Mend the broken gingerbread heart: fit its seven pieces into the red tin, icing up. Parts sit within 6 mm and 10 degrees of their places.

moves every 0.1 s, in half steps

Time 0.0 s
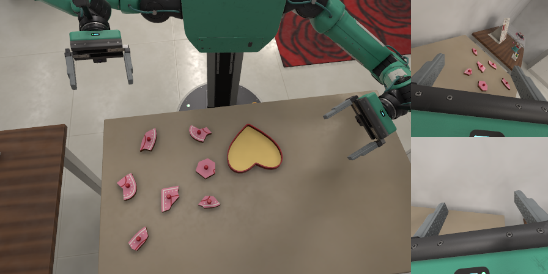C563 R440633351522513403405481476110e360647463 L581668333414517452450461577110e663715425

R500498503 L500498503
hold
R499492502497500498500
R496486499493498492500e499508502
R492478494488496489500e498512503
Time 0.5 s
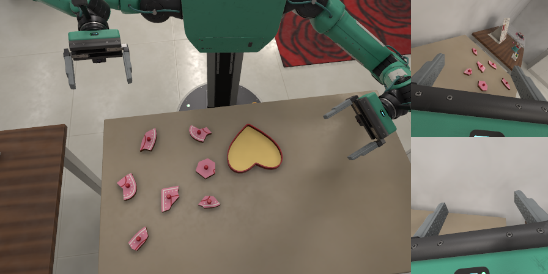C563 R440632350523510403405483476110e360647463 L581668333414517452450461577110e664715425

R489470492485496486500e496518499
R489464492483494482500e495524496
R489460492478490479500e494532498
R488458493475486477500e495540496
R489458494475484477500e495540494
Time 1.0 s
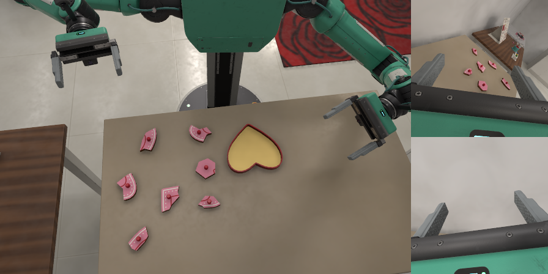C563 R437622347531487406405495469110e358655463 L581668333414517452450461577110e664714425

R494462498477478478500e494546491
R499470502477474481500e495550486
R506480505478470483500e497558478
R516494505481466488500e496560475
R526512505488460493500e499560467
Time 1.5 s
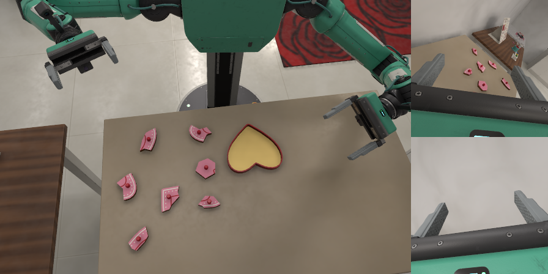C563 R439618346551466421416501445110e357667459 L581668333414517452450461577110e664714425

R538530503494458498500e504558461
R548548503499456504500e507558453
R558568499508456513500e509550447
R564588495514456521500e513544442
R568606493521460528500e517538438
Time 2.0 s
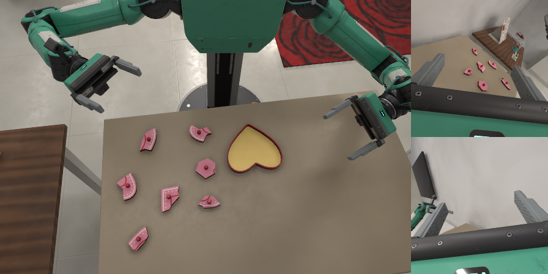C563 R453635345581476446444499417110e359681448 L581668333414517452450461577110e664715425

R566624489530464537500e518534436
R561636485535470543500e521524431
R553644482539476549500e524522431
R543648479539484551500e527516430
R528644476541492555500e527508430
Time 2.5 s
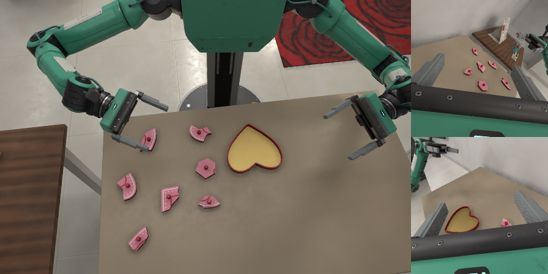C563 R467672340590527466462510408110e365688431 L581668333414517452450461577110e664714425

R512634474538500556500
R500624473535506556500
R487612473531512555500
R476596472527518555500
R470578473522520551500
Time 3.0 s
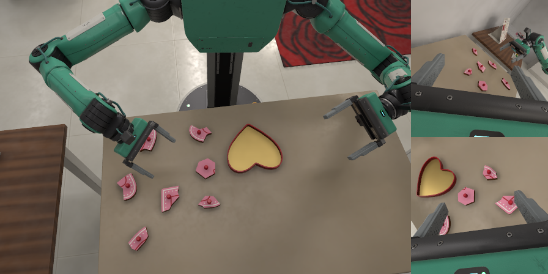C563 R465702332562574474447515416110e371687416 L581668333414517452450461577110e664714425

R466562475518522546500
R465548477512522541500
R467534481508520536500
R472522484506516529500
R477514488503512520500
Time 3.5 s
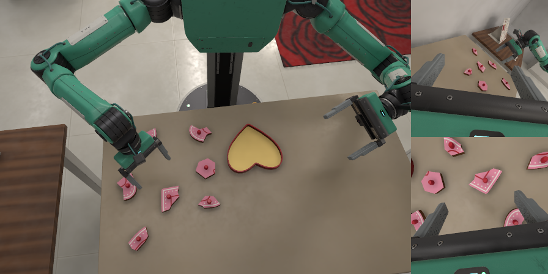C563 R457712326531592474431503428110e376684406 L581668333414517452450461577110e664714425

R484508491500508513500
R492504497500504507500
R499500502500502503500
hold
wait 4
R499498504
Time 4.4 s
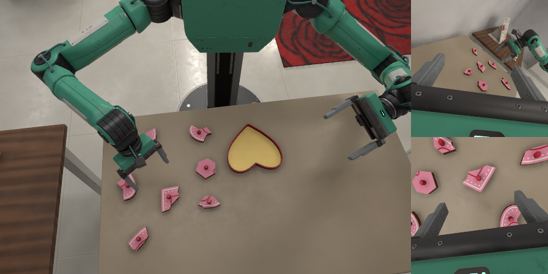C563 R455713325526593473429500430110e377683405 L581668333414517452450461577110e664714425

hold
hold
hold
R504514498
R509534492500500500480
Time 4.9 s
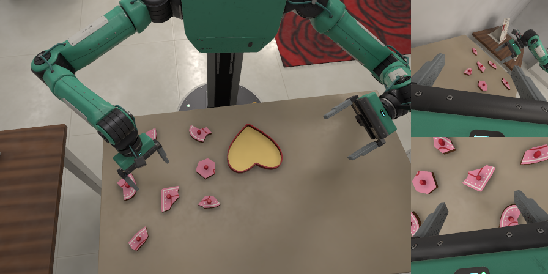C563 R456714325526593473429500430110e377683405 L581668333414517452450461577110e664714425

R515554486e512516487
R518564483500500500460
R519566482499500502460
R519564484500500500460
R514550488
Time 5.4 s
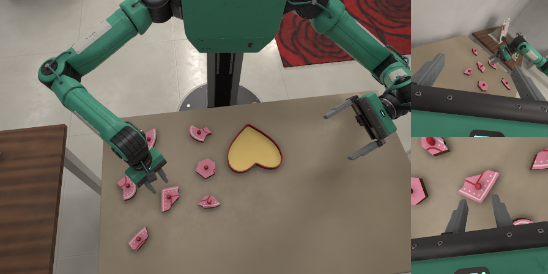C563 R460730320526593474429500430029e381689402 L581668333414517452450461577110e664714425

R509532492
R502514497
hold
R500498503
hold
R502500501
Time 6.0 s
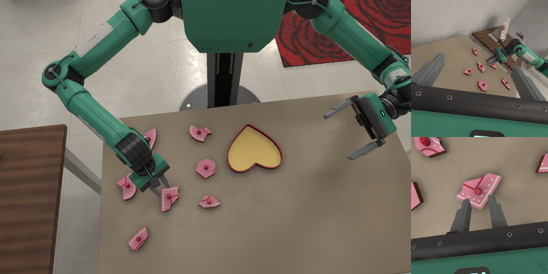C563 R461735319526593474429500430029e382691401 L581668333414517452450461577110e664714425

R506508499
R511516496
R515526494
R514530491
R512528491
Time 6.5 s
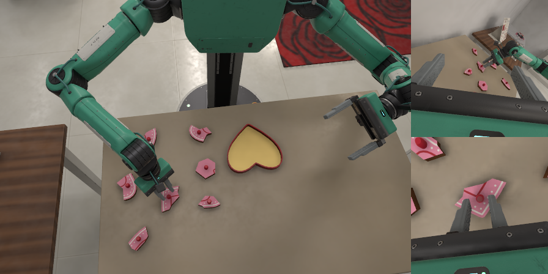C563 R464741317526593474429500430029e385694399 L581668333414517452450461577110e664714425

R508522493
R504514498
R502506501
hold
R499500502
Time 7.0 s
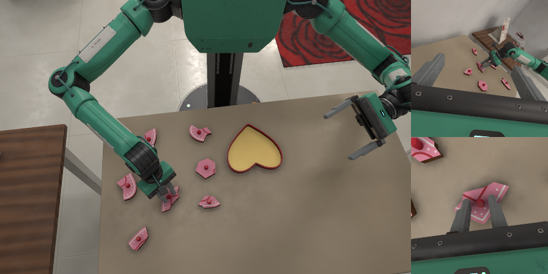C563 R466744316526593474429500430029e386696398 L581668333414517452450461577110e664714425

R499500502500500500484
hold
hold
R499498502500500500497
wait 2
R502480504
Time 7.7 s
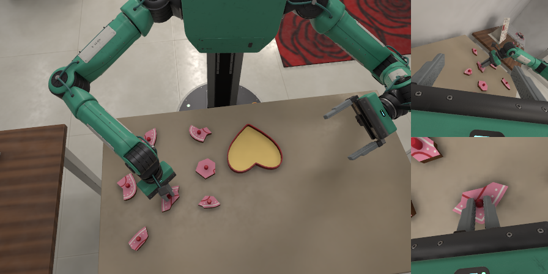C563 R465744316526593474429500430014e386696398 L581668333414517452450461577110e664714425

R505464506498502499500
R521450518498508499500
R539448534500512500500
R560454550502518501500
R570468560502522501500
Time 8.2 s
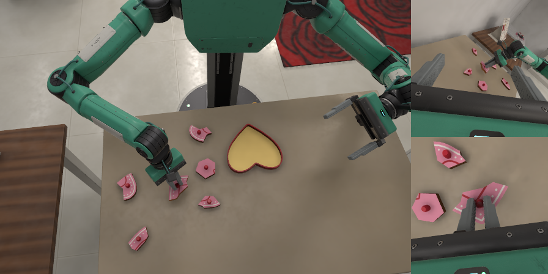C563 R475732324523593471422500438014e387693396 L581668333414517452450461577110e664714425

R578476566500524500500
R577482567500526500500
R579488568500526500500
R577490567500526500500
R579492568500524500500e563508455
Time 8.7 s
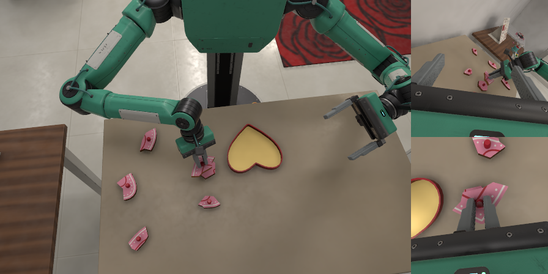C563 R496729341516593466409500458014e398695387 L581668333414517452450461577110e664714425

R579494568500524500500e572508454
R580498567500526500500
R579500568502526501500
R579500568502526501500e598514456
R577502567500524500500e593482455
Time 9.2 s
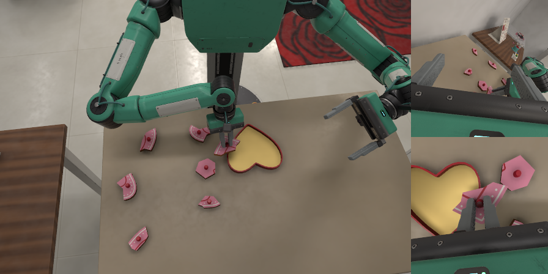C563 R517729358507593464402500480014e420698375 L581668333414517452450461577110e664714425

R579506568500526500500e599450451
R574508568500526500500e601432455
R565512561501522498500e594438468
R553516549501518498500e582464481
R533520532503512500500e553494492
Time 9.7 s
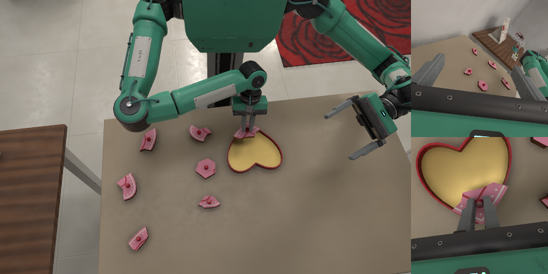C563 R535733373500593463400500499014e444685365 L581668333414517452450461577110e664714425

R518522519
R504514508500502500500
R499504504
hold
hold
hold
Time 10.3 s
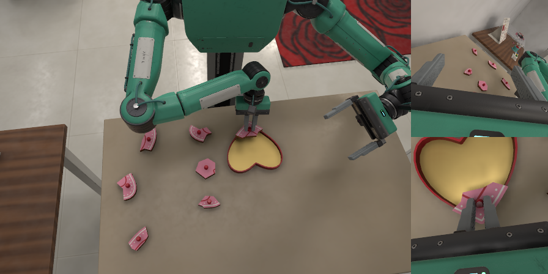C563 R536735374499593463400499501014e449686365 L581668333414517452450461577110e664714425

R499502502
R502506501
R502510501
R502510501500502500500
R500508503
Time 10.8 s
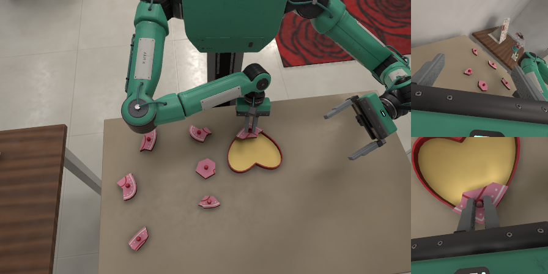C563 R537738374499593463400499502014e449687365 L581668333414517452450461577110e664714425

R499506502
R499506502
R499506502
R498506503
R498506503
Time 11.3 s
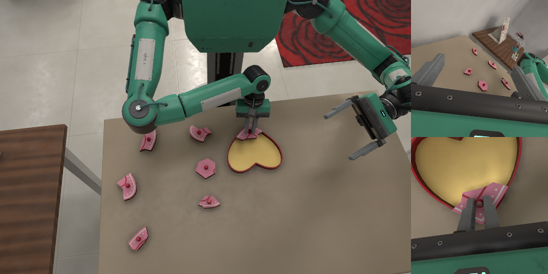C563 R537740374499593463400499502014e449688365 L581668333414517452450461577110e664714425

R498506503
R499508502
R499508502
R498508503
R498506503
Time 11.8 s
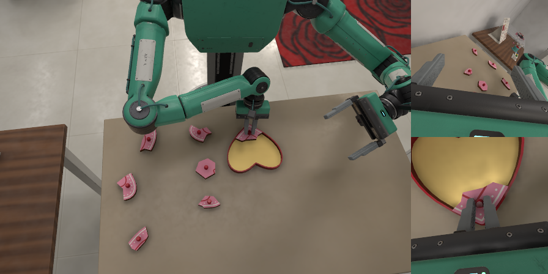C563 R537742374499593463400499502014e449690366 L581668333414517452450461577110e664714425

R498504503
R499502502
hold
R499500502
R499502502
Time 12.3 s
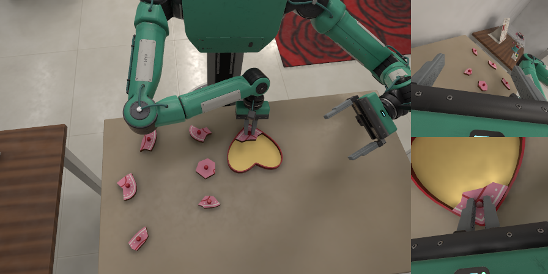C563 R537743374499593463400499502014e449690366 L581668333414517452450461577110e664714425

hold
R498502503
hold
R499498502
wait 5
R498498503500500500511
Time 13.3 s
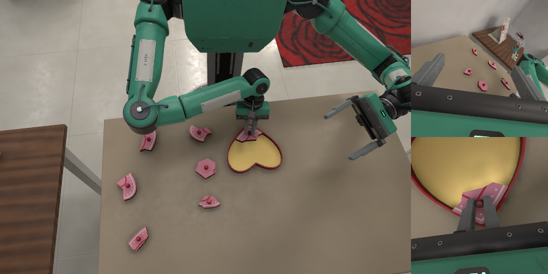C563 R537743374499593463400499502016e449691366 L581668333414517452450461577110e664714425

hold
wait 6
R496500502
hold
hold
R497494500
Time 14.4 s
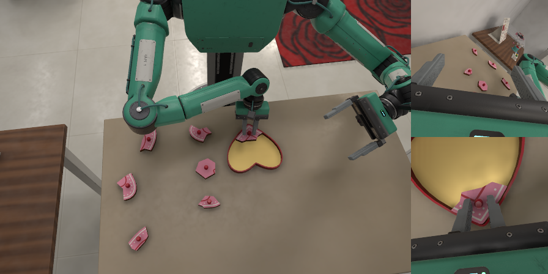C563 R536743374499593463400499502025e449691366 L581668333414517452450461577110e664714425

R492480497498498499500
R486464489498494499500
R467458473498488499500
R449462455500482500500
R433470440501474498500
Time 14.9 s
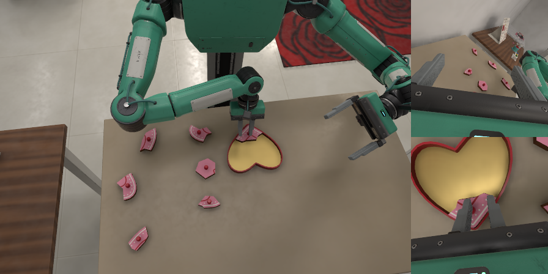C563 R531736369502593463400500494025e439685366 L581668333414517452450461577110e664714425

R424476431498470499500
R420482430498468499500
R421484429498468499500
R421488429498468499500e398480546
R421492429498468499500e410480548
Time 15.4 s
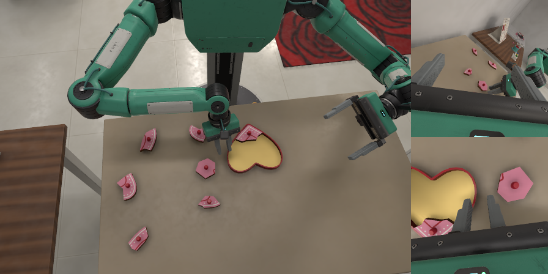C563 R510731350513593464406500466025e410679375 L581668333414517452450461577110e664714425

R419492428498468499500
R418494429498468499500
R419494428498468499500
R418496429498468499503
R419496428498468499500
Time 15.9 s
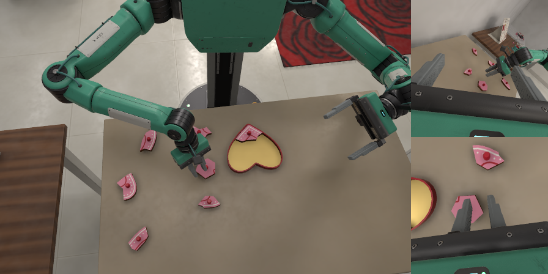C563 R489730331523592469420501440028e392676388 L581668333414517452450461577110e664714425

R419496428498468499500
R421498429498468499500
R421498432498468499500
R421498432498468499500
R422500430498468499500
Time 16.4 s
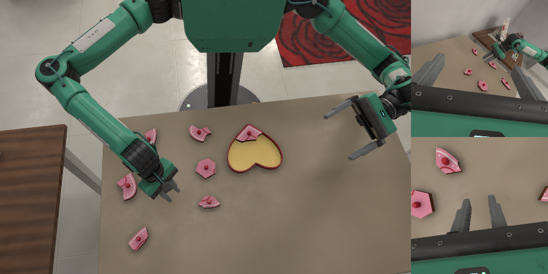C563 R468730312532592477440501420028e387677393 L581668333414517452450461577110e664714425

R419504428497468500500
R419504428497466500500
R421506429498466499500
R424506428498468499500
R435510437498472499500
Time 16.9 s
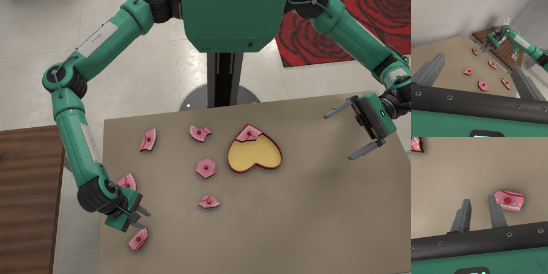C563 R448731293539591487466501406028e393680387 L581668333414517452450461577110e664714425

R447514448497476500500
R466520465499484502500
R486520479499490502500
R498512493
hold
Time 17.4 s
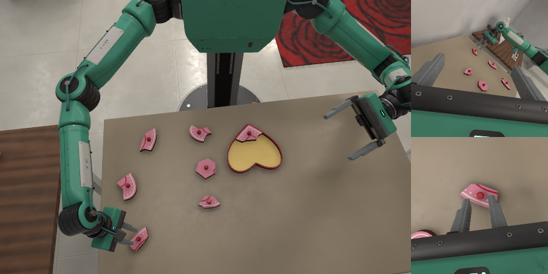C563 R440736284540591492479501402028e402682381 L581668333414517452450461577110e664714425

hold
hold
hold
hold
R502498501
hold
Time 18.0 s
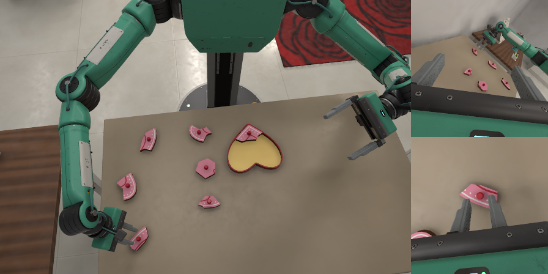C563 R440736284540591492479501402028e402682381 L581668333414517452450461577110e664714425

hold
R500496503
hold
hold
R503514502
R509528502
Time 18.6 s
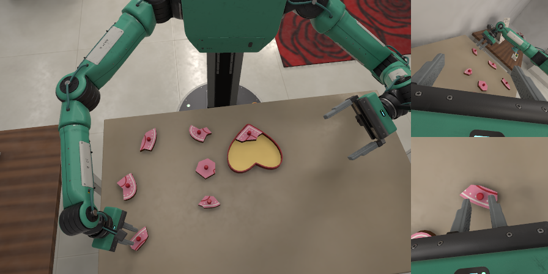C563 R440737284540591492479501402028e403682380 L581668333414517452450461577110e664714425

R512534501
R512530501
R509520502
R506510502
R502502501
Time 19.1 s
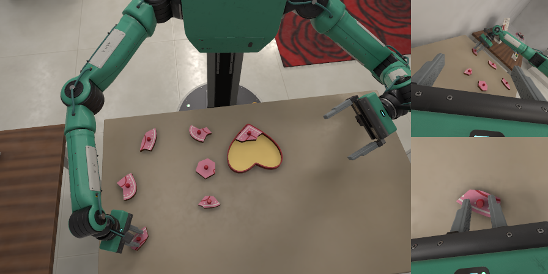C563 R443743283540591492479501402028e405685380 L581668333414517452450461577110e664714425

hold
hold
R500498503500500500484
hold
hold
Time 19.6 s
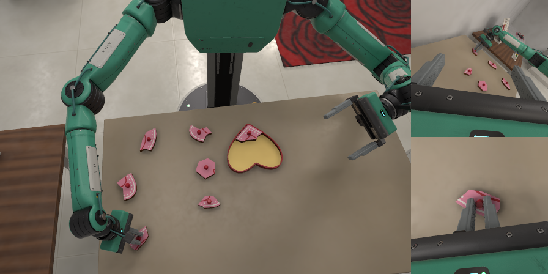C563 R443744283540591492479501402014e405685380 L581668333414517452450461577110e664714425

hold
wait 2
R502480504
R507464508500504500500
R524452521500512500500e476474512
R544454538500520500500
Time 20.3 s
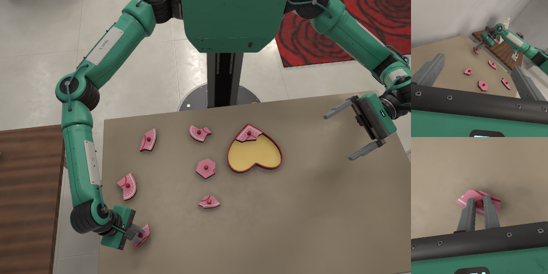C563 R447737286539591490473501404014e402682381 L581668333414517452450461577110e664714425

R565460553500528500500
R576470559500532500500
R581478562500534500500
R581482562501534498500
R584486565501536498500
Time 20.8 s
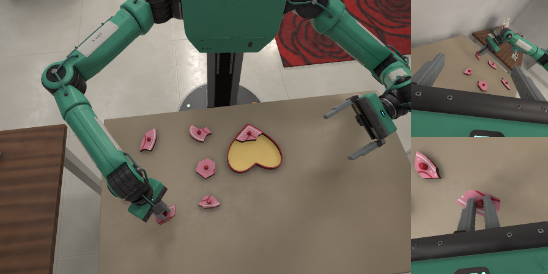C563 R467731301535591478446500416014e392677388 L581668333414517452450461577110e664714425

R582488564501536498500
R582490564500536500500
R581490562500536500500
R582492564503536500500
R581494565503536500500
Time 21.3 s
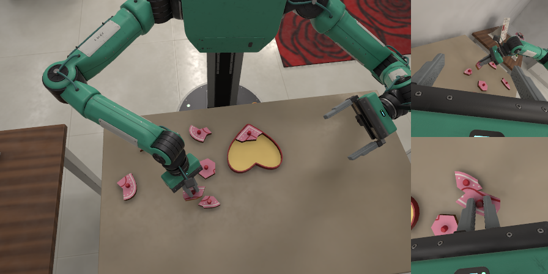C563 R489729317526591469422501438014e395675385 L581668333414517452450461577110e664714425

R581496565501536498500
R581496565500536500500e553490462
R579498564500536500500
R581498565500536500500
R581500565502536501500
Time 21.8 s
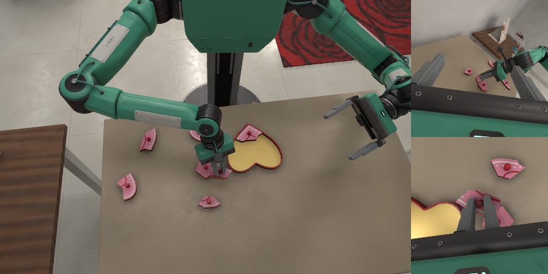C563 R510728333515591462406501465014e409673376 L581668333414517452450461577110e664714425

R581498565502536501500
R582500568500536500500
R580502567500536500500
R580504567500538500500
R578504566500538500500
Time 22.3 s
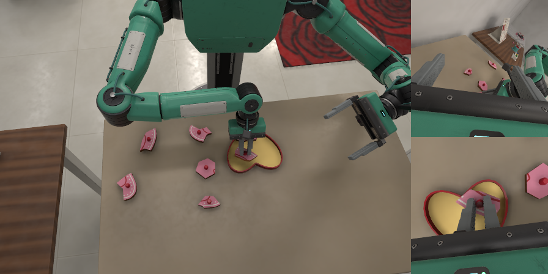C563 R532729350501591459400500498014e435676366 L581668333414517452450461577110e664714425

R580506567500536500500e615512483
R575508566500534500500
R567512560500530500500e608508498
R557516550500526500500e592486501
R536516532500518500500e560488503
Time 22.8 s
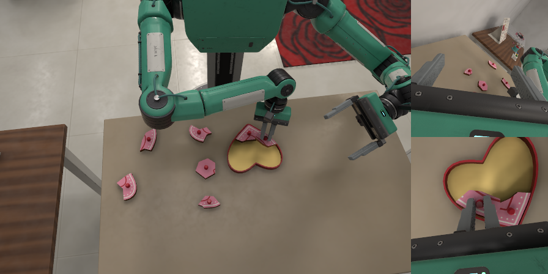C563 R550733364490591460403500525014e464677364 L581668333414517452450461577110e664714425

R520518520501510498500e535502503
R506512509501504498500
hold
hold
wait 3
R496498502
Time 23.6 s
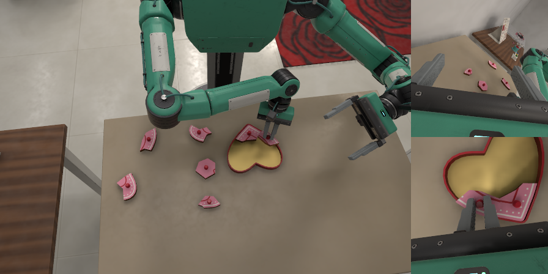C563 R552735366489591461404501528014e468677364 L581668333414517452450461577110e664714425

hold
hold
hold
R499502502
R498506503500498500500
R498508506
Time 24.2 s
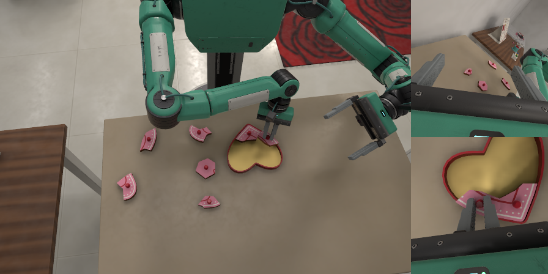C563 R551736366489591461404501528014e468677364 L581668333414517452450461577110e664714425

R498508506500498500500
R499508504
R499510502
R499510502
R499506502
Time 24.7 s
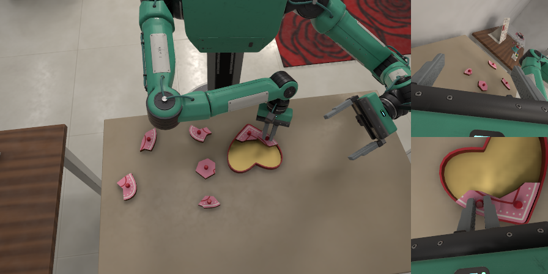C563 R551738366489591461404500527014e468679364 L581668333414517452450461577110e664714425

R498504503
R498506503
R499508502
R499508502
R499506502
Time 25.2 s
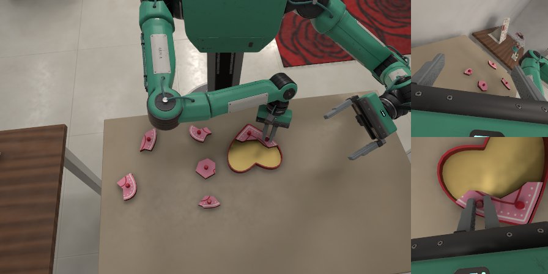C563 R552741366489591461404500527014e468680364 L581668333414517452450461577110e664714425

R499506502
R499506502
R498506503
hold
R499502502
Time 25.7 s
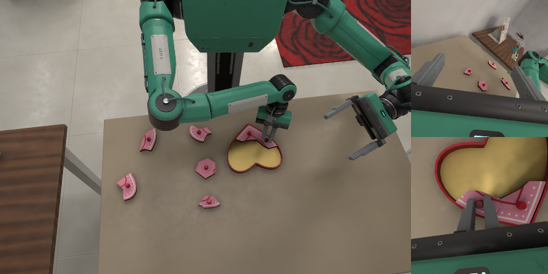C563 R552743367489591461404500527014e468681364 L581668333414517452450461577110e664714425

R499502502
hold
R498500503
R496502502
hold
R499498502
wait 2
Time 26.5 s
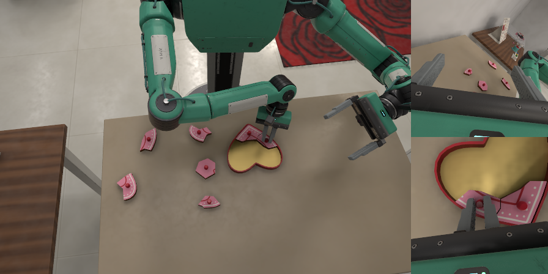C563 R552743366489591461404500527014e468681364 L581668333414517452450461577110e664714425

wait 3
R496498502500500500511
hold
hold
R499498502
hold
hold
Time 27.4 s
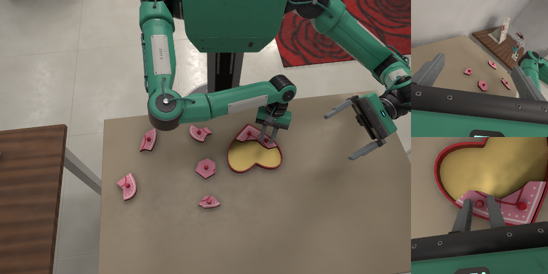C563 R552743366489591461404500527025e468681364 L581668333414517452450461577110e664714425

R496480502
R489460504498502499500
R467450511500508500500
R444452515501514498500e458458493
R418460519503520500500e445432494
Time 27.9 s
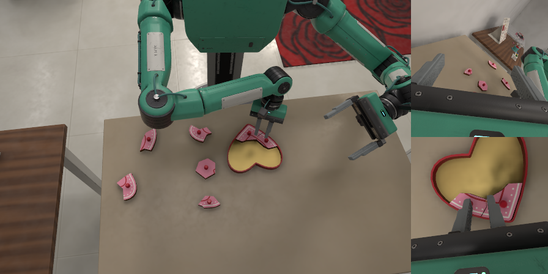C563 R544733369488592462406501533025e463676364 L581668333414517452450461577110e664714425

R403470523503524500500e431440496
R397480525503526500500e423464503
R393490527503526500503e418460506
R391494526503528500500e419464512
R394496526503528500500e412482514
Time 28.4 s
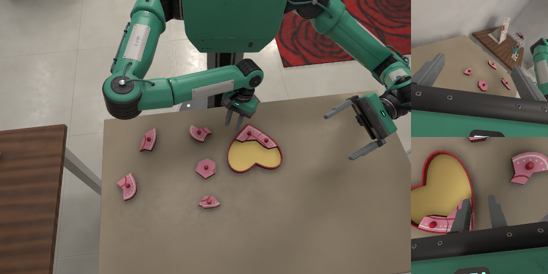C563 R517729375481592467416502554028e443663364 L581668333414517452450461577110e664714425

R394504526504526501500e411502519
R395508524504526501500
R404516521503524500500
R425520514500518500500
R450522507502512501500
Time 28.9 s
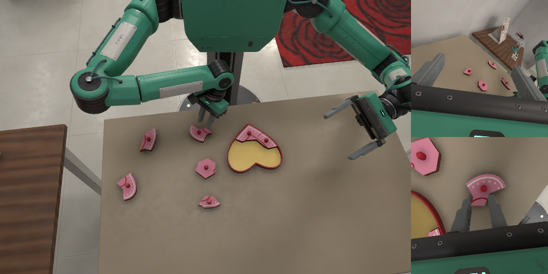C563 R494733379475593473428501569028e421665370 L581668333414517452450461577110e664714425

R472522501
R488514499500502500500
hold
hold
R498498503
R498500503
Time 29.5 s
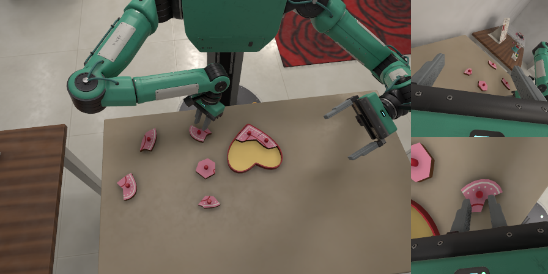C563 R492736379475593474429501571028e417667372 L581668333414517452450461577110e664714425

R496508499
R495518494
R493524492
R493526492
R492526494
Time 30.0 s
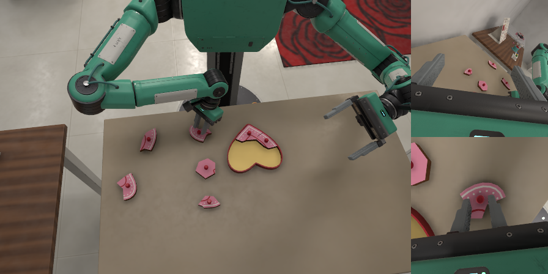C563 R491741377475593474429500571028e416670372 L581668333414517452450461577110e664714425

R492520497e496504502
R494512498e496502502
R497506500e497500500
Re497502500
R499500502
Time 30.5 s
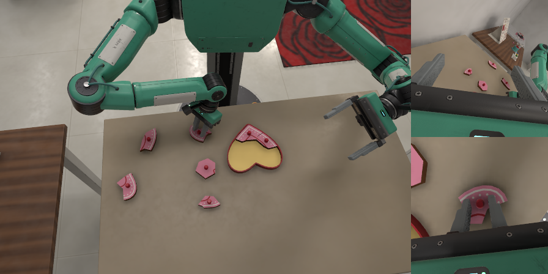C563 R490744376475593474429500570028e415671372 L581668333414517452450461577110e664714425

R499498502500500500484
hold
hold
hold
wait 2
R500482500500498500500
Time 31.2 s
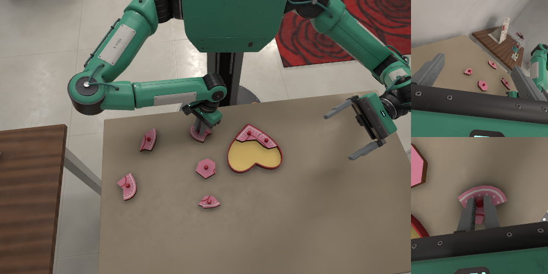C563 R490744376475593474429500570014e415671372 L581668333414517452450461577110e664714425

R504464498500494500500
R514454495500484500500
R526456492500474500500
R534464488500468500500
R539474484498464499500
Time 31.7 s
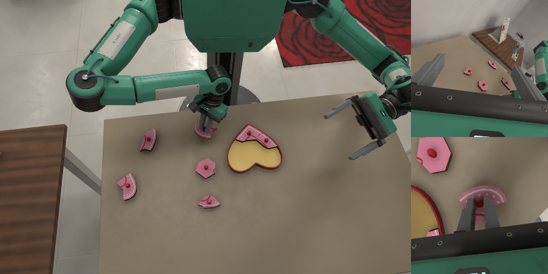C563 R496733374480593470416500555014e418664371 L581668333414517452450461577110e664714425

R539482484498462499500e515478494
R538486486500460500500
R538486486500460500500
R541488485501460498500
R541490485500462497500
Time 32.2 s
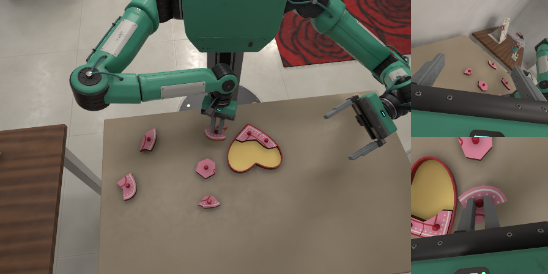C563 R507730369492593465402500522014e422660370 L581668333414517452450461577110e664714425

R540492487498462499500
R540492487498460499500
R540494487500460500500
R540494487500462500500e515492496
R540494487500462497500e511492498
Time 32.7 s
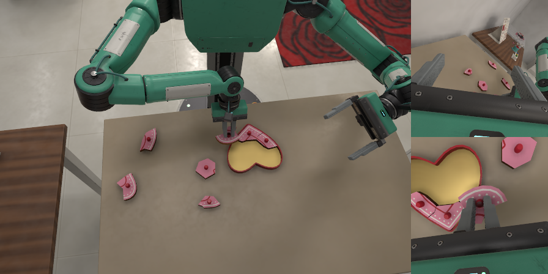C563 R518729365504593464401500487014e426659369 L581668333414517452450461577110e664714425

R541494488500460497500
R538496489498460499500
R538498489500462500500
R540498490501462498500
R541496488500460497500
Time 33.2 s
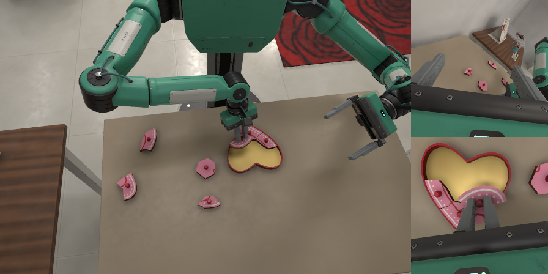C563 R529729362517593469412500453014e429659368 L581668333414517452450461577110e664714425

R538498489498460499500
R537498490500462500500e514500495
R538498489500462500500e516500495
R538500489500462497500e518502496
R540502490500460497500e516510495
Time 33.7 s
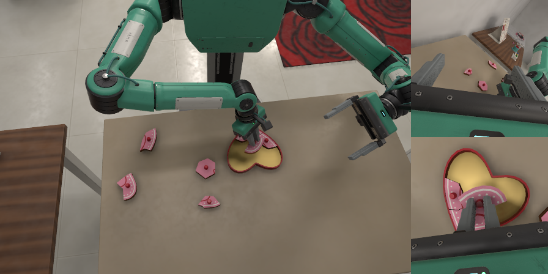C563 R539729358527593477434501425014e433659367 L581668333414517452450461577110e664714425

R537500490498460499500
R537500490500462500500
R537504490500462500500
R539504491500460497500
R537504490500462497500
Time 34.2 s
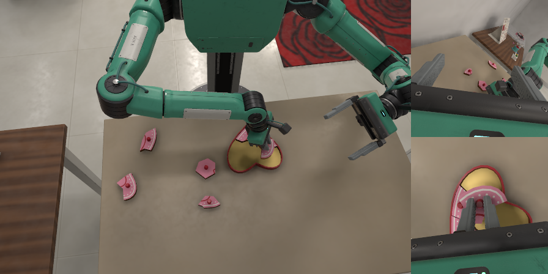C563 R550730355534593488464501407014e439663365 L581668333414517452450461577110e664714425

R534506491498462499500
R533510492500466500500
R526512495500472500500
R518516496498480499500
R508518499498488499500
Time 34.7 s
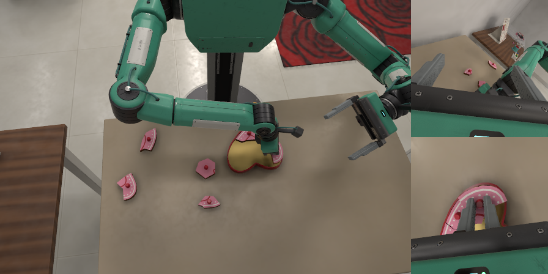C563 R557734353536593496489500401014e446668364 L581668333414517452450461577110e664714425

R502512501
R500504503
hold
hold
hold
R496502502
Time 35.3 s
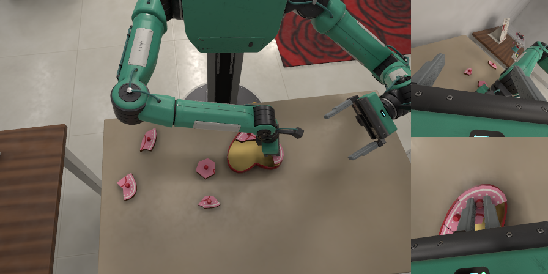C563 R558735353536593497490500401014e446669364 L581668333414517452450461577110e664714425

R496506502
R498510503500498500500
R498510503
R498508503
R499508502
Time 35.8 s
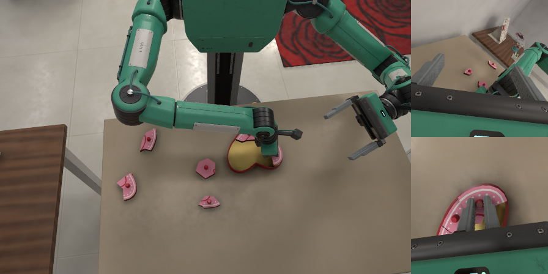C563 R557738353536593497491500400014e446670364 L581668333414517452450461577110e664714425

R499508502
R499506502
R497504500
R497504500
R498506503
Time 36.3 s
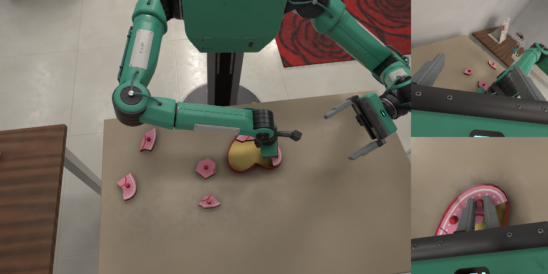C563 R557740353536593497491500400014e447672364 L581668333414517452450461577110e664714425

R498510503
R499496502
hold
hold
hold
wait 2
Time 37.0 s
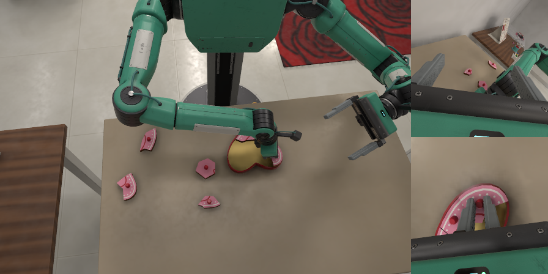C563 R557740353536593497491500400014e447672364 L581668333414517452450461577110e664714425

R497496500506500502500
R497494500512500504500
R500492500514500505500
R499492502512500504500
R499494502508500503500
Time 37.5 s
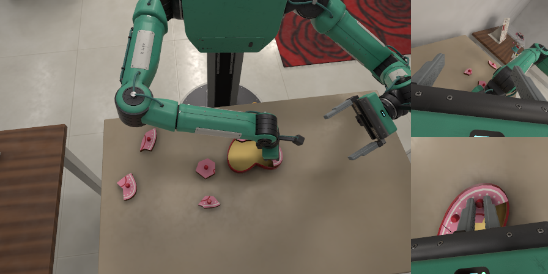C563 R558739353533594505491509401014e448672364 L581668333414517452450461577110e664714425

hold
hold
hold
R498498503
R496500505
R496502505
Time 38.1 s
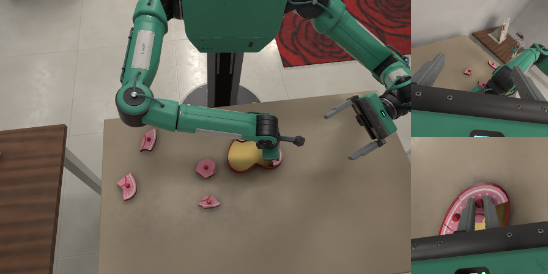C563 R557739353532595506491510401014e449673364 L581668333414517452450461577110e664714425

R498504503
R498504503
R499504502
R499506502
R499508502
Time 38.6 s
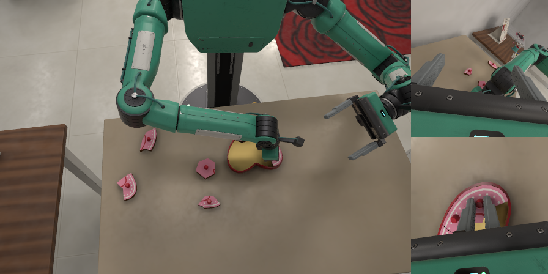C563 R557741353532595506491510401014e449674364 L581668333414517452450461577110e664714425

R499508502
R499508502
R499506502
R499504502
R498502503
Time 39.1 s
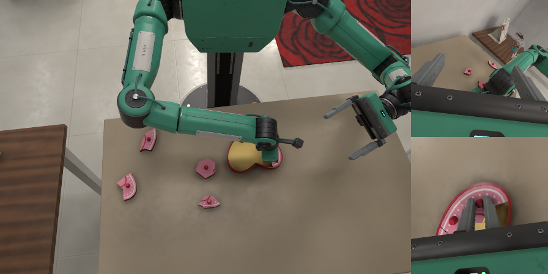C563 R557743353532595507491510401014e449675364 L581668333414517452450461577110e664714425

R498502503
R499502502
R499502502
R497504500
R499498502
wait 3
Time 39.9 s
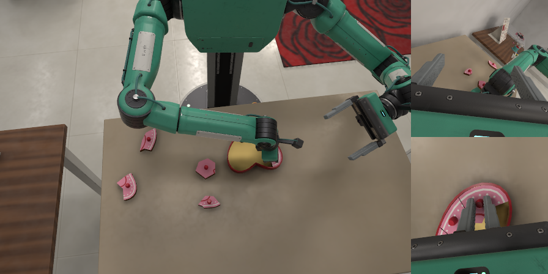C563 R558743353532595506491510401014e449675364 L581668333414517452450461577110e664714425

hold
hold
R496498502500500500510
hold
hold
R499498502
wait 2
R494480501
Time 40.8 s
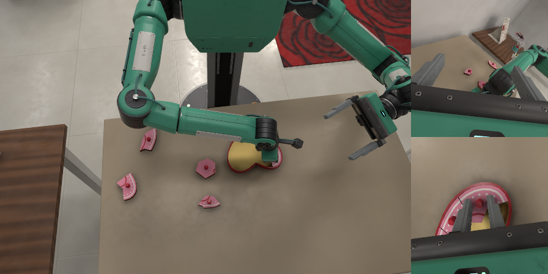C563 R557743353532595507491510401024e449675364 L581668333414517452450461577110e664714425

R490462497500502500500
R471452486498510499500
R449454472497518498500
R428464459495524496500
R416472452495528496500
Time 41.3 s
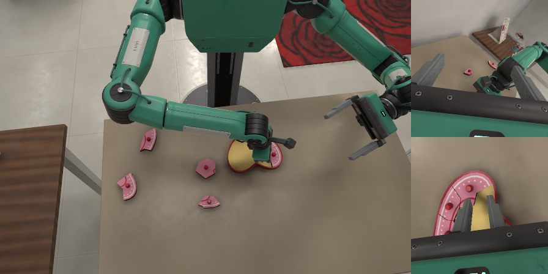C563 R548733347534594501480508402024e439669365 L581668333414517452450461577110e664714425

R410480450496530499500
R409486448496532499503
R409490448494532498500
R408494446494532498500e434488525
R408498446494532498500
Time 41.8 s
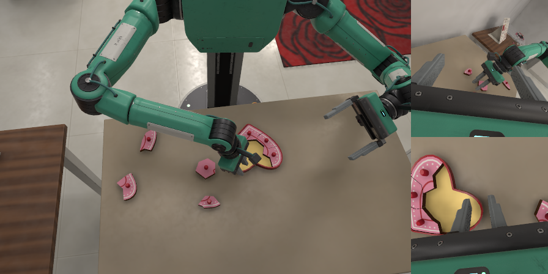C563 R525730333534593487453505412027e419666371 L581668333414517452450461577110e664714425

R409500445496532499500
R409504445494532501500
R412506447494530501500
R424512451494526501500
R439516457494522501500
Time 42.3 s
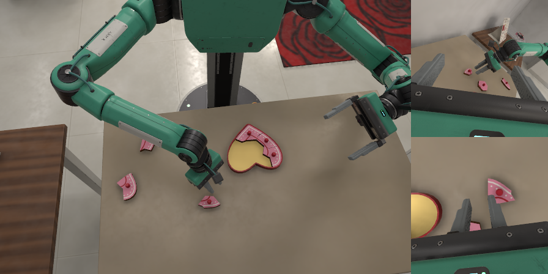C563 R502732319529592474431501428027e405666378 L581668333414517452450461577110e664714425

R463522470497516500500
R483522482497508500500
R495514494
hold
R500498503500500500500
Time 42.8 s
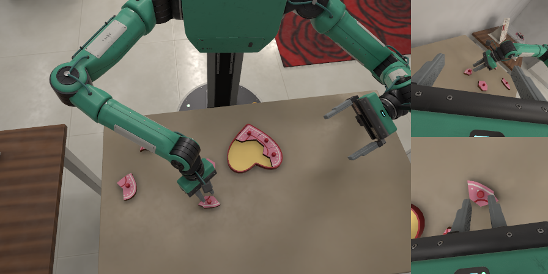C563 R497736314527592470426500433027e404668379 L581668333414517452450461577110e664714425

R499498502
R500500500
R502512497
R504526491
R506532489
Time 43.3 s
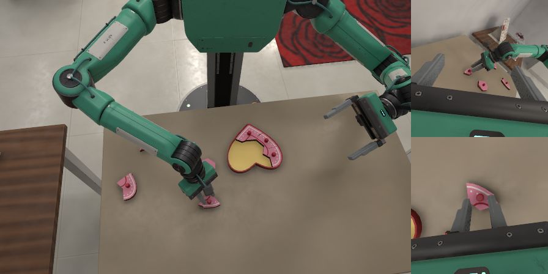C563 R498740313526592470426500433027e405670378 L581668333414517452450461577110e664714425

R506530492e517514490
R505518496e513504492
R504510498
hold
R499500502
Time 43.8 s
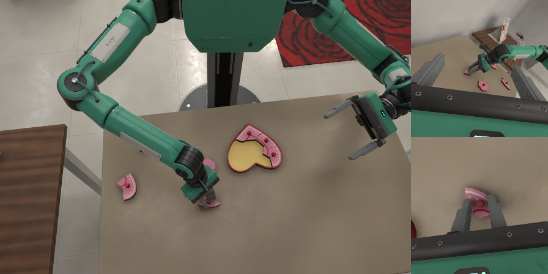C563 R499744311526592470426500433027e408672376 L581668333414517452450461577110e664714425

R498498503500500500485
hold
R499498502
hold
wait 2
R500480503
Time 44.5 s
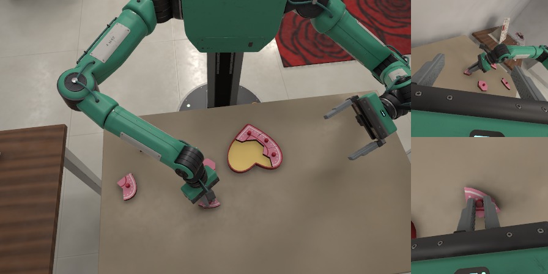C563 R499744311526592471426500433014e408672376 L581668333414517452450461577110e664714425

R505462506500502500500
R518446519500508500500
R538442533500512500500
R561450548500518500500
R576464559500524500500
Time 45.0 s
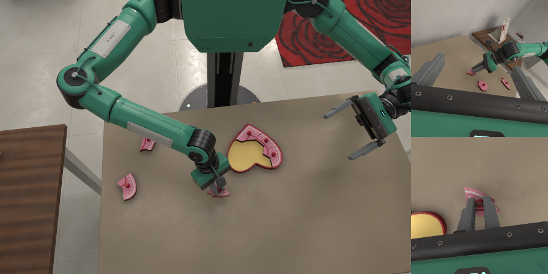C563 R509731319523592468419500441014e411665375 L581668333414517452450461577110e664714425

R583478566500526500500
R583484566500526500500e571482471
R583492566500526500500
R584496568500526500500
R583502566500526500500
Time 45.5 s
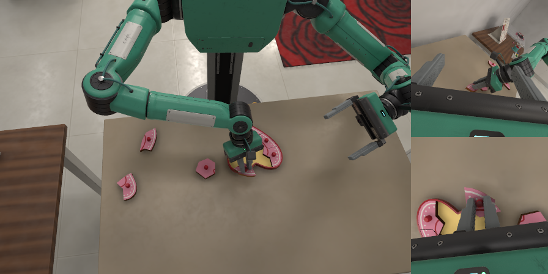C563 R532729336515592463407500462014e430662367 L581668333414517452450461577110e664714425

R583508566500526500500
R571514558500524500500
R557518547500520500500
R535522531500512500500
R518524519500506500500e530510497
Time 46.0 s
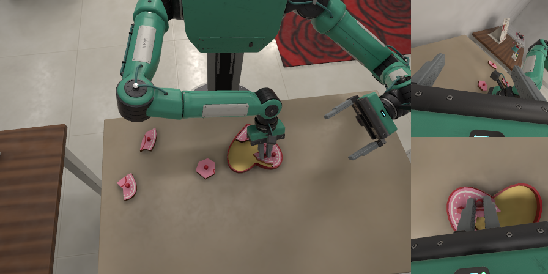C563 R547734347508592461402500479014e451665363 L581668333414517452450461577110e664714425

R504514508
R499504504
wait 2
R499498502
R499502502
R500508500
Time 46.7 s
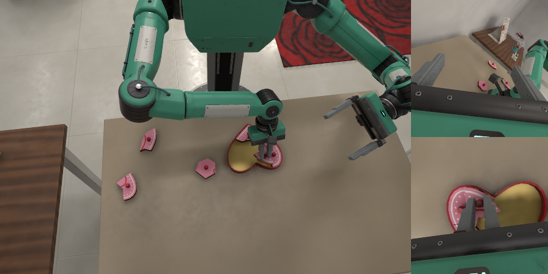C563 R547736348508592461402500479014e452665363 L581668333414517452450461577110e664714425

R500510500
R499510502
R499508502
R499506502
R499506502
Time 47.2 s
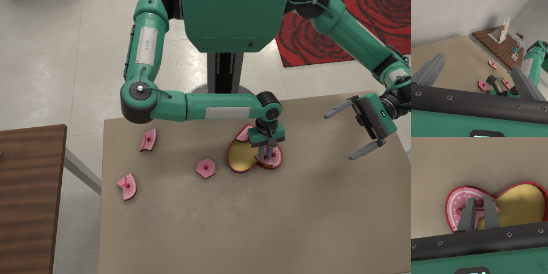C563 R548738348508592461402500479014e453667363 L581668333414517452450461577110e664714425

R498506503
R498506503
R499504502
R499506502
R499508502
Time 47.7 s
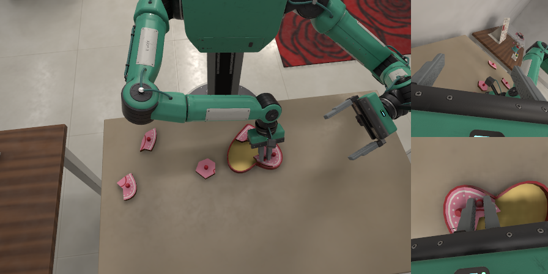C563 R548741348508592461402500479014e453668363 L581668333414517452450461577110e664714425

R499508502500502500500
R500506500
R499506502
R499504502
R499502502
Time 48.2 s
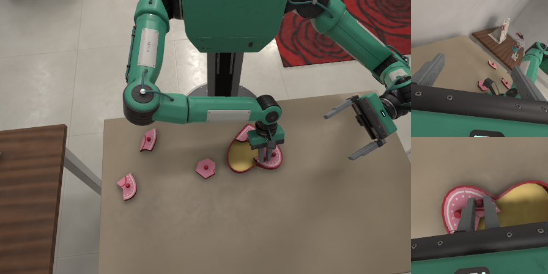C563 R548743347508592461402500480014e454670363 L581668333414517452450461577110e664714425

R499502502
hold
R499502502
R499498502
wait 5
R497498500500500500510
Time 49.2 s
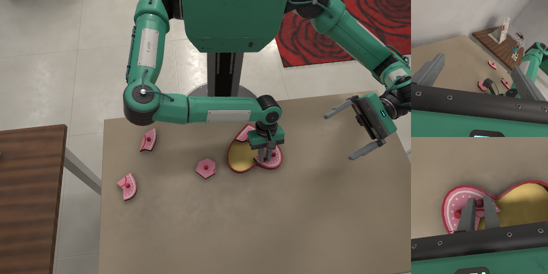C563 R548743347508592461402499480014e454670363 L581668333414517452450461577110e664714425

hold
hold
R498498503
hold
hold
hold
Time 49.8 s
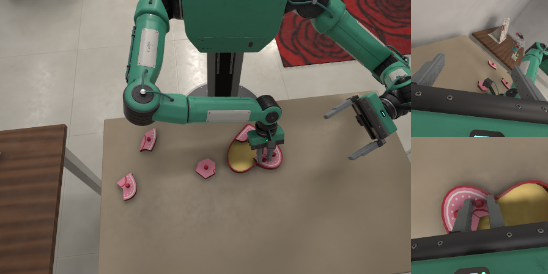C563 R548743347507592461402499480024e454670363 L581668333414517452450461577110e664714425

R492480501
R483462500498498499500
R458456496498494499500
R432460492500488500500
R407468488501486498500
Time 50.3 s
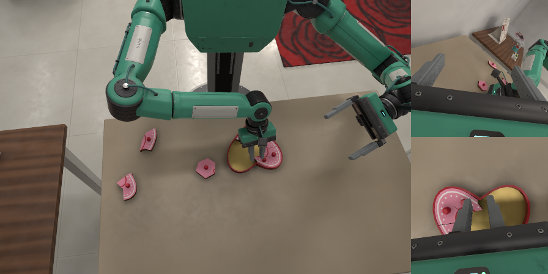C563 R538734346510592461403500474024e444665364 L581668333414517452450461577110e664714425

R395476487501484498500e387480525
R391482486500484500500e383482533
R392486484502482501500e389484539
R391490486502482501500
R391492486500484500500
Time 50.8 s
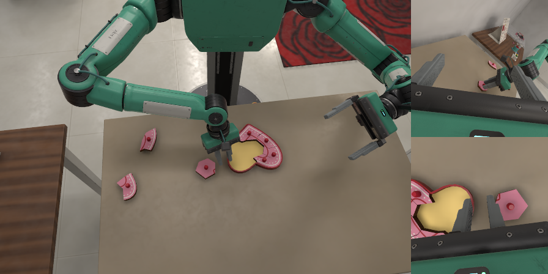C563 R510731342516592464408500460024e414661373 L581668333414517452450461577110e664714426

R392494487500484500500
R389494485500484500503
R389494485500482500500e410496570
R391496486500482500500e419498572
R391496486500484500500e425502574
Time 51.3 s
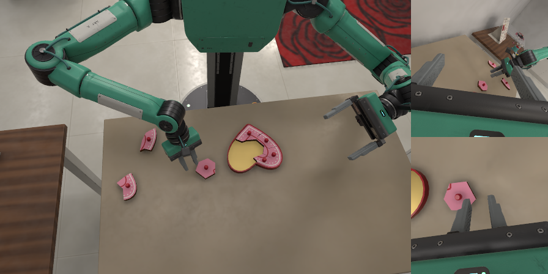C563 R481730338521592467416500446027e388661391 L581668333414517452450461577110e664714425

R391498486500484500500e434508573
R392500484500482500500e443506570
R390500483500482500500
R394502486500484500500
R394502486502484501500
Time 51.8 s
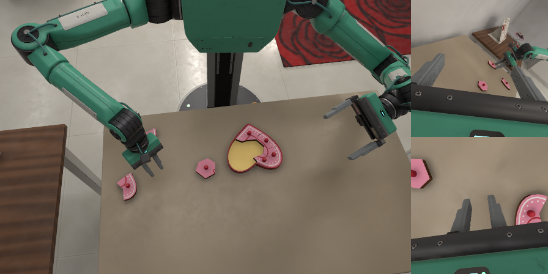C563 R453730334526592471425501434027e372663411 L581668333414517452450461577110e664714425

R392506484502482501500
R393508483500482500500
R408512484499484502500e485506531
R424514486499488502500e491502518
R453516490500492500500
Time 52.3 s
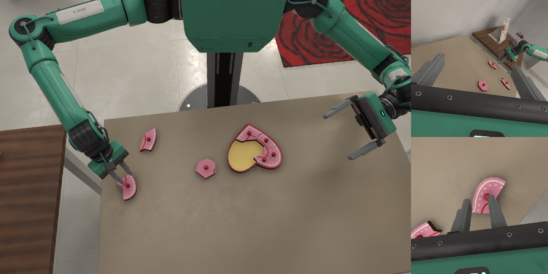C563 R429733329530592475435501424027e366665422 L581668333414517452450461577110e664714425

R476518492500496500500
R491512496
hold
hold
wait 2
R502498501
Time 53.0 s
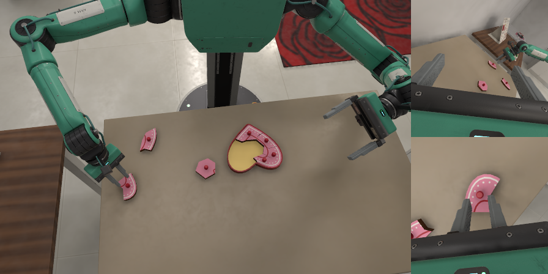C563 R427736328530592476436501424027e366666422 L581668333414517452450461577110e664714425

R504498501
hold
hold
hold
R504514501
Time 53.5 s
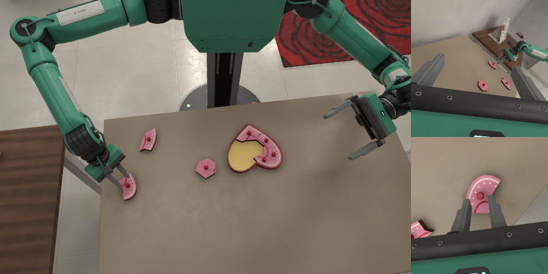C563 R427736328530592476436501424027e366666422 L581668333414517452450461577110e664714425

R508530496
R510536493
R509530494
R507520498
R504510498
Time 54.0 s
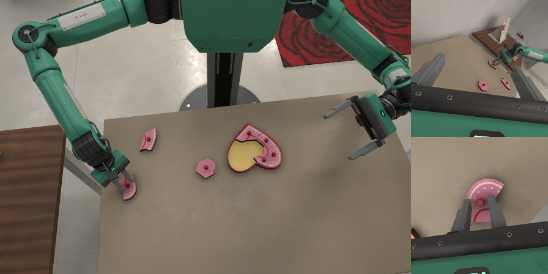C563 R429743327530592476436501423027e368669418 L581668333414517452450461577110e664714425

hold
hold
R500498503500500500485
hold
hold
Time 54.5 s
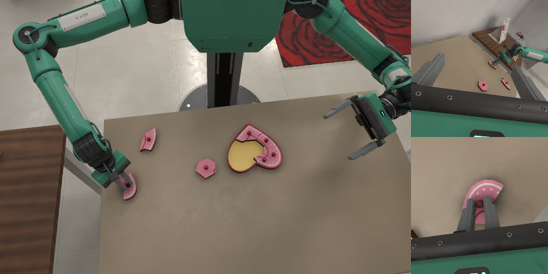C563 R430744326530592476436501424014e368669418 L581668333414517452450461577110e664714425

hold
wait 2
R503482502
R508464503500502500500
R528452506500510500500
R550450510500520500500
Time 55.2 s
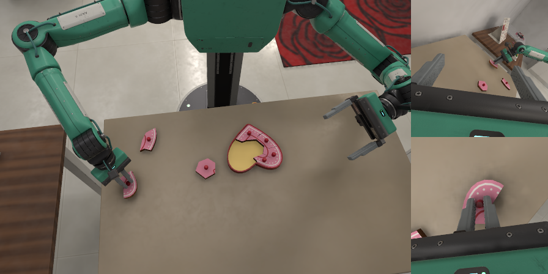C563 R432738327529592475433501426014e368667418 L580668333414517452450461577110e664714425

R574456515500528500500
R584466518500534500500e523474462
R590476520500536500500e531476451
R588482518500536500500
R590488520500536500500
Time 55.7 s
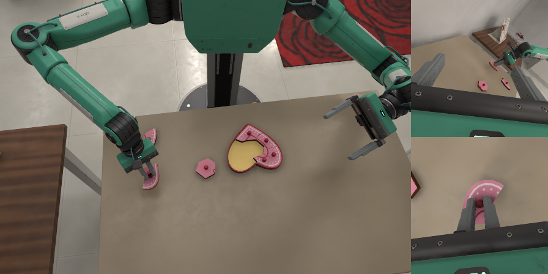C563 R453730331520592467415501448014e373662409 L581668333414517452450461577110e664715424

R590490520500536500500
R587492520500536500500
R590492520500538500500
R587494520500536500500
R587496520500536500500e580490425
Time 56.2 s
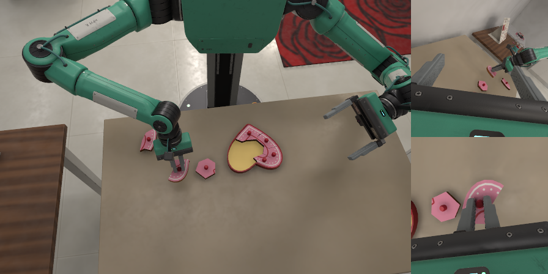C563 R477729335508592462402500479014e388660392 L581668333414517452450461577110e664715425

R587498520500536500500e586490427
R589498521500538500500e595494429
R588500523501538498500e599500437
R587500520500536500500
R586502522500536500500
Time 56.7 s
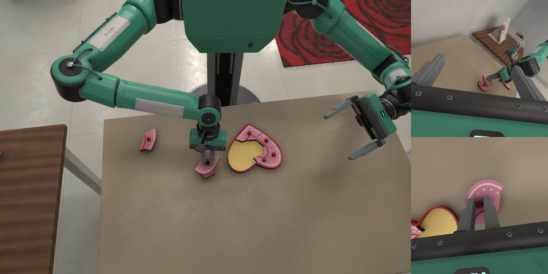C563 R500729340496592462401500512014e413658374 L581668333414517452450461577110e664715425

R586502522500536500500
R586506522500536500500
R586508522500534500500
R577512520500532500500
R561516518500526500500e584514485
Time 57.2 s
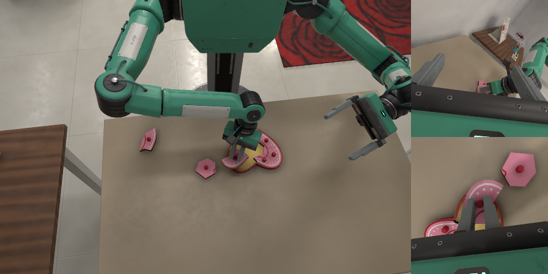C563 R523731345484592465409500542014e440662365 L581668333414517452450461577110e664714425

R540520513500518500500
R521518508498510499500
R506512505
R500504503
hold
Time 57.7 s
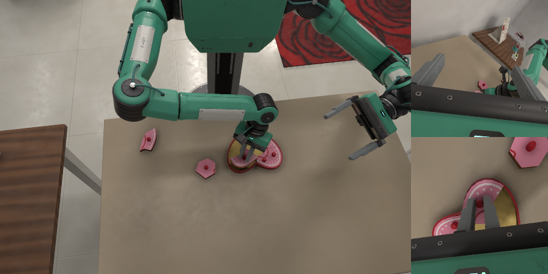C563 R529735346481592466414501551014e449664364 L581668333414517452450461577110e664714425

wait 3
R496498502
hold
hold
R497498500
hold
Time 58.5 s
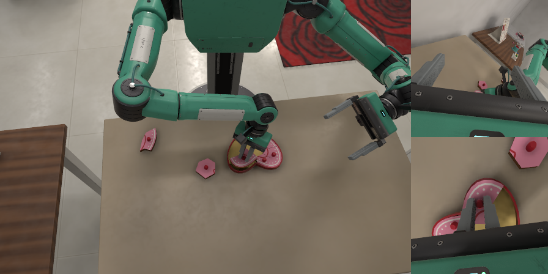C563 R529735346481592466414501550014e448664364 L581668333414517452450461577110e664714425

hold
R498500503
R499504502
R499508502
R499510502500502500500
R497510500
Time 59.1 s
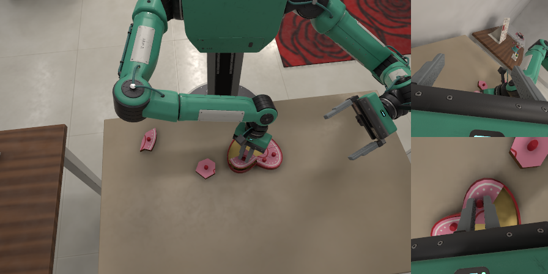C563 R529737346481592466414501551014e449665364 L581668333414517452450461577110e664714425

R497508500
R499506502
R499506502
R499506502
R498506503
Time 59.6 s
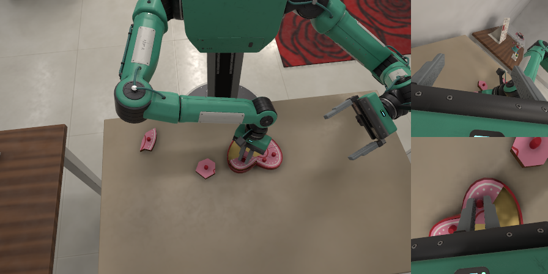C563 R529739346481592466414501551014e449667363 L581668333414517452450461577110e664714425

R498506503
R499508502
R498508499
R497508500
R497506500
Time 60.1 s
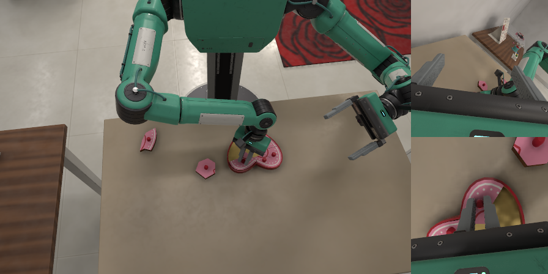C563 R529742346481592467414500551014e449668363 L581668333414517452450461577110e664714425

R499504502
R499502502
R499502502
hold
R499502502
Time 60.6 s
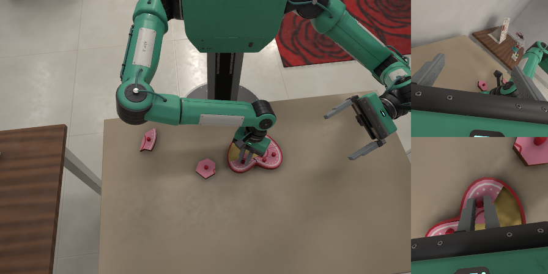C563 R529743346481592466414500551014e449669363 L581668333414517452450461577110e664714425

hold
R499498502
hold
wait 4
R499498502500500500510
hold
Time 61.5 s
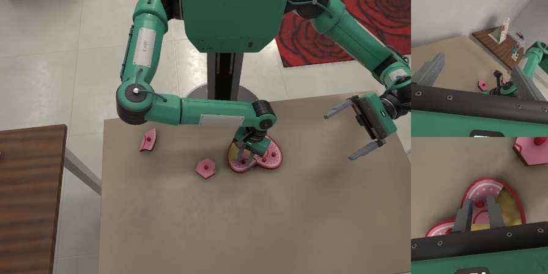C563 R529743346480592467414500551024e449669363 L581668333414517452450461577110e664714425

hold
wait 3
R493480502
R484462505501502498500
R463452513501510498500
R439458522500516500500
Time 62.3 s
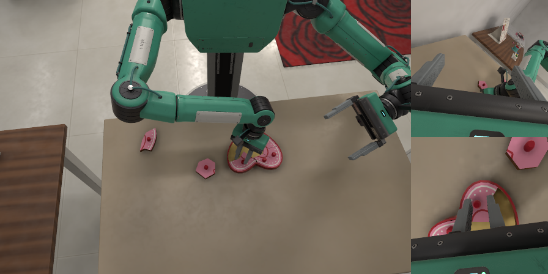C563 R526737347480592468416501554024e445666364 L581668333414517452450461577110e664714425

R414464528500522500500
R402472532502524501500
R395482534503526500500
R394488536503528500503e414490528
R393490537500528500500
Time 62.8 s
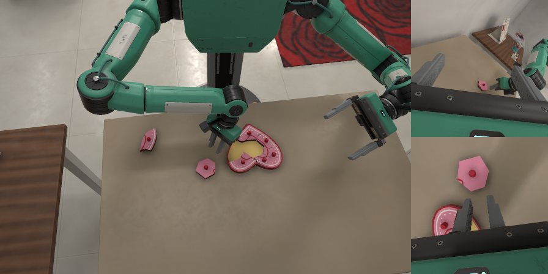C563 R501731355475593473429501570025e424662369 L581668333414517452450461577110e664715425

R394492536502528501500
R394496536502528501500
R394500536502528501500
R392502534500528500500e407500558
R392502534501528498500e408500566
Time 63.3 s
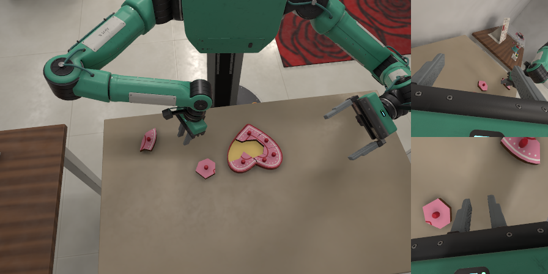C563 R474730363469593481448501586027e400662382 L581668333414517452450461577110e664715425

R395504534503526500500e409504572
R398510534502526501500e421512573
R410514528500522500500e429514572
R426516522500518500500e441510563
R449520515500512500500
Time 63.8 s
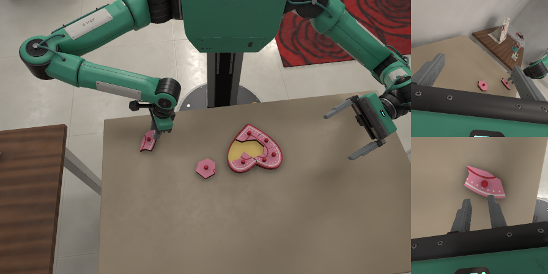C563 R450733371467594488468501595027e379664401 L581668333414517452450461577110e664714425

R471520506
R486512502502502501500
hold
hold
hold
hold
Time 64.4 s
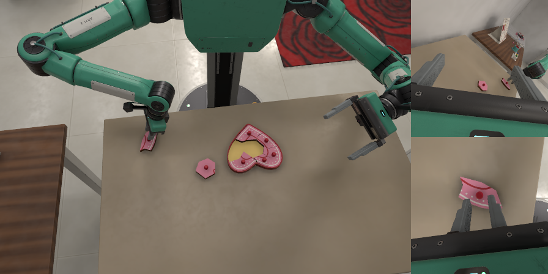C563 R446736371466594490470500595027e377665404 L581668333414517452450461577110e664714425

hold
R502500501
hold
hold
hold
R496514499
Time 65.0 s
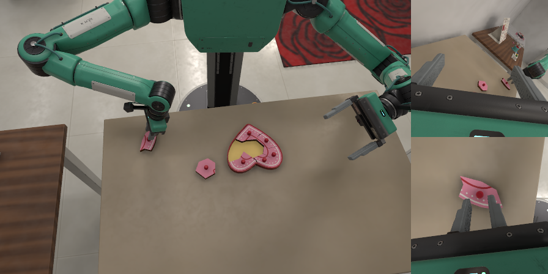C563 R446736371466594489470500595027e377666403 L581668333414517452450461577110e664714425

R490528497
R488534496
R490530497
R493520500
R494512501
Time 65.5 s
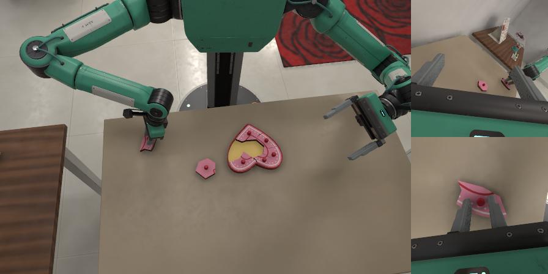C563 R443743370466594490470500595027e376669404 L581668333414517452450461577110e664714425

hold
hold
R499498502498500499485
hold
hold
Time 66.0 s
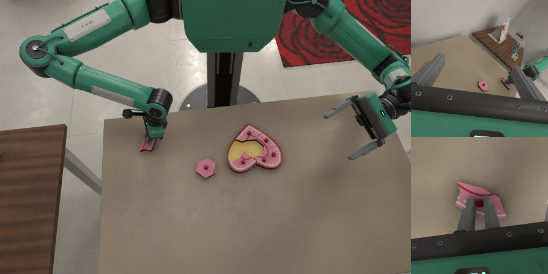C563 R443744370467594489470500595014e376669405 L581668333414517452450461577110e664714425

hold
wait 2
R502482501500498500500
R506464502500494500500
R516456499500484500500e505476494
R525462496500474500500e510478487
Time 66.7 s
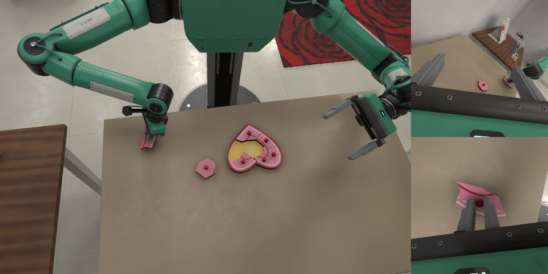C563 R445737370468594487463500593014e376667405 L581668333414517452450461577110e664714425

R532468494500466500500e516482482
R536476492500462500500e514482481
R536482492500462500500e514486481
R536486495500462500500
R538486493500460500500
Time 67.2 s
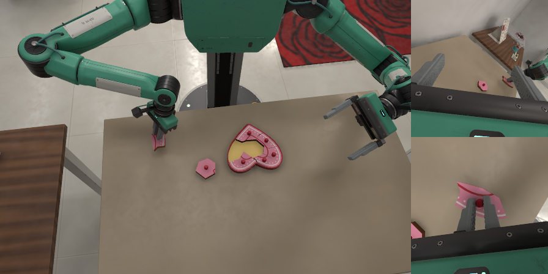C563 R455732367474594477434500575014e380663400 L581668333414517452450461577110e664714425

R538488493498460499500
R536492495498462499500
R536492495500462500500
R538492493500462500500e515490484
R538492493498462499500e515490486
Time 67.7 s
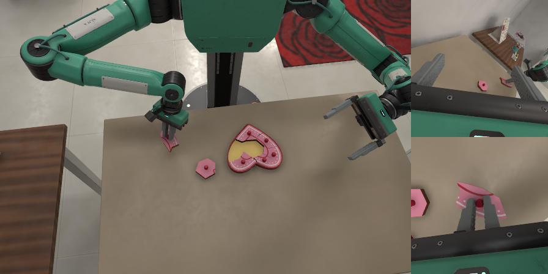C563 R465730365483594469412500547014e383661396 L581668333414517452450461577110e664714425

R538494496498460499500e514492488
R537496497500462500500
R536494495500462500500
R536496495501462498500
R538496496500462497500
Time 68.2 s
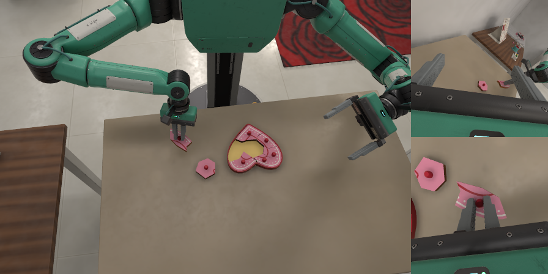C563 R475729363495594465401500514014e387660393 L581668333414517452450461577110e664714425

R538496496498462499500
R538496496498460499500e513492490
R540496497500460500500
R538496499500462500500
R537496497500462500500
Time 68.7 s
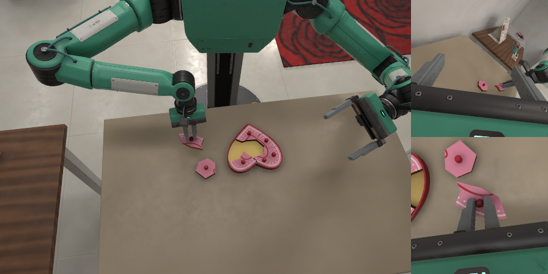C563 R485729362507594466402500479014e390659390 L581668333414517452450461577110e664715425

R535498496500462497500
R537498497500462497500
R538498499500462500500e516496485
R538498499500460500500e522494484
R537498497498460499500e517496488
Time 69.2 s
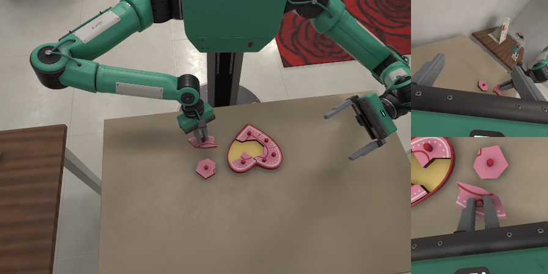C563 R495729361519594470416500446014e394658387 L581668333414517452450461577110e664714425

R536500499500462497500
R537498497501462498500
R538500499500462500500
R536500499498462499500
R536500499498460499500
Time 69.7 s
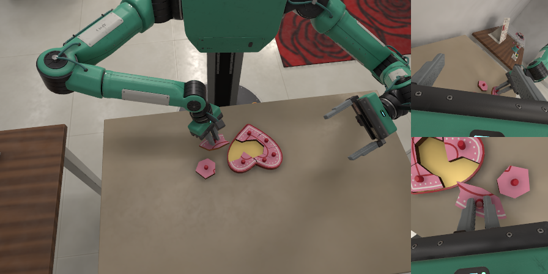C563 R505729360528594479439500421014e399659383 L581668333414517452450461577110e664714425

R536500499500462500500
R536502499500462500500e526500482
R534502501500462497500e524500485
R536502499500460497500
R534502501500462500500
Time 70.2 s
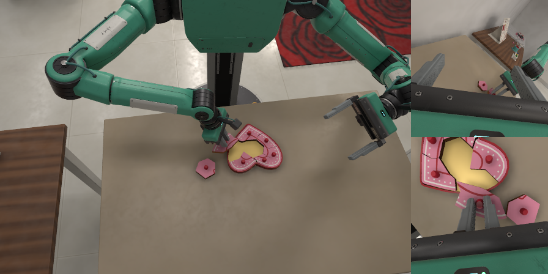C563 R515730359534593490471500404014e405659378 L581668333414517452450461577110e664714425

R534504501500462500500
R534504501498462499500
R533506499500462497500
R530508500500466500500
R523512499500472500500
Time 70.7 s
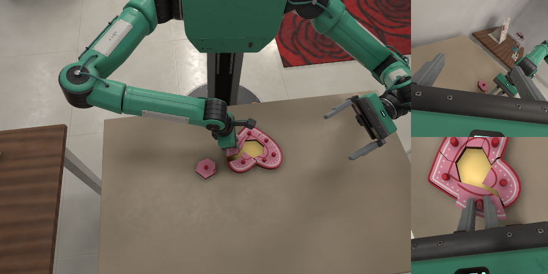C563 R524732359535594502503500400014e413663374 L581668333414517452450461577110e664714425

R516514502498480499500
R509516502498488499500
R503512502
R499504502500498500500
hold
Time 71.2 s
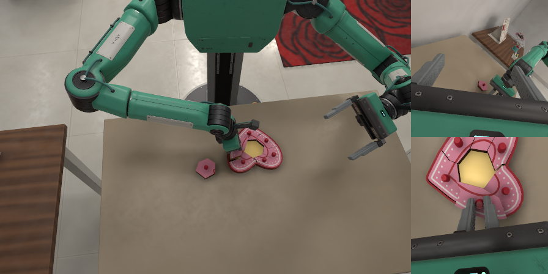C563 R526736359535594504512500401014e416666372 L581668333414517452450461577110e664714425

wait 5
R496498502
hold
hold
hold
R499500502
R498504503
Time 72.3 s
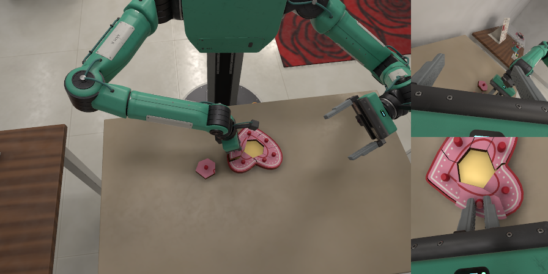C563 R525736358535594504511500401014e416666372 L581668333414517452450461577110e664714425

R498508503
R495510504
R496510502
R498508503
R498508503
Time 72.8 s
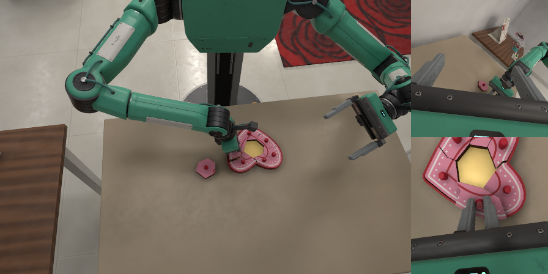C563 R525738359535594504511500401014e416667372 L581668333414517452450461577110e664714425

R498508503
R499506502
R499506502
R499506502
R496506502
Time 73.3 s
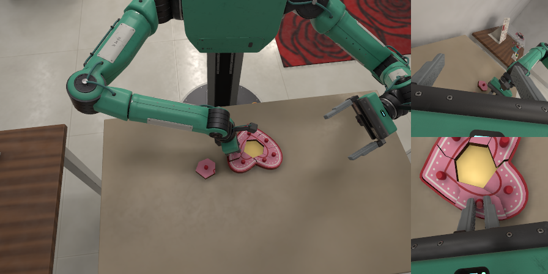C563 R525741359535594504511500401014e416668372 L581668333414517452450461577110e664714425

R496506502500498500500
R496508502e503502500
R499508502e504500498
R499506502
R499504502
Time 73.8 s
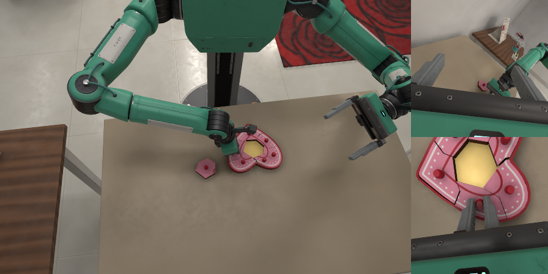C563 R525743359535594505512500401014e416669372 L581668333414517452450461577110e664714425

hold
R498502503
R498502503
hold
R499498502
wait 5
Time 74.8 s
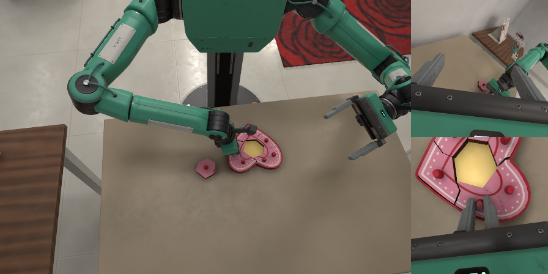C563 R525743359535594505512500401014e416669372 L581668333414517452450461577110e664714425

R496498502500500500510
hold
hold
hold
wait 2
R497480500
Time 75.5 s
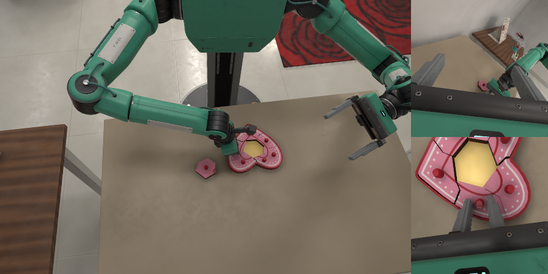C563 R524743359535594505512500401024e416669372 L581668333414517452450461577110e664714425

R493462500500502500500
R476452492500512500500
R459454485498522499500
R442462477500530497500
R436474475501534498503
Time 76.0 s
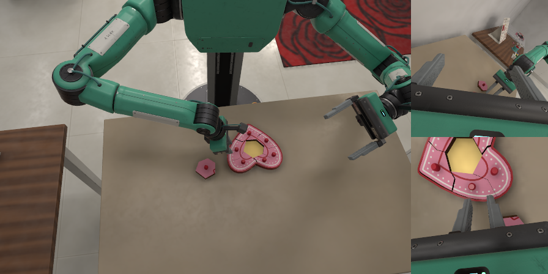C563 R515732355536593498495500400024e408663376 L581668333414517452450461577110e664714425

R433484473500536500500
R434490471500536500500e451490533
R436498472500534500500e453492533
R436502472500534500500e456496532
R443510475500532500500
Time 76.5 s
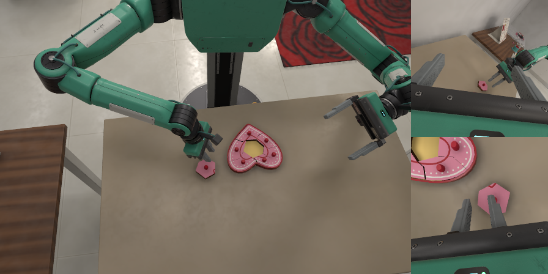C563 R499731347534593487464500407027e395661385 L581668333414517452450461577110e664714425

R457514478498526499500
R476520485500516500500
R490522490500508500500
R498514496
R500504500
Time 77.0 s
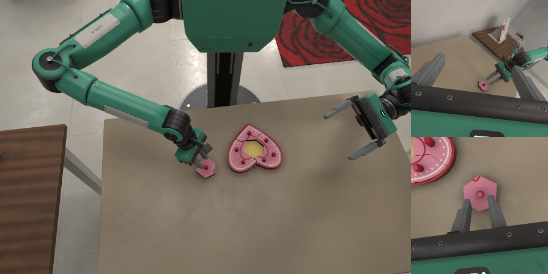C563 R494736343533593483454500411027e392664388 L581668333414517452450461577110e664714425

hold
hold
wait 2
R504514498
R508528496
R511534496500502500500
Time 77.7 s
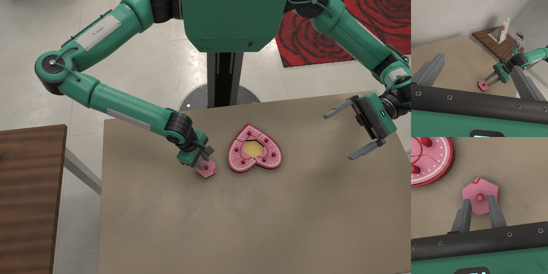C563 R495740343533593484454500411027e393665386 L581668333414517452450461577110e664714425

R511530496
R508522499
R503512500
hold
hold
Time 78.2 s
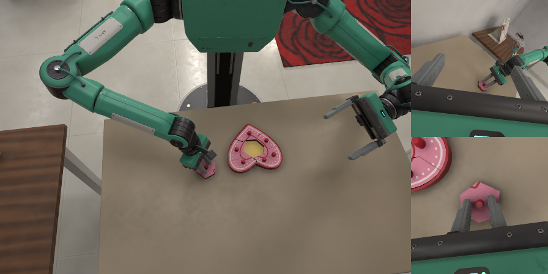C563 R497744342533593483454500411027e395668385 L581668333414517452450461577110e664714425

R499498502500500500485
hold
hold
hold
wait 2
R500482503e501486498 Le500502497
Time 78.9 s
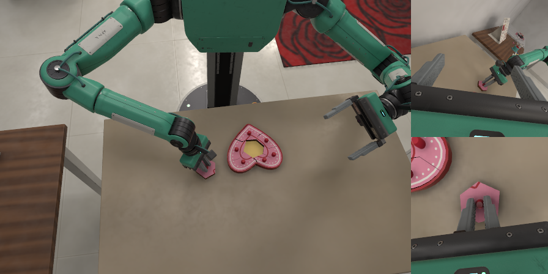C563 R497744342533593483454501411014e395668385 L581668333414517452450461577110e664714425

R502462504500502500500
R514448508499512502500
R528448513500524500500
R540458517500532500500
R544468518500534500500
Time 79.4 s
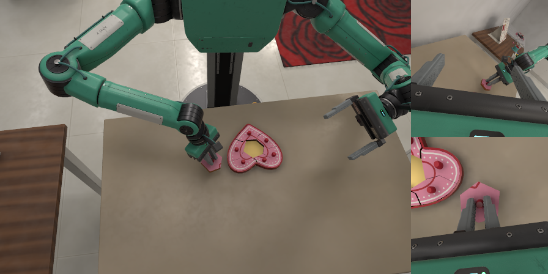C563 R503732344529593478439500421014e399662382 L581668333414517452450461577110e664714425

R546478522500536500500
R546484522500538500500
R546488522500538500500e559488467
R544490521500538500500e564490468
R544492521500538500500e565494469
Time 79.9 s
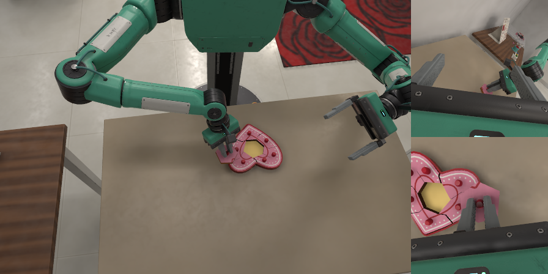C563 R516729349520593469416500446014e413658374 L581668333414517452450461577110e664714425

R544496521500538500500e567498470
R544498521500538500500
R543500522500538500500
R543500522499536502500
R545502523499536502500
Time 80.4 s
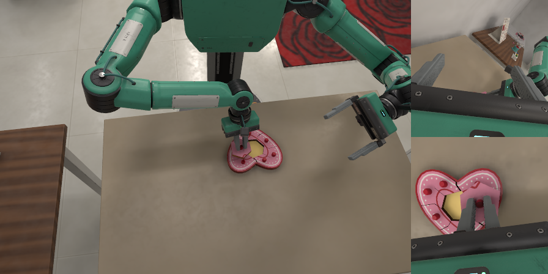C563 R528729354508593464403500477014e431658367 L581668333414517452450461577110e664714425

R545504523500538500500
R543508522500538500500
R537512520500534500500
R531516518500526500500
R520520513498518499500e538512496
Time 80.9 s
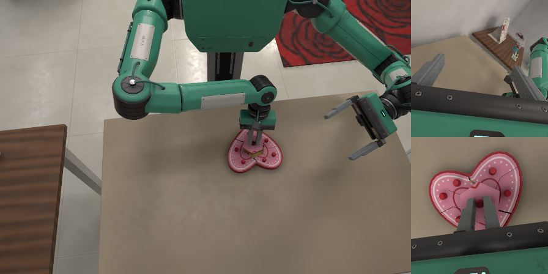C563 R538733359497593463400500507014e449662364 L581668333414517452450461577110e664714425

R511522508498510499500e524508498
R502514504e513510500
Re503506500
R498500503500500500500
hold
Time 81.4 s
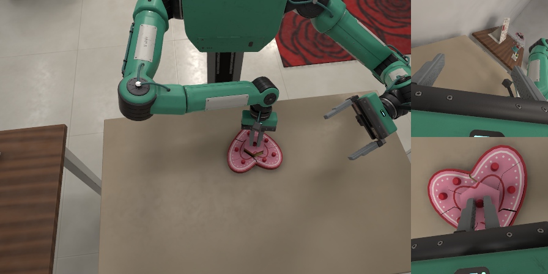C563 R539736360496593463400500510014e452663363 L581668333414517452450461577110e664714425

R499500502
R500502500
R499506502
R500510503
R500508503
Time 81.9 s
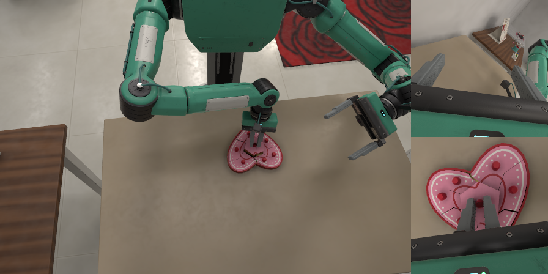C563 R540737359496593463400500510014e453664363 L581668333414517452450461577110e664714425

R499508502
R499506502
R499506502
R499506502
R498506503
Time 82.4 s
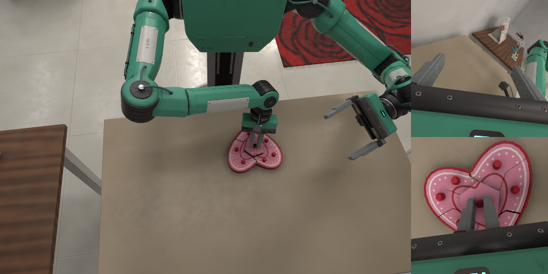C563 R540740359496593463400500510014e453666363 L581668333414517452450461577110e664714425

R498504503
R498506503
R499508502
R499510502
R499508502
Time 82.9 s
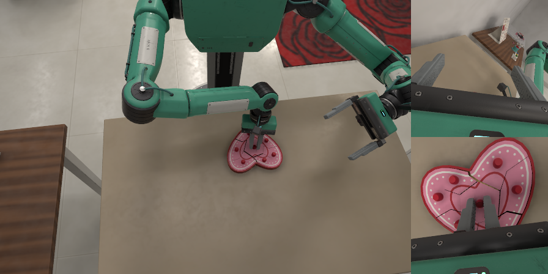C563 R540742360496593463400500510014e454667363 L581668333414517452450461577110e664714425

R497506500
R497502500
R499502502
R498502503
hold
R499498502
hold
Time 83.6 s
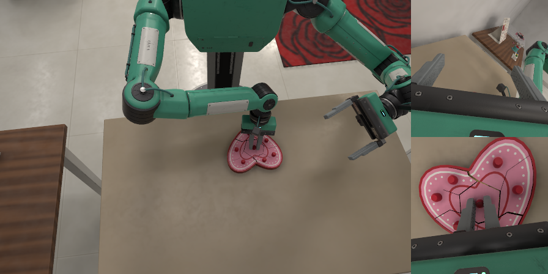C563 R540743359496593463400500510014e454668363 L581668333414517452450461577110e664714425

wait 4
R498498503500502500510
hold
hold
hold
R497490500
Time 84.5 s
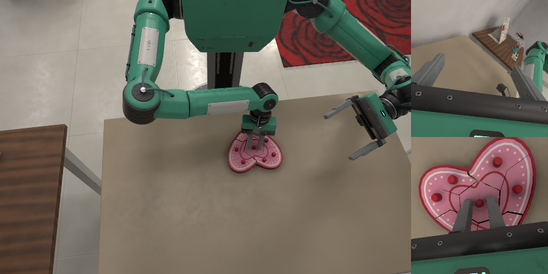C563 R540743360496593463401500510024e454668363 L581668333414517452450461577110e664714425

R496470502
R494448505
R489430514
R480420527500498500511
R462418544
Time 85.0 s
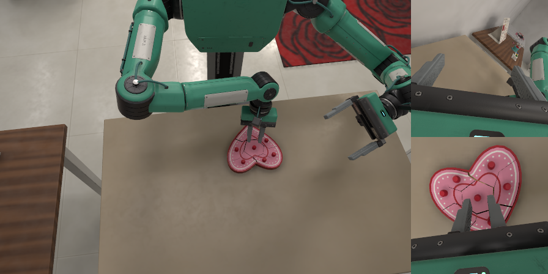C563 R538729362496593463401500510035e451660364 L581668333414517452450461577110e664714425

R449426559500500500510
R440442570e457456511
R439456572502500501510e460468510
R446466567e464480508
R454476555502500501511e474482508
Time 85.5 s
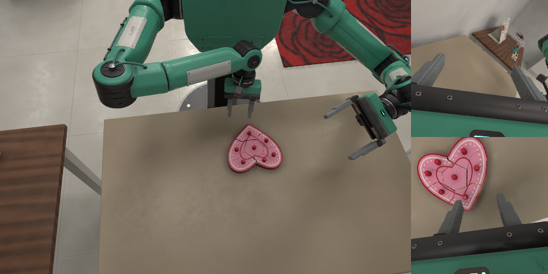C563 R524715379497593463400500510055e440651366 L581668333414517452450461577110e664714425

R466486542500502500500e484488505
R478494526
R488498513
hold
hold
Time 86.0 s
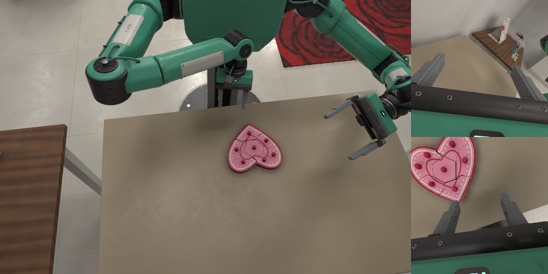C563 R519713385496593463401500510066e438649367 L581668333414517452450461577110e664714425

R499498502
hold
hold
hold
hold
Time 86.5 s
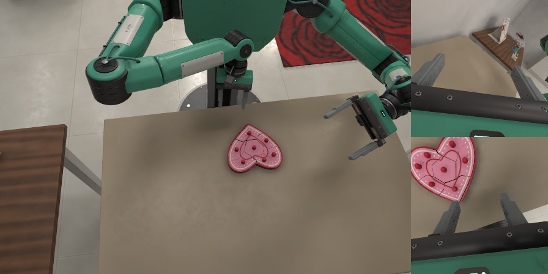C563 R519713384496593463401500510066e438649367 L581668333414517452450461577110e664714425

hold
hold
hold
hold
hold
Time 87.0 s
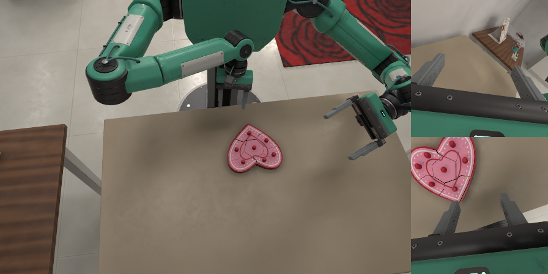C563 R519713384496593463401500510066e438649367 L581668333414517452450461577110e664714425

done
